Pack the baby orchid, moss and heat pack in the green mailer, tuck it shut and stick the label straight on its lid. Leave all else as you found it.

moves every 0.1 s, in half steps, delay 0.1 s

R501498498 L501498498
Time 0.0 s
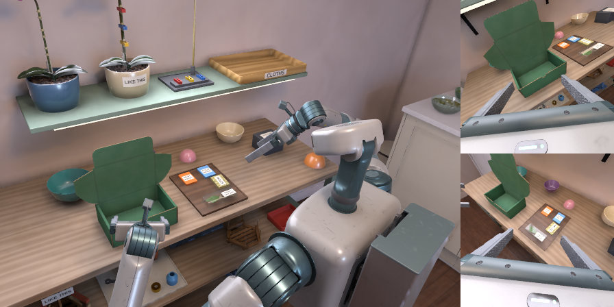C532 R527678537434573517536511593128e632670570 L437701463476551582597513520128e448725347

B500504497
B501516491
B502531483
B503545475
B503554469
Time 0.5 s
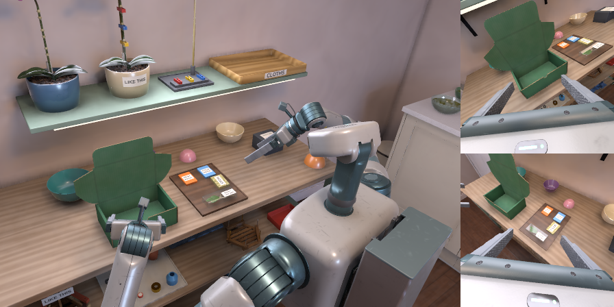C532 R526678534434573519539512591128e631670565 L434700463479551583598513517128e442725347

B503559466
B504559467
B504553469
R503500502 B503544474
B502531482
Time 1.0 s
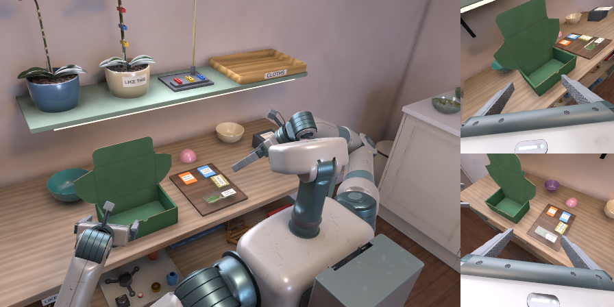C532 R517678519437573527549511586128e626670539 L417701460489551585599512505128e413725345

B501515491
hold
hold
hold
hold
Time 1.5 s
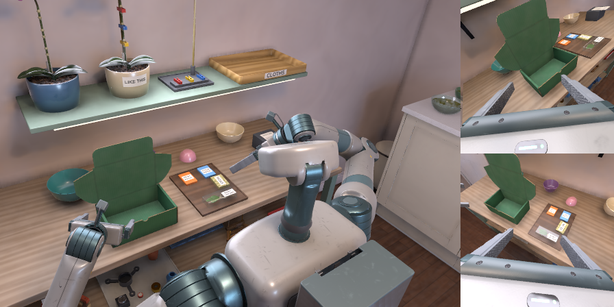C532 R517678518438573528552512585128e625670532 L415700461491551585599513503128e405725345

hold
hold
hold
hold
R487498520503484499460 L471470502492510498460
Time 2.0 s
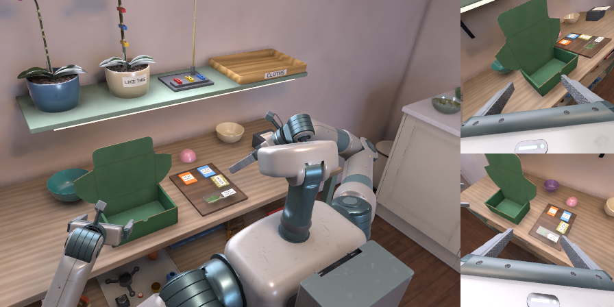C532 R516678518438573528551511585128e624670532 L414701461491551585599513503128e405725345

R469498542503468499460 L441442504487520495460
R457498561505456498460 L416418506482528492460
R456500567504454500477 L414414507482530492472
R457498565504452500500 L414412507482530492500e442402559
R458498563504452500500 L416412503481530494500e450408573
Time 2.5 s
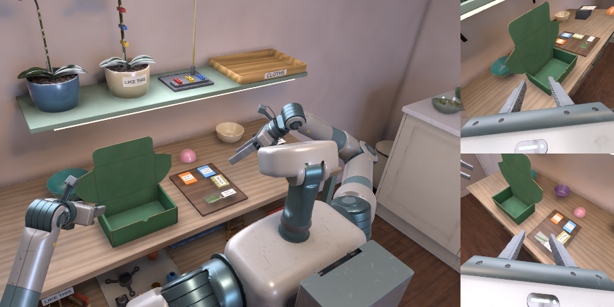C532 R509678528433573513528509596065e625673531 L400688462507561579599508485060e394710349

R460500560507452499500 L416412503481528494500e457406586
R462504556507454499500 L418416503482526495500e465408588
R469516547507454499500 L444440501489518496500e478434563
R478530536507454499500 L473468499
R487548520507452499500
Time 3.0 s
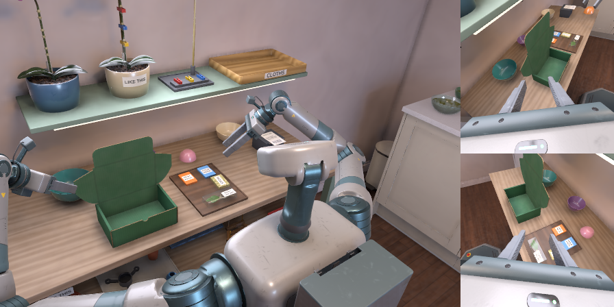C532 R500680541433574491492505600065e616677534 L384671464525569568594500466060e385690365

R493562508507452499500
R499574497505452498500
R503580495505454498500 L500500500500500500500
R507584492505454498500
R507578492505456498500 L503498499
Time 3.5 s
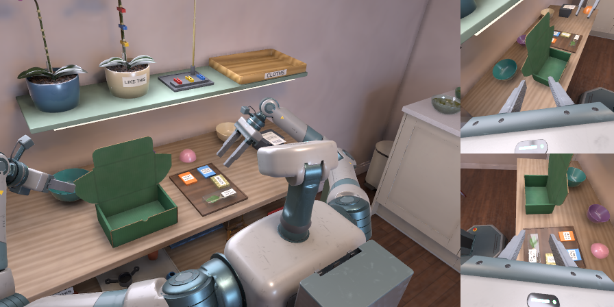C532 R499695542441575471457502590065e609684534 L383671463525569568594500466060e385689366

R506556494503470499500
R505526496503484499500
R504506497
hold
hold
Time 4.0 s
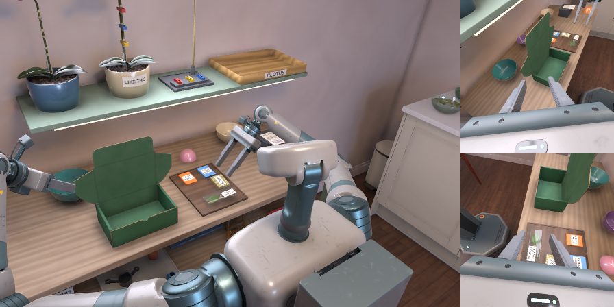C532 R500704542447576463442500582065e606688534 L384671464525569568594500466060e385689366

hold
hold
hold
R503496499 L504496497
hold
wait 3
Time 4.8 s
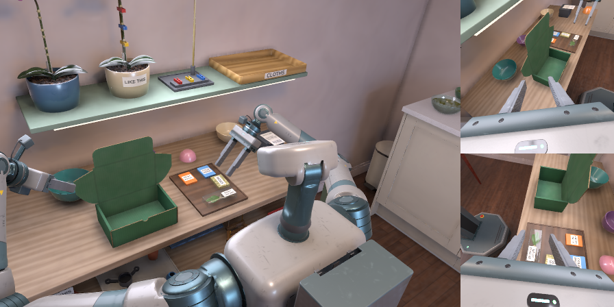C532 R500704542447576463442500582065e606688534 L384671463525569568594500466060e385689366

R501508498e497508501 L501506498e500508504
R502522497e497524501 L501522498e500524504
R502542497e497544501 L501542498e501544503
R501556498e497556498 L503558499e502556501
R502560501e498558499 L503560499e503558499
R503556499e498556499 L503556499e502556501
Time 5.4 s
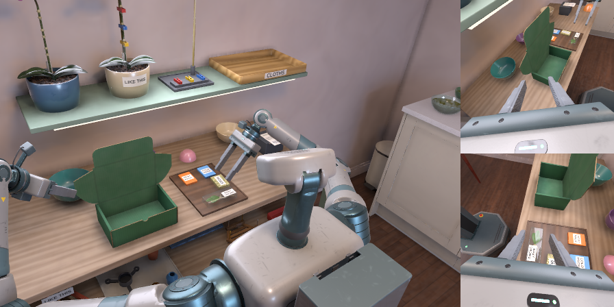C532 R500710542447577463442500582065e606694534 L384677463525569568594500466060e385695366

R503552499e497554501 L502552497e501554503
R502550497e496554500 L502550497e500554504
R501548498e495552502 L501548498e500552504
R501540498e494548503 L503540499e499546511
Re494534503 L503524499e499532511
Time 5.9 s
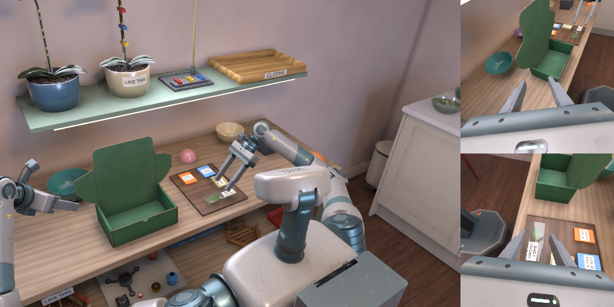C532 R500723542447576463442500582065e606706534 L384690463525569568594500466060e385707365

hold
hold
hold
hold
hold
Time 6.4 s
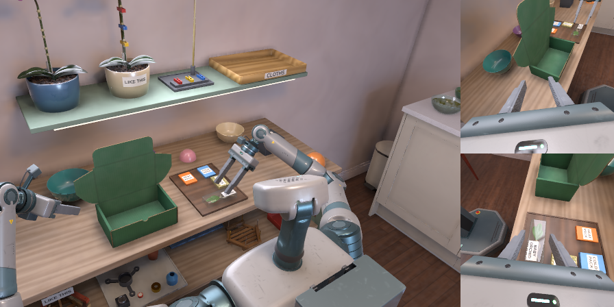C532 R500725542447576463442500582065e606710534 L384693463525569568594500466060e385711366

Le499496497
Le495478476
Le492464457
Le490450448
Le492448449
Le493448455
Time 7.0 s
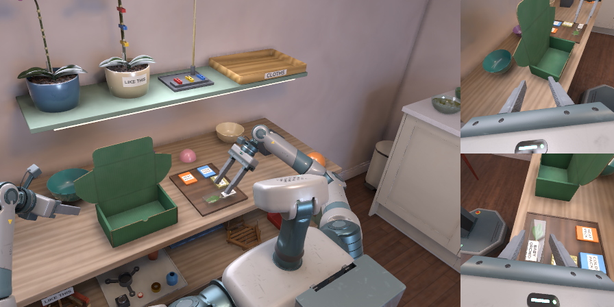C532 R500726542447576463442500582065e606710534 L384693463525570567594500466060e384705360

Le496450459
Le497450460
Le499454465
R503500499 Le499456472
Le500456475
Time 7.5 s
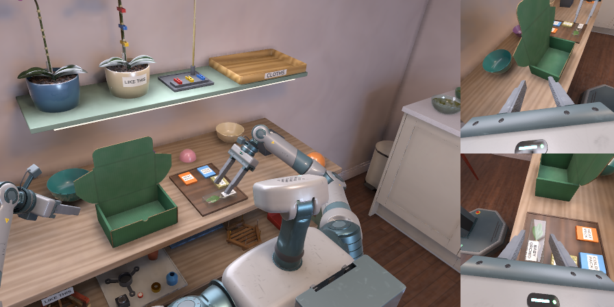C532 R500726542447576463442500582065e606710534 L384693463525570567594500466060e383694349

hold
hold
hold
hold
R492514493
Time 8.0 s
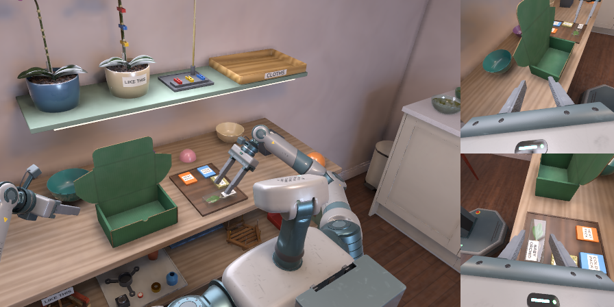C532 R500726542447577463442500582065e606710534 L384693463525569568594500466060e383688346

R485528489
R484540487
R490540492
R497538496
R501536498
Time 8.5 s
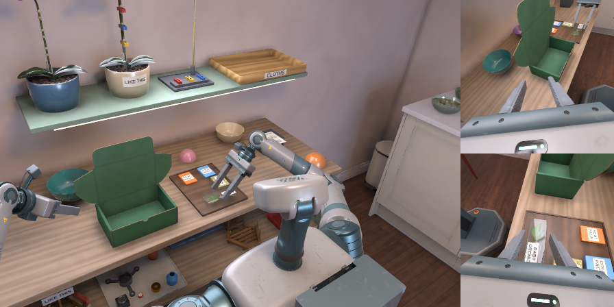C532 R497733540447577463442500582065e605713533 L384693463525569568594500466060e383688346

R503524499
R503512499500502500500
hold
hold
hold
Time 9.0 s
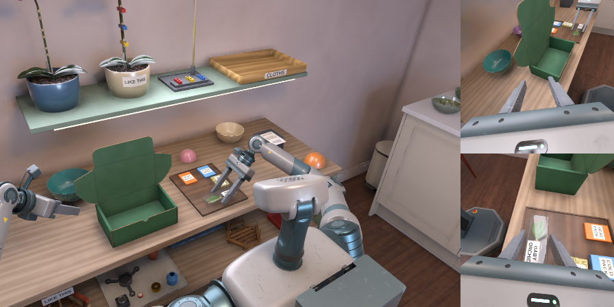C532 R498737540447576463443500582065e606715532 L384693463525569568594500466060e383688346

R503498499500500500497
hold
R501498498500500500497
R501498498500500500497
R501498498500500500497
R503498499500500500497
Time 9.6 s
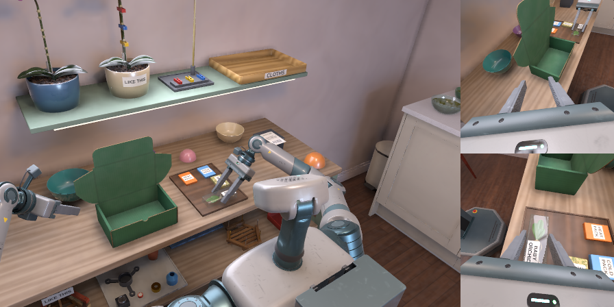C532 R498737540447577463443500582059e606715532 L384693463525569568594500466060e383688346

R503498499500500500497
R502498501500500500497
R500498500500500500497
R501498498500500500497
R497482496500500500497
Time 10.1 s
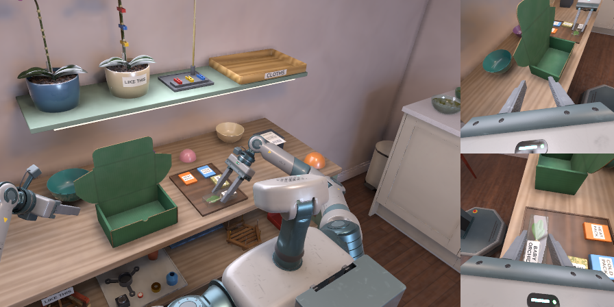C532 R498737540447577463443500582055e606715532 L384693463525569568594500466060e383688346

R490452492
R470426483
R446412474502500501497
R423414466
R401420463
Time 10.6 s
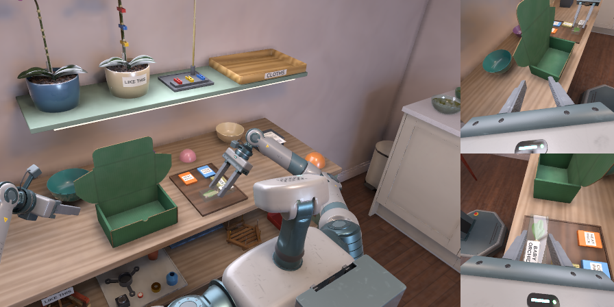C532 R493727538447577463443500582055e600711535 L384693463525569568594500466060e383688346

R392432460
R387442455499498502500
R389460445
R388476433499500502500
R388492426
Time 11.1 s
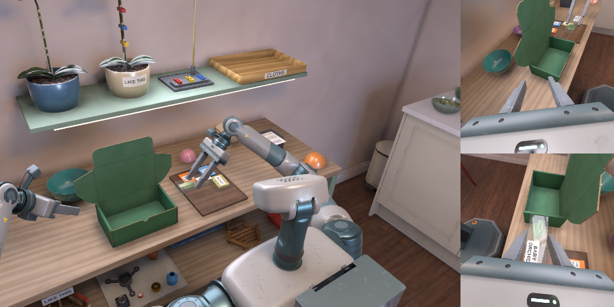C532 R469713529448577462442500582055e577703537 L383693463525569568594500466060e383688346

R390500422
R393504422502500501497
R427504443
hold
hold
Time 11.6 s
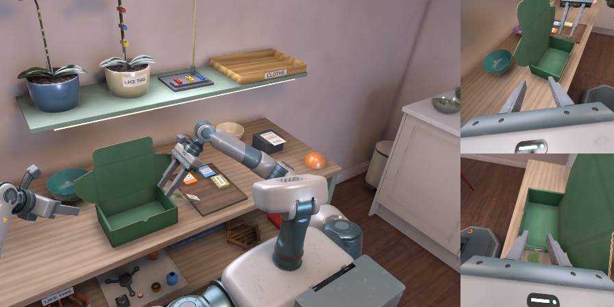C532 R445713513448577463442500581049e556701533 L383693463525569568594500466060e383688345

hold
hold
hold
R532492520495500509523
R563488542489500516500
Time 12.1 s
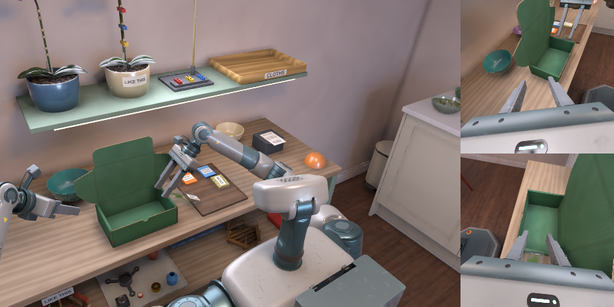C532 R445713513448577463442500582049e555701533 L384693463525569568594500466060e383688346

R589494561485502523500
R596504563484500525500
R592516561484500525500
R589526559482500524500
R585536557482500524500
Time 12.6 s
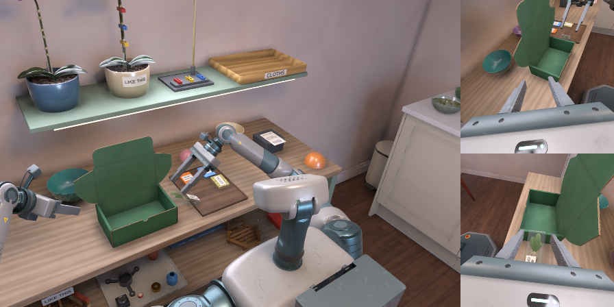C532 R461713524436564457443499582072e576711535 L384693463525569568594500466060e383688346

R579542551483502522500
R556532536489502516500
R530516517495500509500
hold
hold
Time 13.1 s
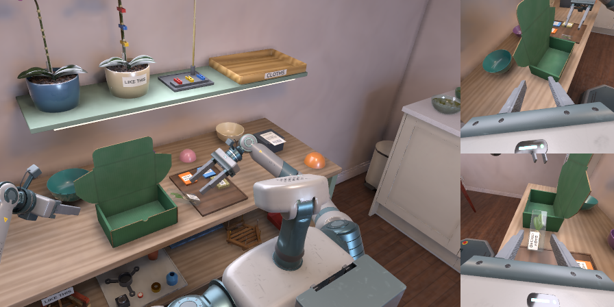C532 R475720534428549451444499583072e593723531 L384693463525569568594500466060e383688345

hold
R490506492497498501500
R478514486495498504500
R471522479
R468522475
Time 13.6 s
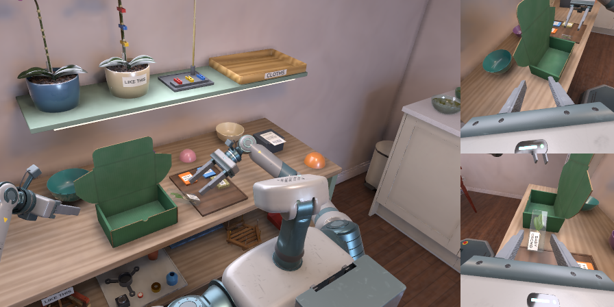C532 R474721533428548450443499582072e591724531 L384693463525569568594500466060e383688346

R470520476
R470518476
R470518476
R471518477
R482512483
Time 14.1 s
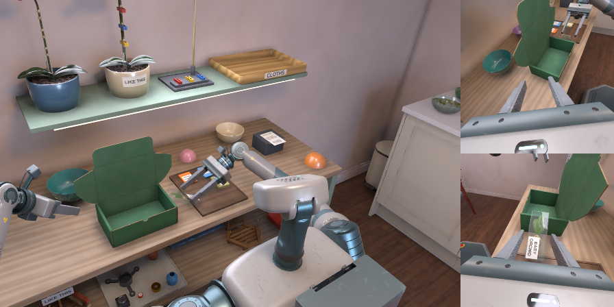C532 R466726528427547449443499582072e587727529 L384693463525569568594500466060e383688346

hold
hold
R503498499
hold
R503498499500500500497
R503498499
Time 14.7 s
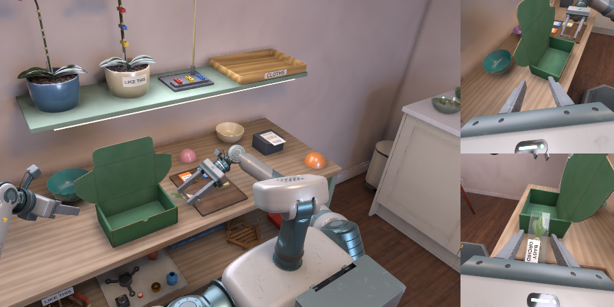C532 R464728526427547450443499582072e585728529 L384693463525569568594500466060e383688345

R503498499500498500497
hold
R503498499500500500497
hold
R503498499500500500497
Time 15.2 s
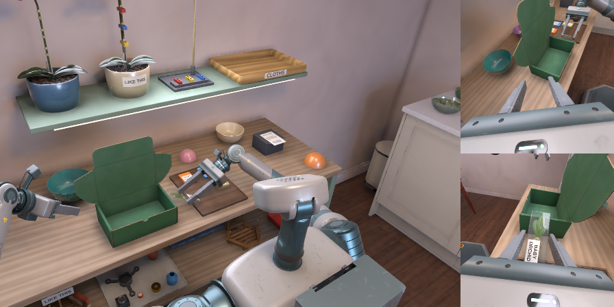C532 R464728526428547449442499581063e585728529 L383693463525569568594500466060e383688345

hold
R501498498499500502497
hold
R503498499500500500497
hold
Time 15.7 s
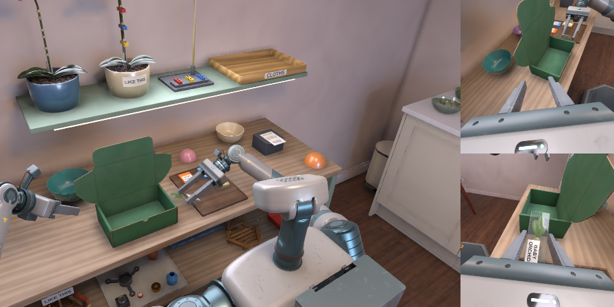C532 R464728526428546449442500582057e585729529 L383693463525569568594500466060e383688345

R502498501500500500497
hold
hold
R503498499502500501497
R504496500
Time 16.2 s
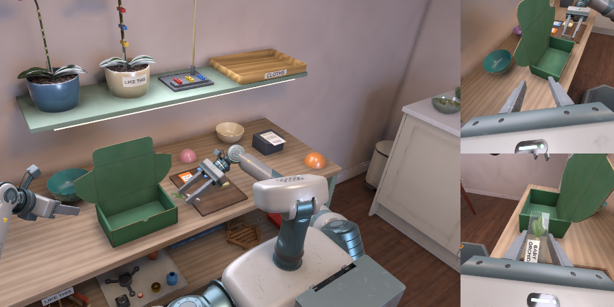C532 R463728526428546449442500582055e585728529 L383693463525569568594500466060e383688345

R505486503
R506470506501500498500
R497450505504500493500
R487430499510500487500
R480410491512500482500
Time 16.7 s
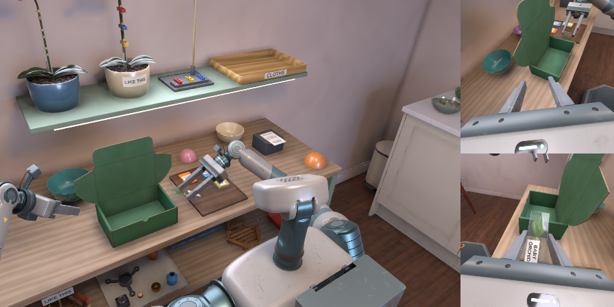C532 R463722527429549450442499582055e584726530 L384693463525569568594500466060e383688345

R477396485513500480500
R459414468513500480500
R435444448515500481500
R412476428515500481500
R401490419515502481500
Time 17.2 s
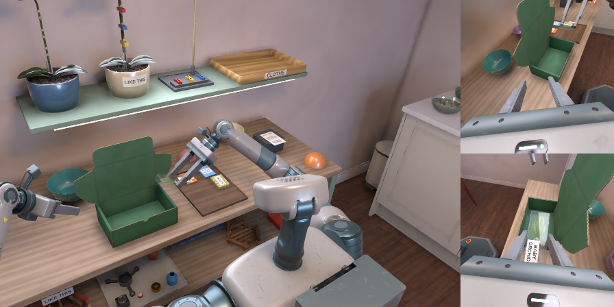C532 R454706521437564455442500581055e570707535 L384693463525569568594500466060e383688345

R395496416515502481500
R397502417515502481500
R410522427515500481500
R427548438515500481500
R451584457515500481500
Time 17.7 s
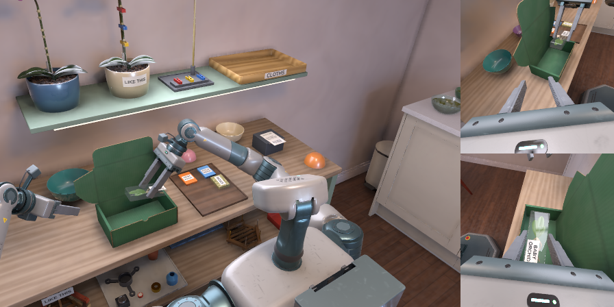C532 R431707504448578464442500582055e544695530 L383693463525569568594500466060e383688346

R468610471515500481500e445526467
R482614483511502484500e463542472
R490604490509500489500
R496584495
R498568499
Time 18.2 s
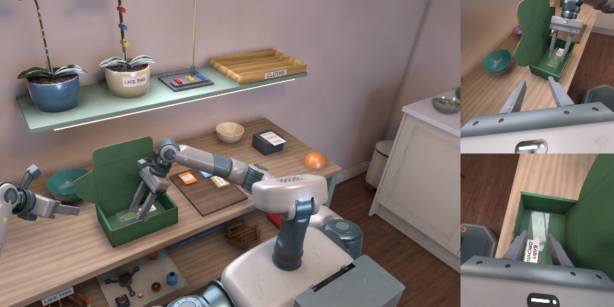C532 R424728498458586471442500582055e533699523 L383693463525569568594500466060e383688346

R501544503
R502524501
hold
R503500499
hold
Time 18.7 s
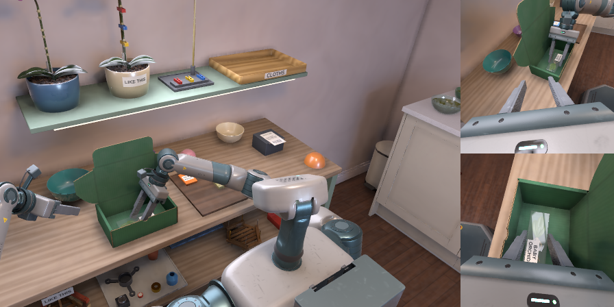C532 R424738498459587471442500582055e533704523 L383693463525569568594500466060e383688346

hold
hold
hold
R504496500
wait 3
R503498499500500500509
hold
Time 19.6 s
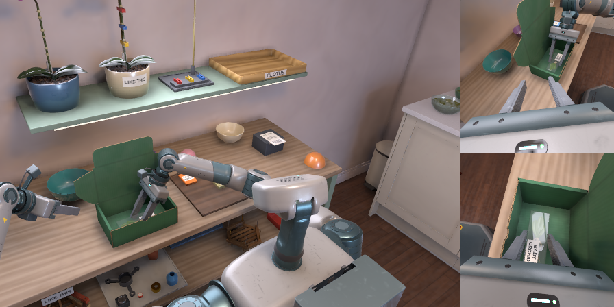C532 R424738499459587471442500582055e533704523 L383693463525569568594500466060e383688346

hold
hold
R504490500
R510454503
R516412509
R523384515500502500500
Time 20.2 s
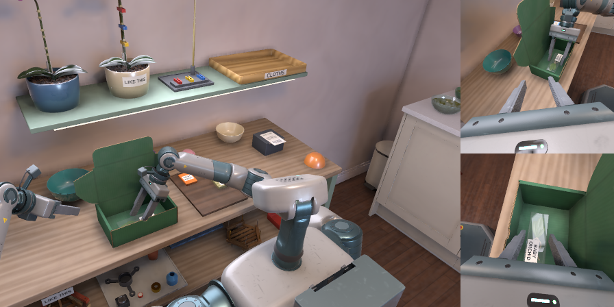C532 R425734499459587471442500582064e533703523 L383693463525569568594500466060e383688346

R531386522500506500500
R543410533499516502500
R554438546500524504500
R564466558500534504500
R568484563502540505500
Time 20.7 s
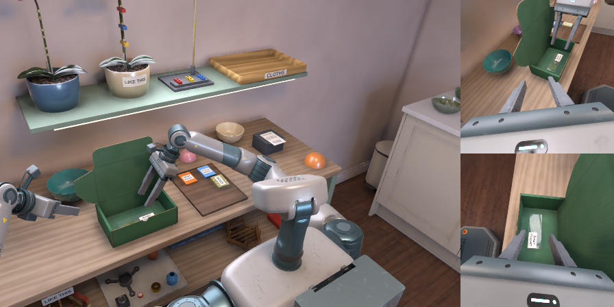C532 R431715505456586475449499586064e539692528 L383693463525569568594500466060e383688346

R570492567502544505500
R570494567502544505500
R572492568501544507500
R572494568501544507500
R574494569501546507500
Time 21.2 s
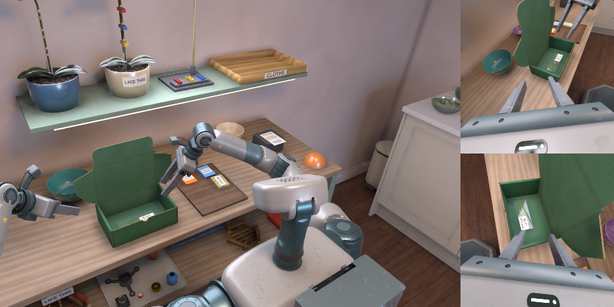C532 R446713519447584492479496598064e558693535 L384693463525569568594500466060e383688345

R573496570500546504500
R573496570500544504500
R572500568502544505500
R572506568502544505500
R570514567502544505500
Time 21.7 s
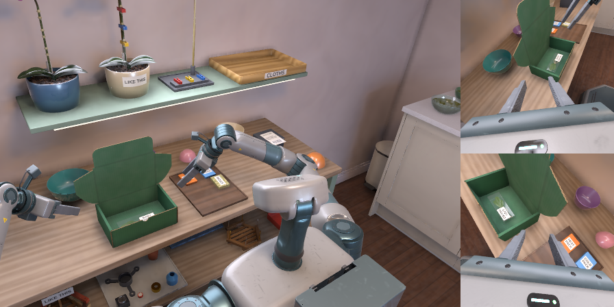C532 R464712536443581513517496599064e576694538 L383693463525569568594500466060e383688345

R570522567502544505500
R569528566502546505500
R569530566502546505500
R569530566502546505500
R570530564502544505500
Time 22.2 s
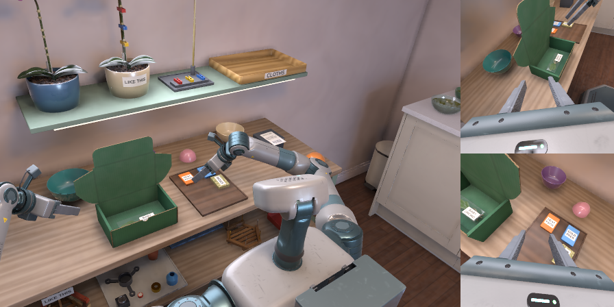C532 R478718550448579533549496587064e590698538 L384693463525569568594500466060e383688345

R570532564502544505500
R570532564502544505500
R569536561501546507500
R567542560501546507500
R562546553502544505500
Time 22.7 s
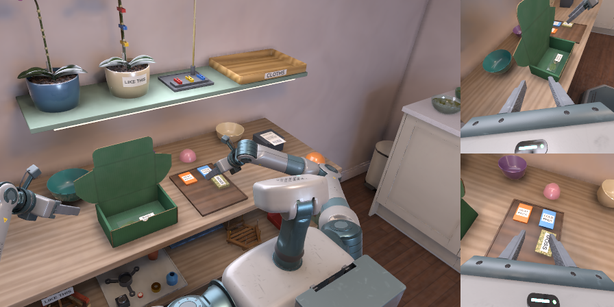C532 R493725564458576550576499566064e600703536 L384693463525569568594500466060e383688346

R541534537503530504500
R521516516
hold
hold
hold
hold
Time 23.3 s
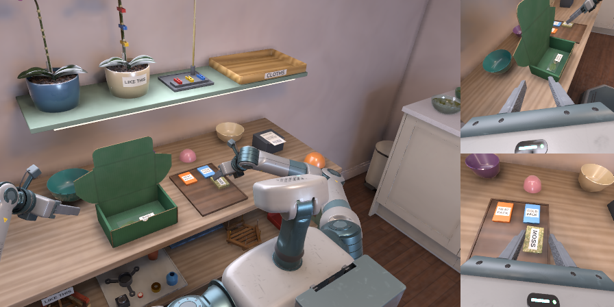C532 R500731570465575557585500552064e604707535 L384693463525569568594500466060e383688346

hold
hold
R501500498
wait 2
R492508502
R482518504
R482528504
R492530502
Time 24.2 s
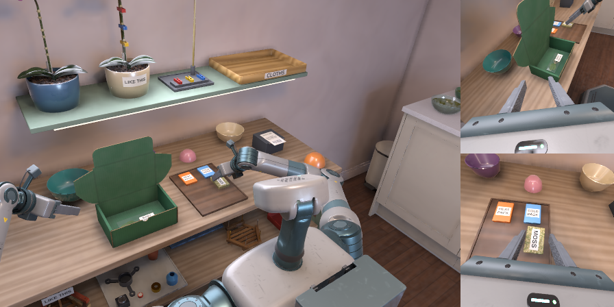C532 R498732570465575557585500552064e603708535 L384693463525569568594500466060e383688346

R500520500500500500500
hold
R503500499
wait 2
R503498499500500500497
hold
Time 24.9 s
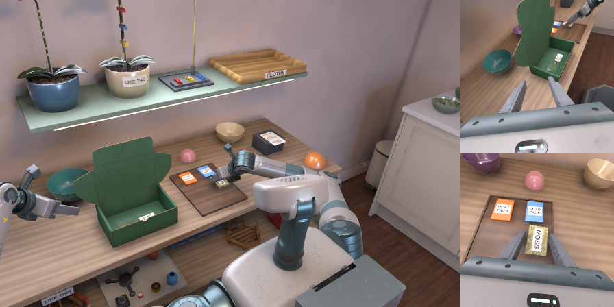C532 R497737571465575557585500552064e602710535 L384693463525569568594500466060e383688346

R503498499500500500497
R503498499500500500497
R503498499500500500497
R503498499500500500497
R501498498500500500497
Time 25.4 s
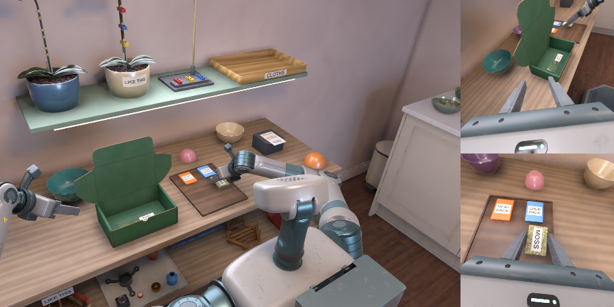C532 R497737571466575556585500552056e602710535 L384693463525569568594500466060e383688346

R501498498500500500497
hold
R503498499500500500497
R499484497500496500500
R495458493500490500497
R483436481499480502500
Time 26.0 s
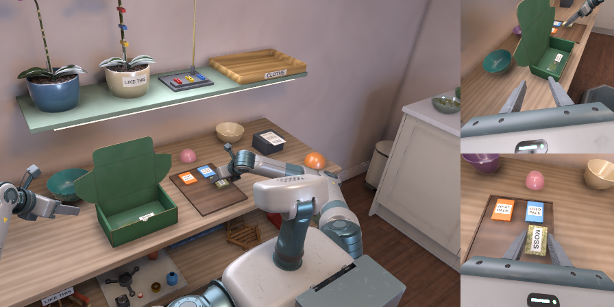C532 R497736571465575556585500553055e602710535 L384693463525569568594500466060e383688346

R470426467500470500500
R457432453500460500500
R446442440500456500500
R438454431499454502500
R434460426499452502500
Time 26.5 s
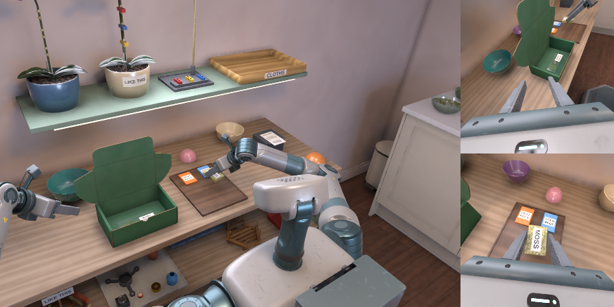C532 R488722562452575545568500573054e600703536 L384693463525569568594500466060e383688346

R432464425500452500500
R435464424500452500500
R434466422499452502500e454486504
R435466423499452502500e454484504
R433472424499452502500
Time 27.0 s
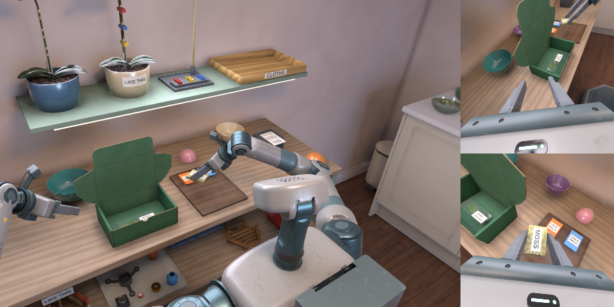C532 R473714546439575525538500592054e591700538 L383693463525569568594500466060e383688346

R433478424502452501500
R428488423500454500500
R428494423499454502500
R427502425499454502500
R427504425499452502500
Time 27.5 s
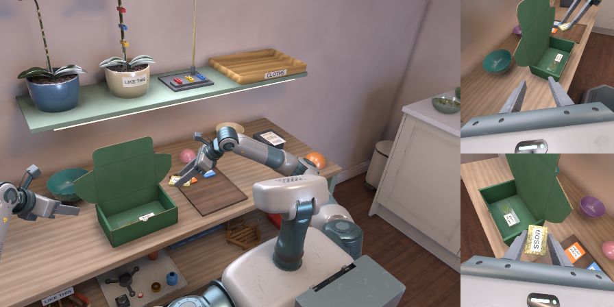C532 R457711529434575502503500600054e578698538 L383693463525569568594500466060e383688346

R427504425500452500500
R427504425500452500500
R430504424502454501500
R430504424501454503500
R432504425499454502500
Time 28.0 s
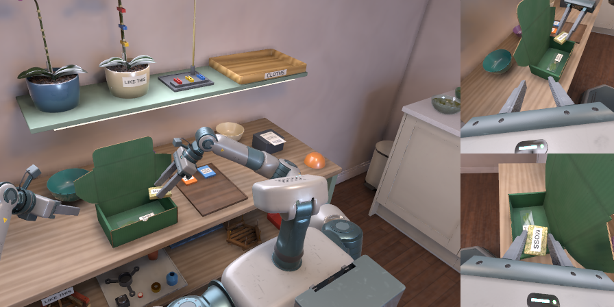C532 R440713513438575479467500595054e560699535 L383693463525569568594500466060e383688346

R431504427499452502500
R445502439500462500500
R469500462502478501500
hold
R503498499499498502500
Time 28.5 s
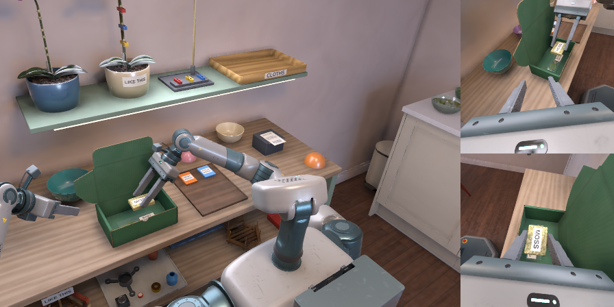C532 R428714500446575462443500582054e542698529 L383693463525569568594500466060e383688346

R503496502499500502500
R502498501
R494516494
R483548486
R476572482
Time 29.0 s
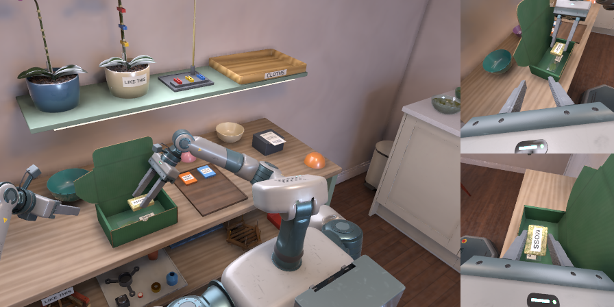C532 R428714501446575462442500582054e542699528 L383693463525569568594500466060e383688346

R475576484
R484564489
R490548492
R498532495
R499516497
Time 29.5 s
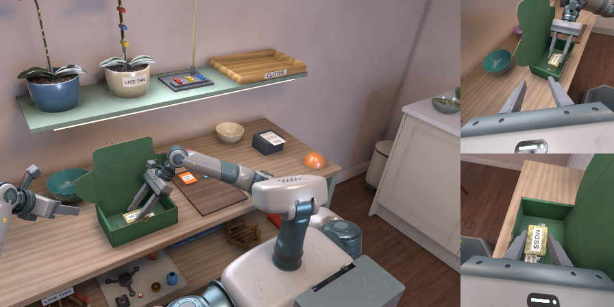C532 R423729498446575462442500582054e540707525 L383693463525569568594500466060e383688346

R501506498
hold
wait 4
R504496500
hold
hold
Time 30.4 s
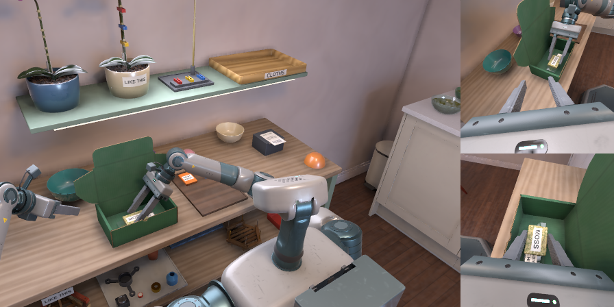C532 R422731497446575462443500582054e540708525 L383693463525569568594500466060e383688346

hold
R503498499500500500509
hold
R504492500
R513456505
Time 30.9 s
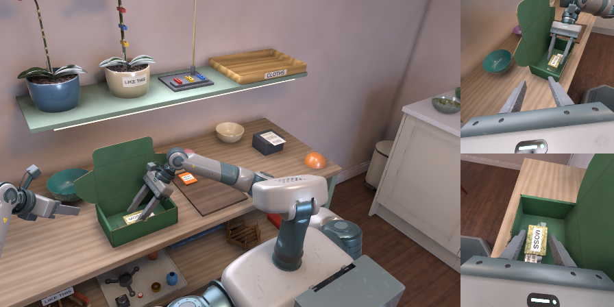C532 R422731497446575462443500582063e540708525 L383693463525569568594500466060e383688346

R525416516
R541400530
R554410542501500498500
R573440559
R585466573502500497500
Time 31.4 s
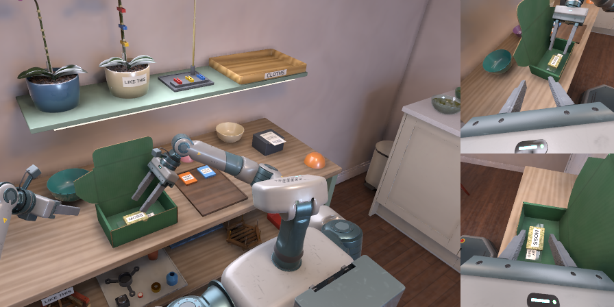C532 R428717502446575462443500582063e543700529 L383693463525569568594500466060e383688346

R595484585502500497500
R598492587503498495500
R598494587
R598494587503500495500
R595496588
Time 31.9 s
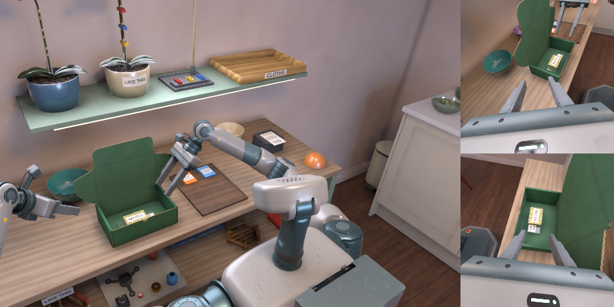C532 R448712519448577463442500582063e559697535 L384693463525569568594500466060e383688346

R589500591505500496500
R570512596
R545526603503500495500
R522542608503500495500
R506552613
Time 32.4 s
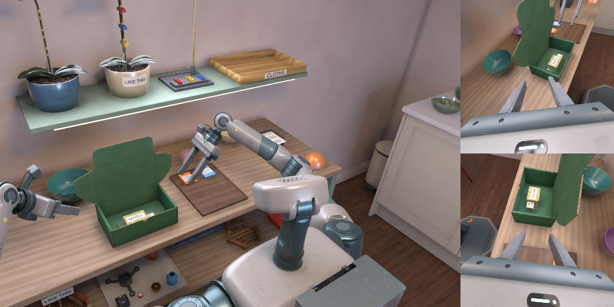C532 R465714540450579465442500582063e572696538 L384693463525569568594500466060e383688346

R498558614505500496500
R498558611505502496500
R496560601505502496500
R497558588
R498544556504502497500
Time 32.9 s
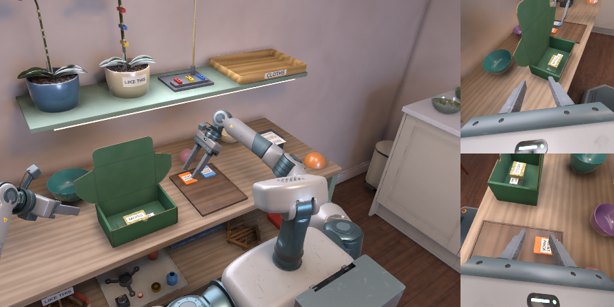C532 R465726564453581466442501582063e562693536 L383693463525569568594500466060e383688346

R501522528
hold
hold
hold
R490506494502500501525
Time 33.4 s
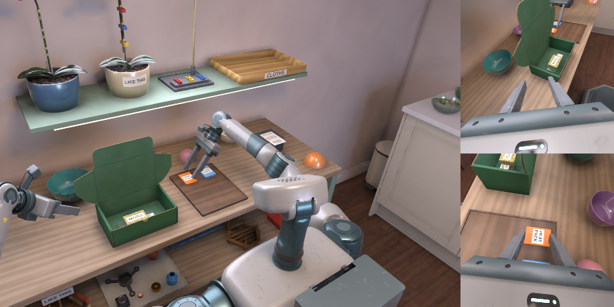C532 R465732571453582467443501582063e556692535 L383693463525569568594500466060e383688345

R481514489
R481524489
R492526493
R499520497
hold
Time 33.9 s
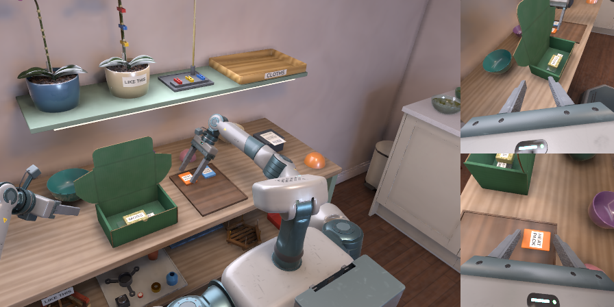C532 R462735570453582468443500582088e555694534 L383693463525569568594500466060e383688345

hold
hold
hold
hold
R504498497500500500497
hold
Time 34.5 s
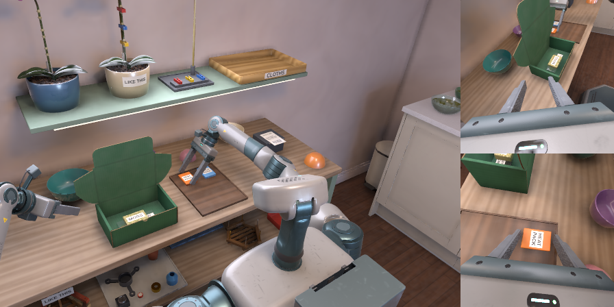C532 R462737570453582468443500582086e555695534 L383693463525569568594500466060e383688345

R504498497500500500497
hold
R503498499500500500497
hold
R503498499500500500497
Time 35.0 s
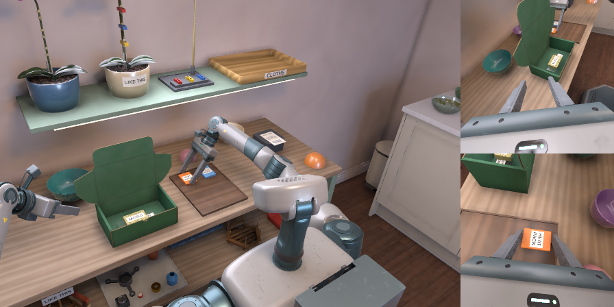C532 R462737570453582468443500582080e555695534 L383693463525569568594500466060e383688345

hold
R504498497500500500497
hold
R500484496500502500497
R496458491500508500500
R491434479500518500500
R491422463500528500500
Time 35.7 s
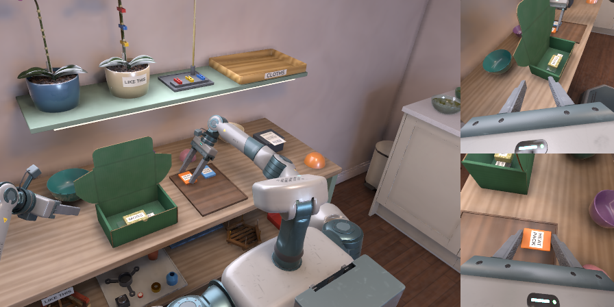C532 R461735570453582468444500583078e555694534 L383693463525569568594500466060e383688345

R496426445499538502500
R506436428499542502500
R517448416499542502500
R524454408499542502500e570516509
R525456406499544502500
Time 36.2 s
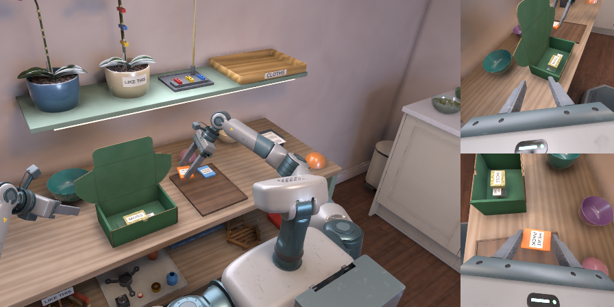C532 R460720558446583483468499595078e570694537 L384693463525569568594500466060e383688345

R523456405497544501500
R511462410497544501500
R489472418497544501500
R460484427497546501500
R433494435498546499500
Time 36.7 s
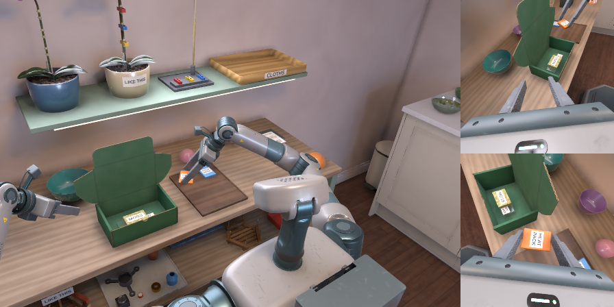C532 R463712538443582501502499600078e578693538 L384693463525569568594500466060e383688345

R419502441498544499500
R410502443500544500500
R411502446500544500500
R412502444500546500500
R412502444501546503500
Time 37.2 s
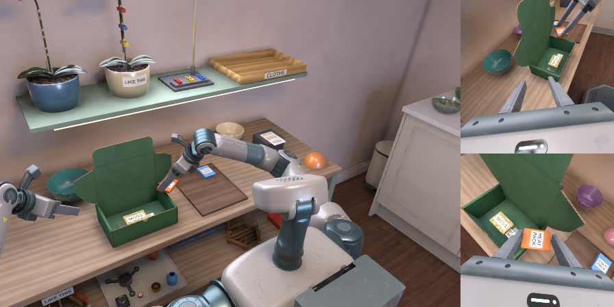C532 R445712526447583520535500594078e556689535 L383693463525569568594500466060e383688346

R412502444501546503500
R412502444501546503500
R414500445500546500500
R415502443500546500500
R415502443502544501500
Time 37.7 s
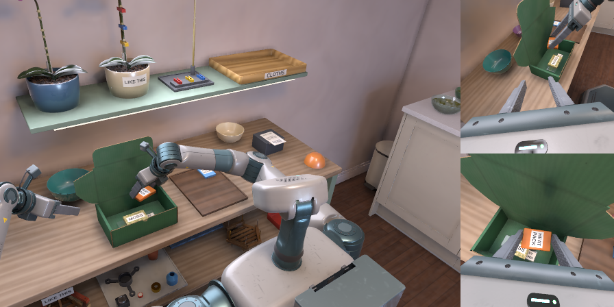C532 R425713514457583537565500576078e528685522 L383693463525569568594500466060e383688346

R430502449502538501500
R459500468
hold
hold
R503498502501500503500
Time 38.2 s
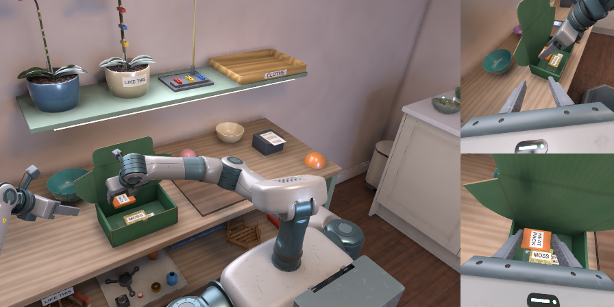C532 R412714505468582546582500558078e509681506 L383693463525569568594500466060e383688346

R503498499
hold
hold
R489534508
R479572513
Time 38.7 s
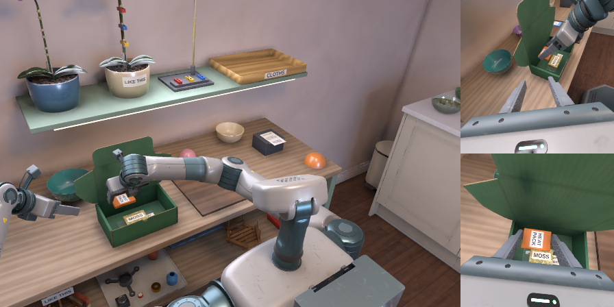C532 R412714505467582547582500558078e509682507 L383693463525569568594500466060e383688346

R471604516
R473606515500500500500
R483590509
R494568506
R501538503
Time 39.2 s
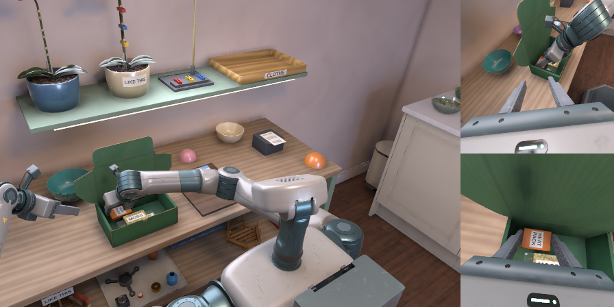C532 R406733508467582547582500558078e508692504 L383693463525569568594500466060e383688346

hold
hold
hold
R503498499500500500509
hold
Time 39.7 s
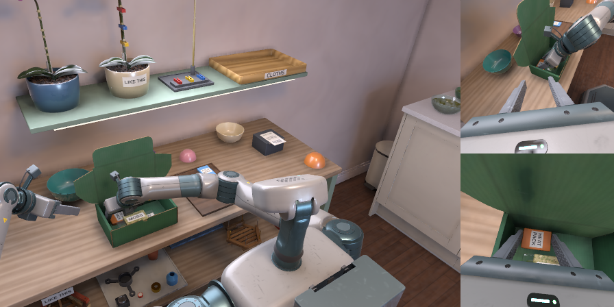C532 R406738509467582547582500558078e508695504 L384693463525569568594500466060e383688346

hold
hold
R506472494 L498504512496508503500
R510426490 L488518534491522509500
R516388484 L478532556484534512500
R524376481500496500500 L472538567483540514500
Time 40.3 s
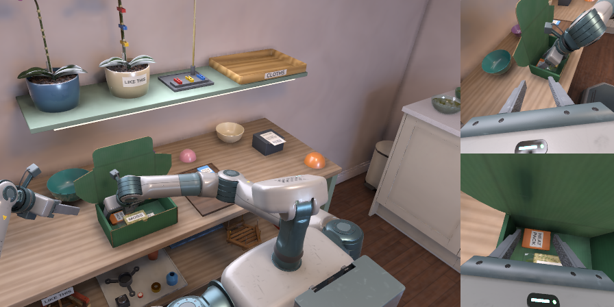C532 R406734508467582547582500558087e508692505 L382694465527571565592501461060e382688350

R538394489498488499500 L471538569482542515500
R554422502499476497500 L470538566482542515500
R567452519499466497500 L471534569482542515500
R576472531499458497500 L473526572480542516500
R581482536499454497500 L482516573482540515500
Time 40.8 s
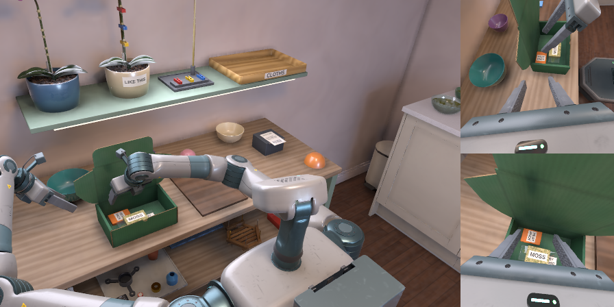C532 R415713507462582542574499567087e515682512 L375703480537581545575502434060e383686380

R582486539498452495500 L496506569485534515500
R582486537498450495500e599518565 L515500559490522510500
R582486534498450495500 L533498548493512508500e532474570
R582486534498452495500 L538498535e518490538
R582484534500452496500 Le509496517
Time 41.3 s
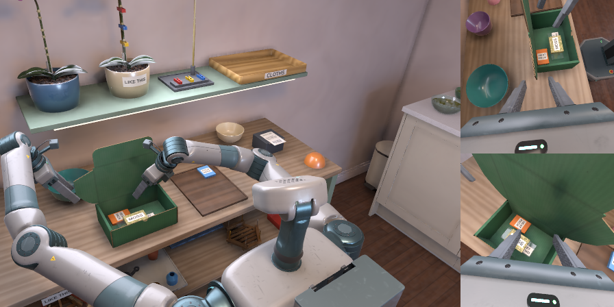C532 R432710515452584526545498589087e537684527 L375706494539588527558499419060e391676408

R583488535500452496500 L513498505
R585488536497452496500
R583486540497452496500
R581488540497452496500
R568488547500452496500
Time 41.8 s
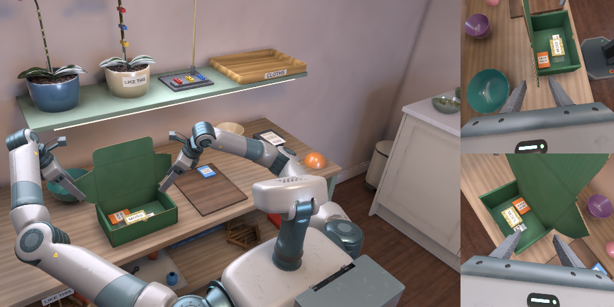C532 R450708523449585507510498599087e559686536 L378705497538588527558500418060e392676409

R549490560500452496500
R532490573500450496500
R521492581498450495500
R508494580500452496500
R490494575500452496500
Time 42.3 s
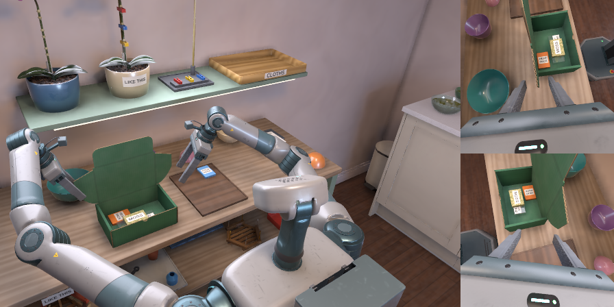C532 R460706536452587488473499596087e568686538 L378705497538588527558500418060e392676409

R471496560502456497500 L504498497
R453496538502462497500
R444498510503474499500
R440498485503486499500
R454500476503494499500
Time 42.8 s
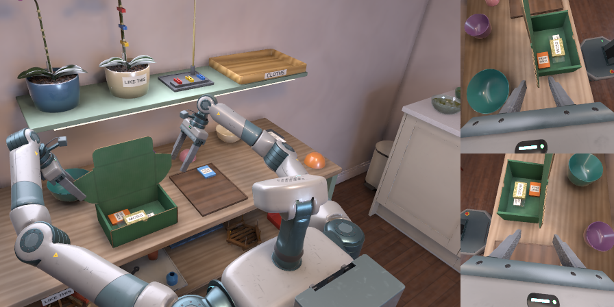C532 R455705548460588474446501584087e552679534 L379705497538589527558500418060e392676409

R474498481
hold
hold
hold
hold
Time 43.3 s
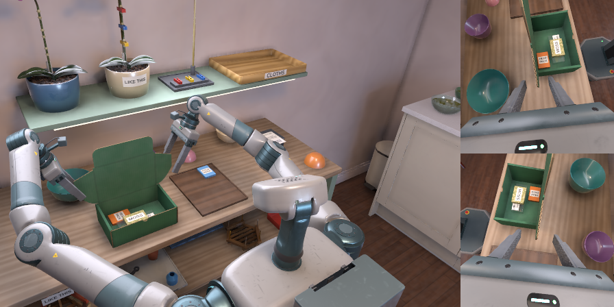C532 R448705545462588473442500582087e546678531 L379705497538588527558500418060e392676409

R504498497500500500460 L504498497500500500460
R506498494500504500460 L505498498500498500460
R510498490500516500460 L508498493502486501460
R513498484502532501460 L514498487502470501500
R515498481501542503460 L517496482502460501500
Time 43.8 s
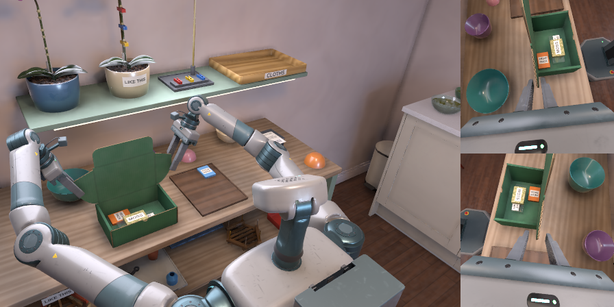C532 R448705545461588474445500583045e547678532 L379705497538588528559500420012e391677408

R514498476501544503484 L520496481502456501500
R511498476501544503500 L521498482502454501500
R509498475501544503500 L522498485503454499500
R507500474501546503500 L522500485503454499500
R507500474502546505500e518514505 L524498486504456500500e491510475
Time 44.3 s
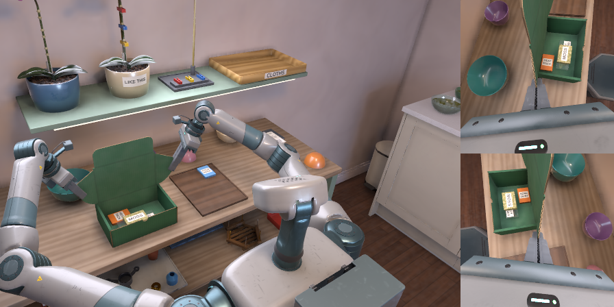C532 R450705540454588489474498597002e558682535 L382705493526588540582502443002e385683392

R506500476502546505500 L527500488504456500500e491514458
R505500475502544505500 L526500490506456501500
R503500474502544505500 L526502490506454501500
R501500473503544506500 L525500491506454501500
R499500474503544506500 L527500492507456499500
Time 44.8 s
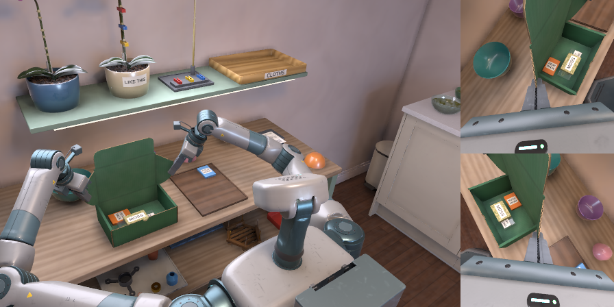C532 R451706535451587508509496600002e561684536 L387706491509587549597504474002e383686382

R499502474503544506500 L528502495509456500500
R498504476504544509500 L528504495509456500500
R498504476504544509500 L529504498511456501500
R496504475504544509500 L528504499511458501500
R495504476504544509500 L528504499512458500500
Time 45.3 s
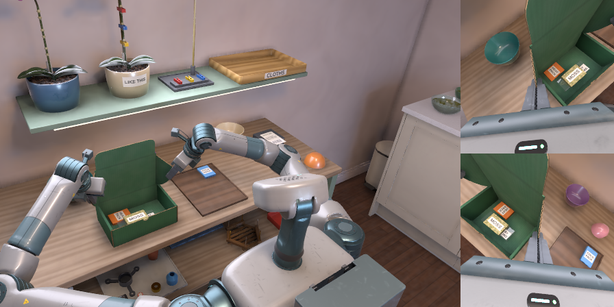C532 R450707530451584526539495592002e557683535 L392707490492584554600506506002e382687378

R492504477503544511500 L527504501512458500500
R492506477505542512500 L527506501513458501500
R492506477507542516500 L527508501515460502500
R494510478511540518500e457494483 L527510501520462502500
R496514479513536521500e467484486 L525514500524466506500e505524519
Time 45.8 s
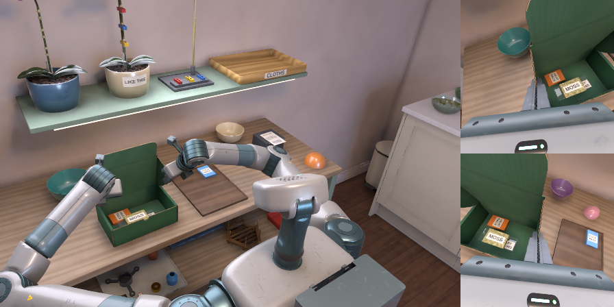C532 R448708525457578546570497571002e547684532 L397708490471578556591504541002e383689382

R497516480519530524500e476478489 L524518498529470509500e503532506
R503520483525522525500e483484493 L521522496533478514500
R505526482531514526500e489484496 L518528492536486518500
R508530486533506527500e491488495 L512532491537494523500
R509530489534502526500e490486494 L510530490535498524500
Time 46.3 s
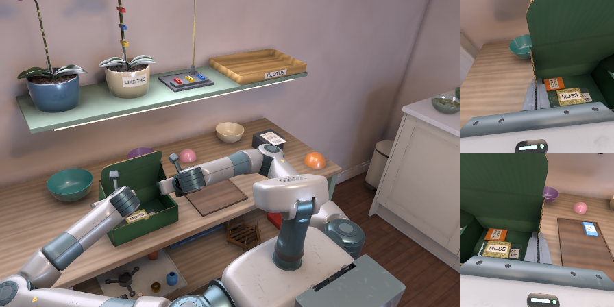C532 R447712521456560566584502555002e542681530 L402712489453560564580499560002e384696382

R507520492522500517500 L508520493523500515500
hold
R503500499502500501500 L503502499502500501500
hold
hold
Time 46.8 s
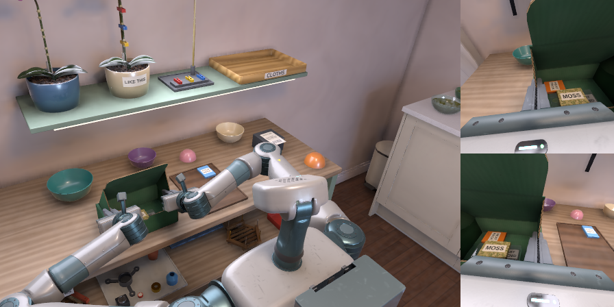C532 R448717519450544575584503554002e541679529 L403716488447544572580498560002e385705377

R503498499500500500540
R503498499500502500540
R503498499500502500540
R503498499500500500534
hold
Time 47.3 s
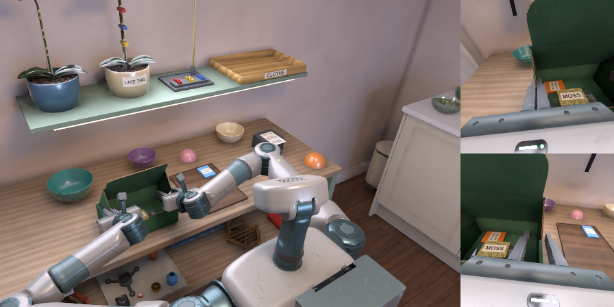C532 R448717519450544575584503554042e541679529 L403716488446544572580498560002e385705377

hold
hold
hold
hold
hold
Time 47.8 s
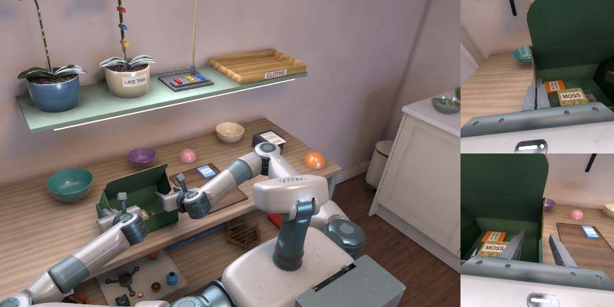C532 R448717519450544575584503554065e541679529 L403716488446544572580498560002e385705377

R507498495498500499500e502496501
R533500473489498491500e507454499
R568500453479494484500e530420508
R593492469477482480500e583414523
R599480503479472479500e642438545
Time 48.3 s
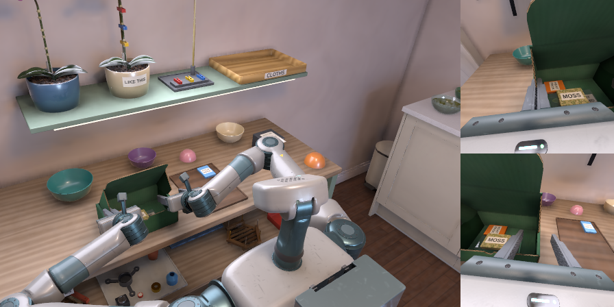C532 R454717514451552570583502556075e542672529 L403716488446543572580498560002e385705377

R583460532486462483500e671464547
R559438542495458488500e668476536
R527420538502454492500e642474520
R505412532507452492500e620466507
R487406532507452492500
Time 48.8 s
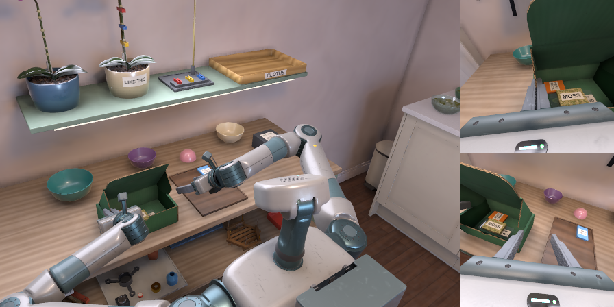C532 R468706520439561551563498578075e574662537 L403716488446543572580498560002e385705377

R479406529507452492500
R475406528507452492500
R474406527507452495500
R467410518507452495500e518472492
R456418510507452495500e490474492
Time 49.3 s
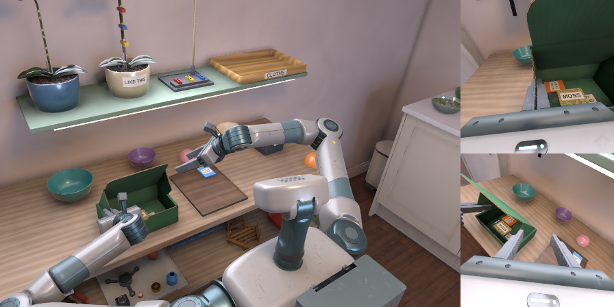C532 R463686527429564530531490595075e590654536 L403716488446543572580498560002e385705377

R439430494507452495500e464478494
R427444480508452493500
R418456466510452494500
R416468458510452494500
R418482450507452495500
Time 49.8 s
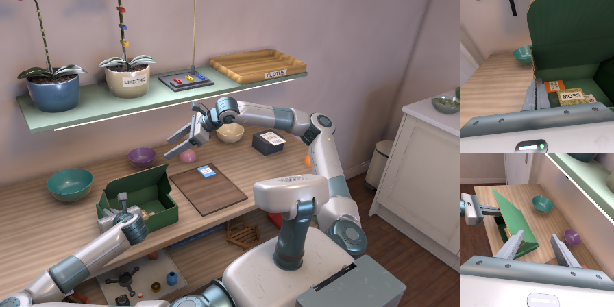C532 R449673524426566506494484599075e582649534 L403716488446543572580498560002e385705377

R419492443507452495500
R420498439507452495500
R421502436508452493500
R422504434508452493500
R432508432507456495500
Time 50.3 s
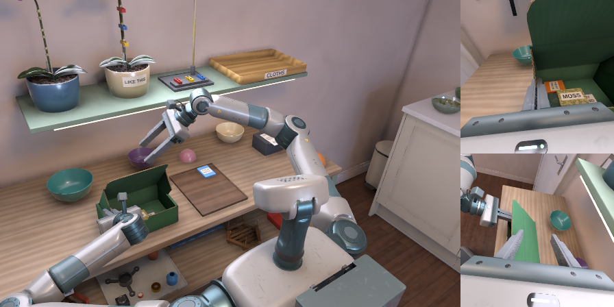C532 R430672512431571483458481589075e559652531 L403716488446543572580498560002e385705377

R462522440501468494500
R498538451493484492500
R520550465485496489500
R524560474482500488500
R519568483482500488500
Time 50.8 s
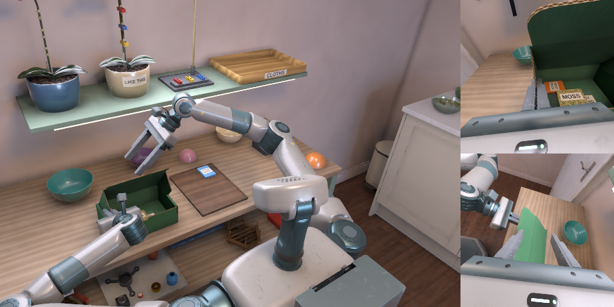C532 R425678501440574469442487581074e546656528 L403717488446543573580498560002e385705377

R511574488483500486500
R503576502483500486500
R496574511481502485500
R488568521478502483500
R483564527475502479500
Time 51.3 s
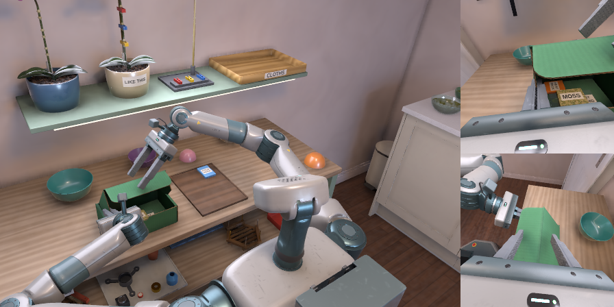C532 R426693500448574457441506581075e544666529 L403717488446543572580498561002e385705377

R478558531471502477500
R477550533471502477500
R484534525479502484500
hold
hold
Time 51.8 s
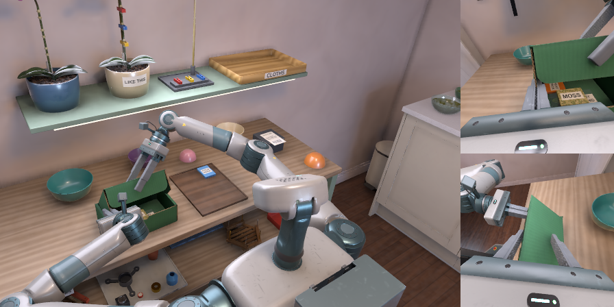C532 R422703506459570442444531577075e531673523 L402717488446543572579499561002e385705378

hold
hold
L505498498501502498528
hold
L504498500
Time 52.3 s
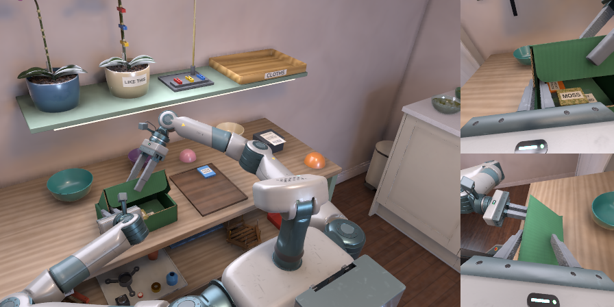C532 R422703506459570442445532577075e530674523 L403717488446543572579498561028e385705378

hold
L513500480494502494500
L534504443484502489500
R502502501 L526502416475508484500
L492496408475518484500
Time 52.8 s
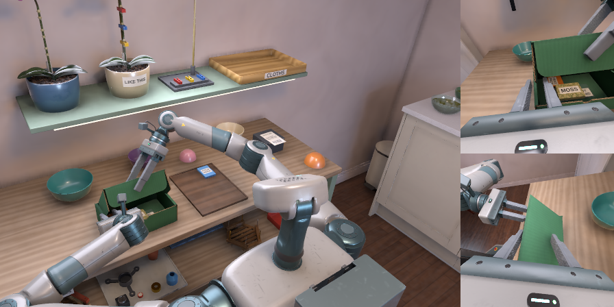C532 R422703506459570442445532577075e530674523 L406717483449549570580498560030e384704376

R505508496509500505500 L457476426477528487500e490434357
R510516490520500513500 L443452454483534490500
R513526484531500522500e566504537 L453428490487536495500
R518534485535502527500 L466416515490536497500
R519536486537500528500 L493418542492538498500
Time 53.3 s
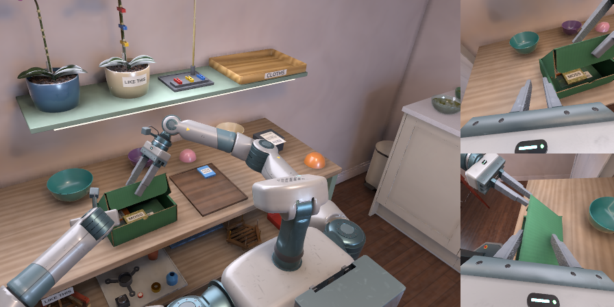C532 R423706504453573451443517580075e536674526 L397709472468563571591499541030e382692352

R517540486538500526500 L526432565489540499500
R516542488538500526500 L558460585489542499500
R513542489536500525500 L575492595488542500500
R512534491529500521500 L573520587491538500500
L563532567496528500500
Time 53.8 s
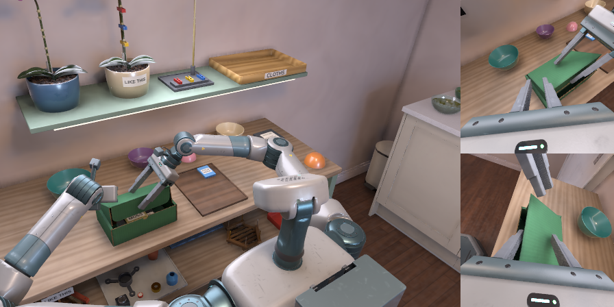C532 R425714501437573472443482580076e550675533 L405700487491569572599500512030e381686365

R506510497 L549538543497518501500e505516549
L537538523e503516527
L526530510
hold
hold
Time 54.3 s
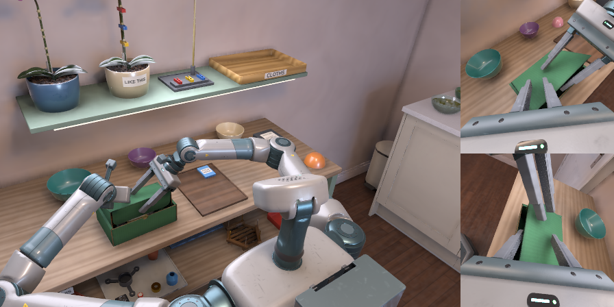C532 R425715500435572476444475579076e552675534 L414708495499571571600501501030e382689375

hold
hold
R514482499500500500521 L502504501500496500500
R528460499 L499508502500494500500
R546430512 L501520498
R562418528503500499500 L504532493
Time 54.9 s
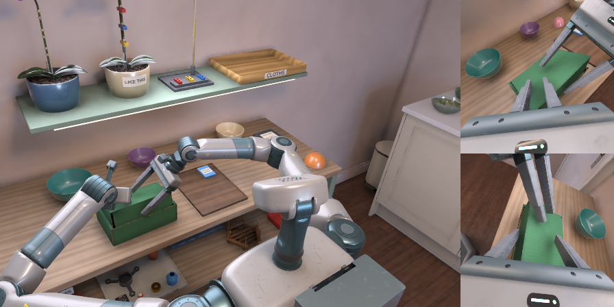C532 R427713500435572476444475579097e554674534 L414708495498570571600500503030e382690375

R577436555507502499500 L505540491
R592468574510502499500e590484518 L504540493
R600494588513504501500e604496519 L503538495
R604502593513504501500e610502516 L505536496
R604502593516506500500 L505532496
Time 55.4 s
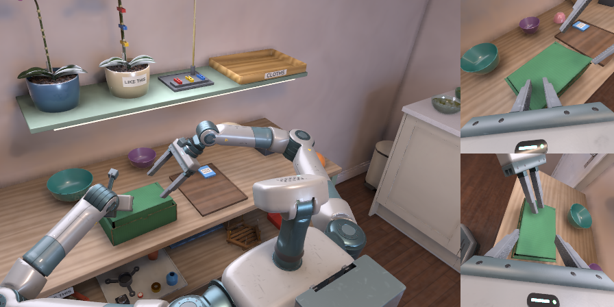C532 R444703512435573481445471578097e571668537 L415716494497570571600500503030e382694373

R604502593516506500500 L504526497
R604504593516506500500
R604506593516506500500 L498504499
R603506594516506500500 L490478497498502499500
R603504594516506500500e595508489 L476452494500508500500
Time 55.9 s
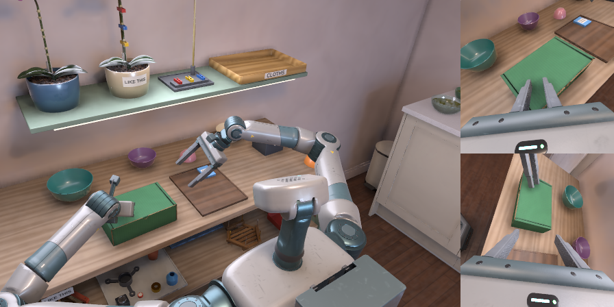C532 R466704532433574493449462577097e595670538 L415720494497570571600501503030e383696372

R602504592516506500500 L454436497500518500500
R603502590516506500500 L436434501500530500500
R602504592516506500500 L421438506500540500500
R603504594516506500500 L417444509500542500500
R603506594516506500500 L442460506502530501500
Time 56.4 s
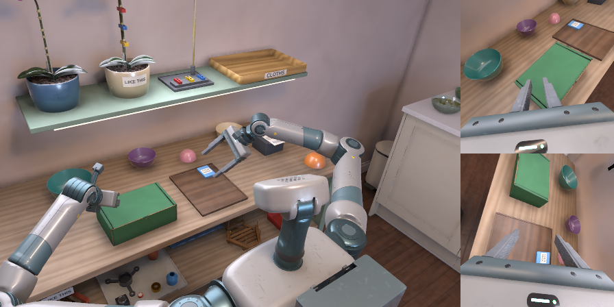C532 R489705552433574505452452574097e616672535 L405709494508571570599500488030e382691369

R604508593516506500500e574514475 L473478503502516501500
R602510592516506500500e567510474
R602514592516506500500
R602518592516506500500
R602518592516506500500 L499500497
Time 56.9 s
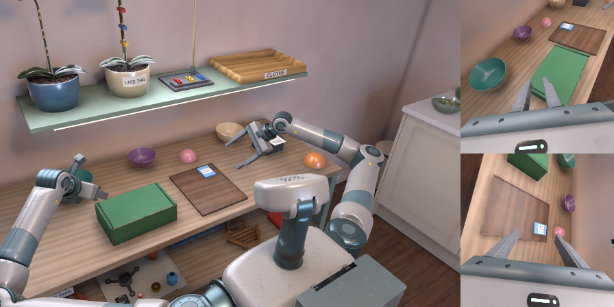C532 R512707573433573516455443569097e633676529 L397704495518571568597500474030e382689370

R602516592516506500500
R602516592516506500500
R602516592518506501500
R601516591518506501500 L501498498
R602516592518506501500e530506480 Le500500504
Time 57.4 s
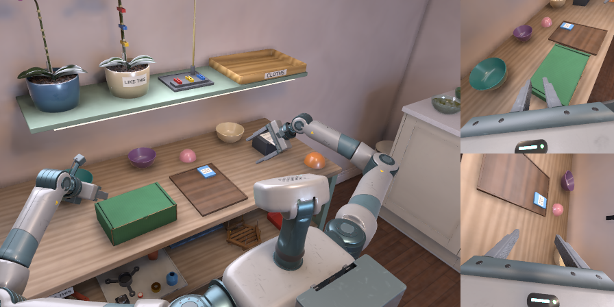C532 R534711593434570528458435564097e644680522 L397704495518571568597500474030e382689370

R603516590516508500500
R602516592516508500500
R602514589516508500500
R601516591516506500500
R596514586516506500500
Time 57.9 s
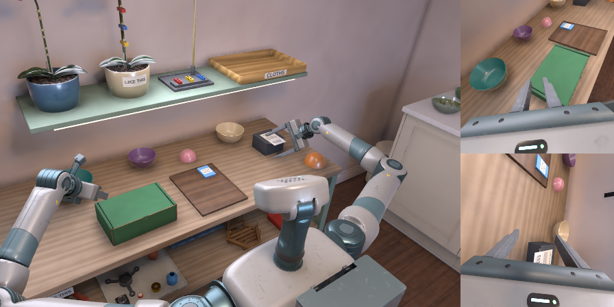C532 R557715613435566539461428557097e650682519 L397704495518571568597500474030e382689370

R580512570512504500500
R560508549509504500500
R532504525
R513498510503502499500
R502496501
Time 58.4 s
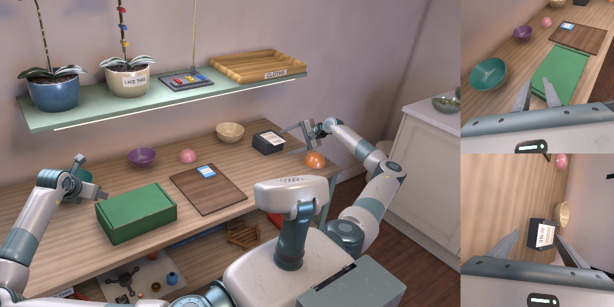C532 R573718628436562546463423552097e650684519 L397704495518571568597500474030e382689370

hold
hold
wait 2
R497496496
R496496495 L497500496
hold
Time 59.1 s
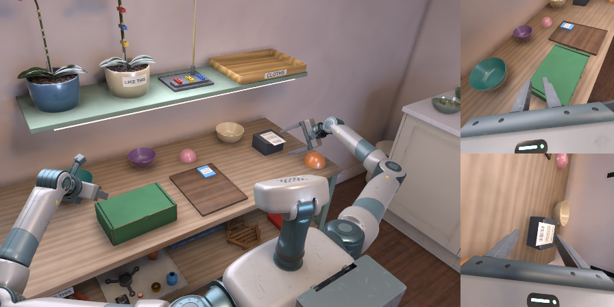C532 R573718628437562546463423552097e650684519 L397704495518571568597500474030e382689370

hold
hold
R490512506500500500460
R479526518500498500460
R469532531500498500460
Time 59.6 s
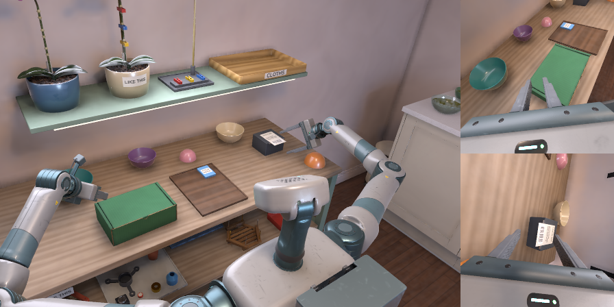C532 R572719629437562546463423552074e649684519 L397705495518571568597501474030e382689370

R467526539500500500476
R469512535
R474502529
R486492517
R493482508e481492510
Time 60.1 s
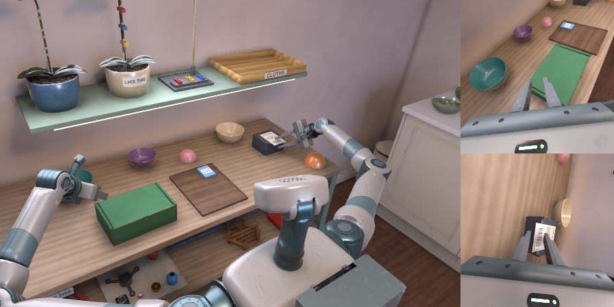C532 R566724636436562545462423552035e639687525 L397705495518571568597500474030e382689370

R498476499e492484507
R499472497e494484503
R501478498
hold
hold
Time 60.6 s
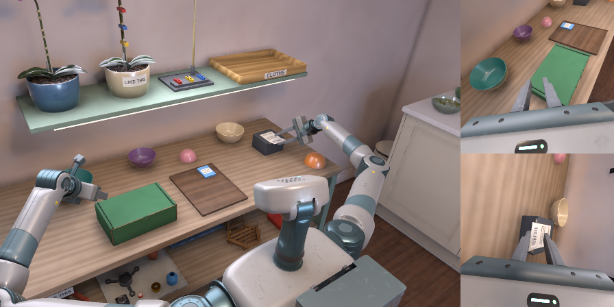C532 R565720637437562546462423552035e638684526 L397705495518571568597500474030e382689370

hold
R500496496500500500466
hold
hold
hold
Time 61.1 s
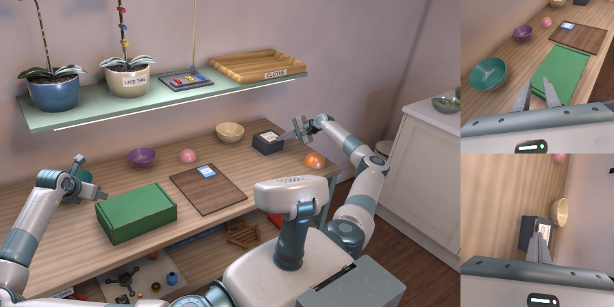C532 R565720637437562546462424552000e638684526 L397705495518571568597500474030e382689370

R499494497
R498478499
R497458501
R499434497
R504422489
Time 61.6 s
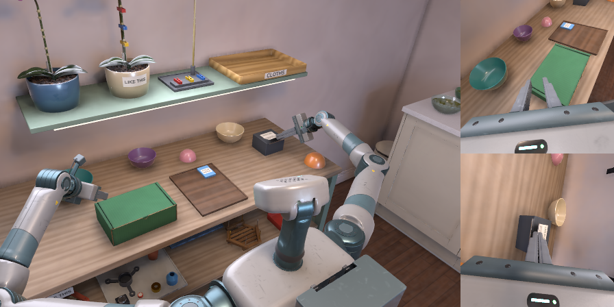C532 R565716638437563546462424552000e637683527 L397705495518571568597500474030e382689370

R513414468
R516418447
R491438426
R456460416
R422480410500498500500
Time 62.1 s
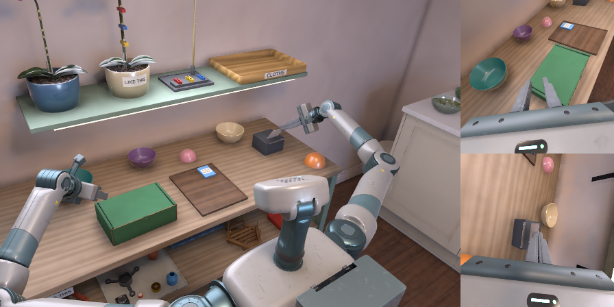C532 R566700628437562546462423552000e643678523 L397705495518571568597501474030e382689370

R404492410
R398496408
R396498407e493494505
R394496407e486490508
R394498407e479490513
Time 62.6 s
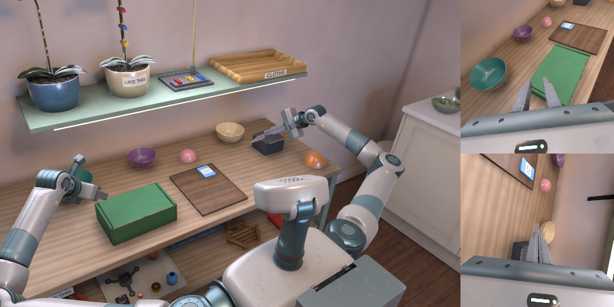C532 R545699609437563546462424552000e647677521 L397705495518571568597500474030e382689370

R394496407e469492519
R396498407e462492522
R396498407e453490527
R398498408e448488528
R396498407e440486530
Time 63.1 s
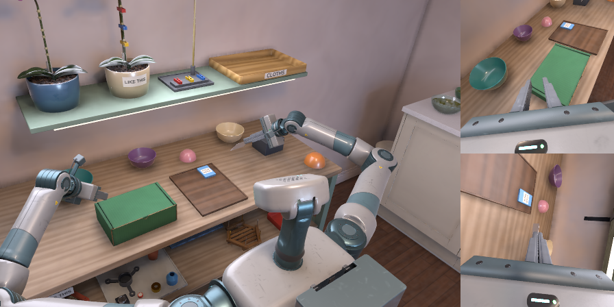C532 R524699592437563546462423552000e641675524 L397705495518571568597500474030e382689370

R397498410
R395498409500498500500
R396498407
R396498407
R398498408e398484530
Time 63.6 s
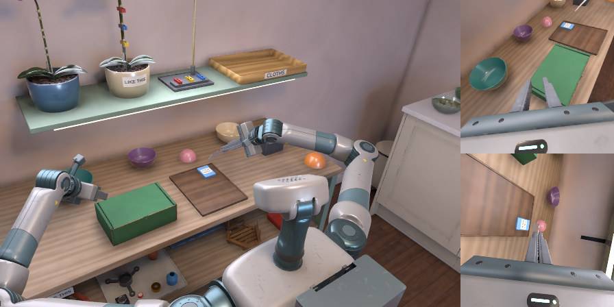C532 R498699571437563546462423552000e626672531 L397705495518571568597500474030e382689370

R398498408e393484527
R398496408e389480523
R398498408e382484519
R398498408e376484513
R398498408e368486507
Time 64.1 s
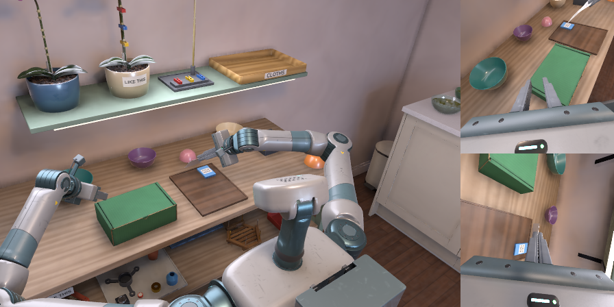C532 R475699551437563545462424552000e603668537 L397705495518571568597500474030e382689370

R397498410e369486500
R397498410e367484492
R397496410
R398496408501498503500
R399496409
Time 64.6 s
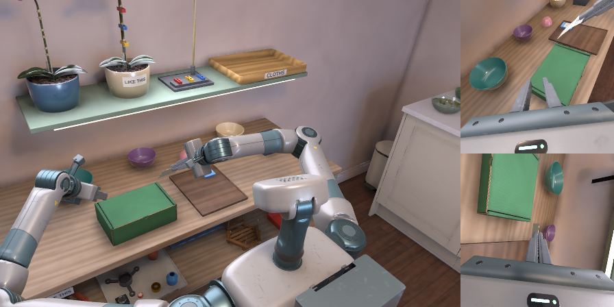C532 R451699532437563545461424552000e574664537 L397705495518571568597500475030e382689370

R399498409
R399498409
R399498409500500500500e373488448
R406498413
R435496441
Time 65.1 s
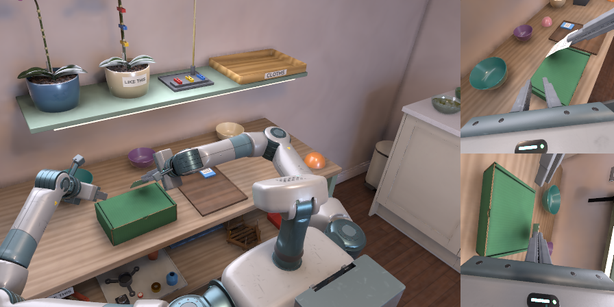C532 R428699513436562545462423552000e545663529 L397705495518571568597500475030e382689370

R469498469
hold
hold
hold
hold
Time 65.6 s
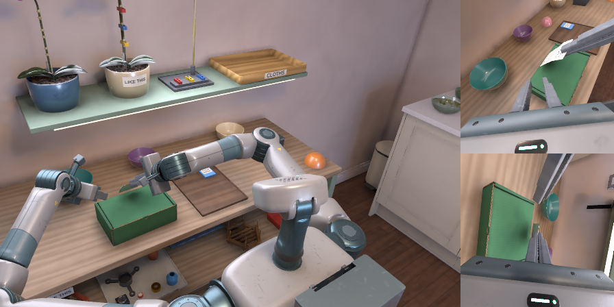C532 R422699507436562545462423552000e535661524 L397705495518571568597500474030e382689370

hold
R504498500
R506498501
hold
hold
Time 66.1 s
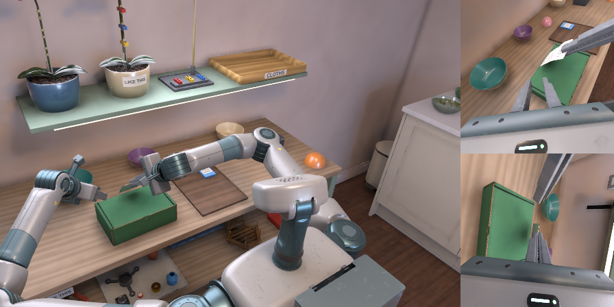C532 R422699507436562545462423551000e536661524 L397705495518571568597500474030e382689370

hold
R511512492 L522504514500512500492
R520524484 L541512530502526501500
R524536477 L557518541502536501500
R524538477 L560520545501538503500
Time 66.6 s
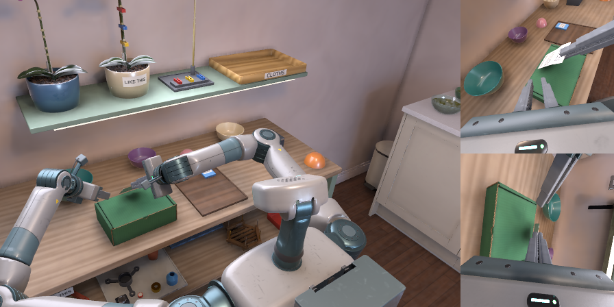C532 R424701505436562545462423551000e536663525 L400706498524570567594501466022e382690373

R521540475 L561518543501538503500
R521538475 L559518542501536503500
R519538478 L560518540502536501500
R515534485 L556518538502534501500
R511534488 L540512527502524501500
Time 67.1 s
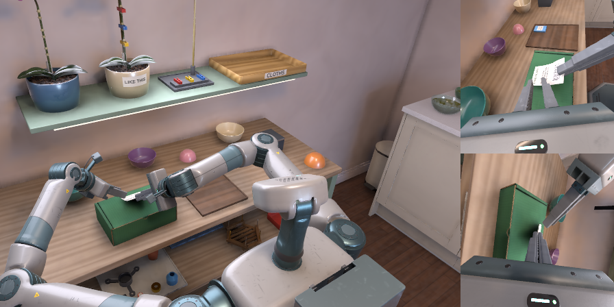C532 R428710501436562545462423551000e536668525 L413711507541570558581502441022e385693387

R508530490 L522504514
R507528492 L508498502500504500500
R506522494 L506500501
R504516497 L519516511
L534536521
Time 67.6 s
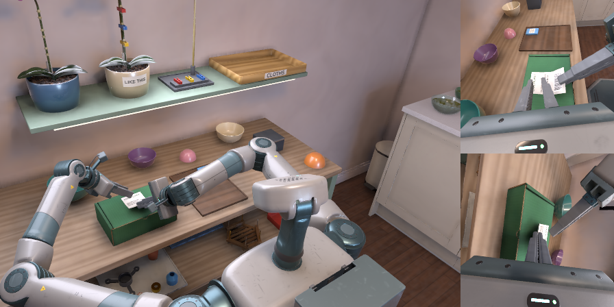C532 R429716499436562545462423551000e535672526 L417712510546570555575502434022e386695393

L533544519
L523540508
L509524500
L504510497
hold
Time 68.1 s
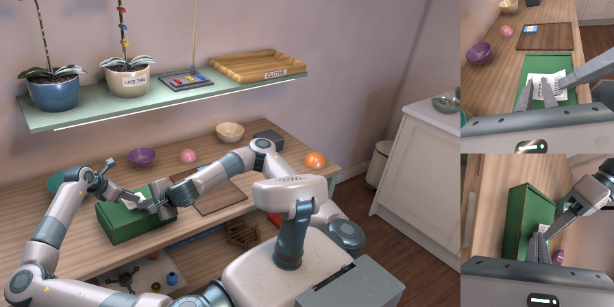C532 R429718499436562545462423552000e535673526 L422720512546570555575502434022e387699395

hold
R503496499500500500510
hold
hold
hold
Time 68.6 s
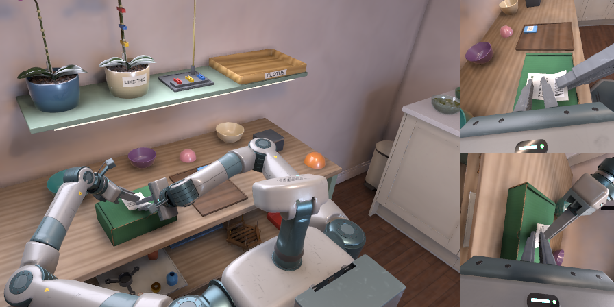C532 R429717499436562545461423552010e535673526 L422720512546570555575502434022e387699395

R512490495
R527476485
R546462487500496500500 L504500497
R565456502500490500500e562470528 L507488492
R581454527500484500500e602472543 L516482479
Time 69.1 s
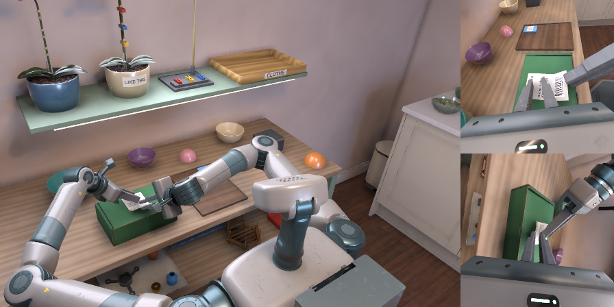C532 R434713497436562544461423551010e536671526 L422720512546570555575502434022e387699395

R595454544500478500500e636476551 L533478461
R584462542500480500500 L540492453
R552476527 L530512462
R520490509 L516524479
hold
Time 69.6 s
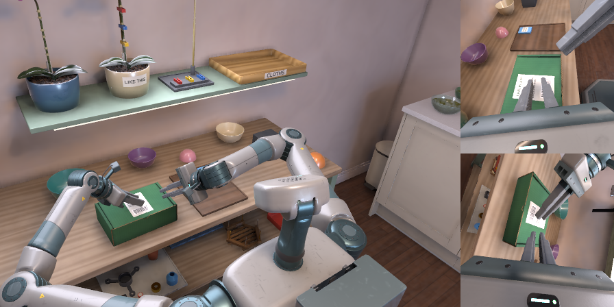C532 R449706504430562536455423546010e560666535 L427718505545570555576503435022e386699389

L501508498
hold
hold
R534482521500488500540 L498476492499500502540
R564464545500476500540 L495454481499500502540
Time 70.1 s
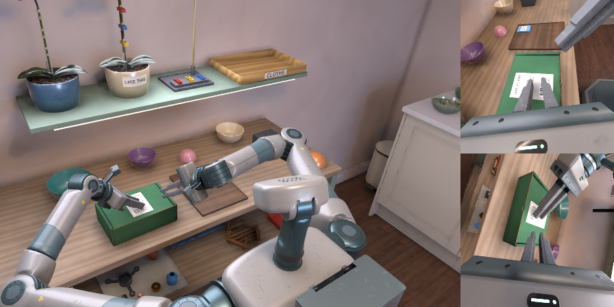C532 R449706504430562536455423546015e561666535 L427720505546570555575502434022e386700388

R592450565500468500540 L486434460500500500540
R594448562499468502500e672494511 L481432439500500500516
R564462541499476502500 L470438419
R530480519 L464440409
L461444405e489468425
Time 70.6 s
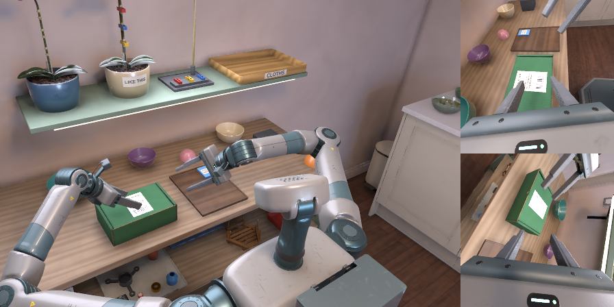C532 R466697515424562521447423536070e591664538 L423708493545570555576503435070e383695380

L463448411
L476462436
hold
hold
hold
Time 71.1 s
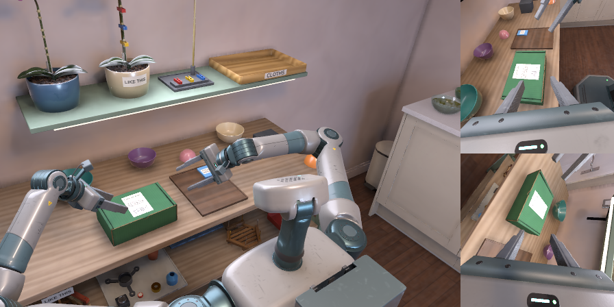C532 R466697516424562520446423535070e593665538 L417700479545570555575503434070e382690366

L503498499
hold
hold
hold
hold
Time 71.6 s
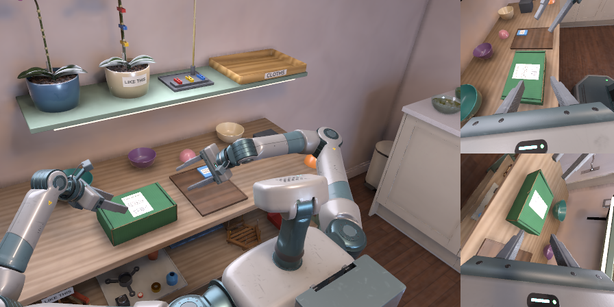C532 R466697516424562520446423535070e593665538 L417700479545570555575502434070e382690366

hold
hold
hold
hold
hold
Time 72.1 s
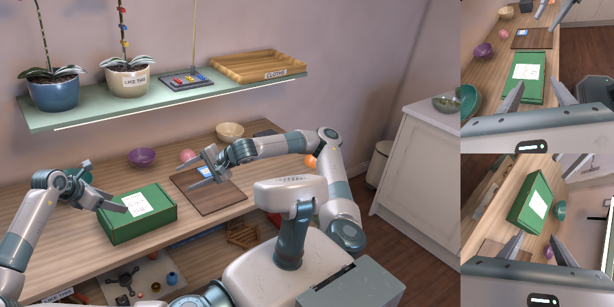C532 R466697516424562520446423535070e593665538 L417700479545570555575502434070e382690366

hold
hold
hold
hold
hold
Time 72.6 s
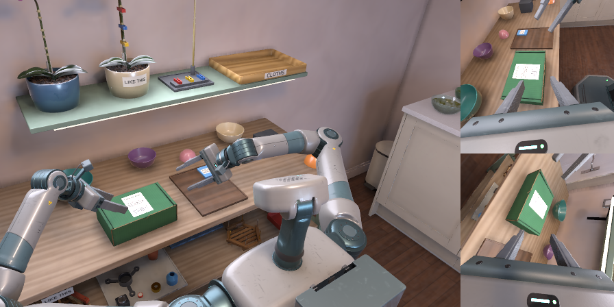C532 R466697516424562520446423535070e593665538 L417700479545570555575502434070e382690366

done
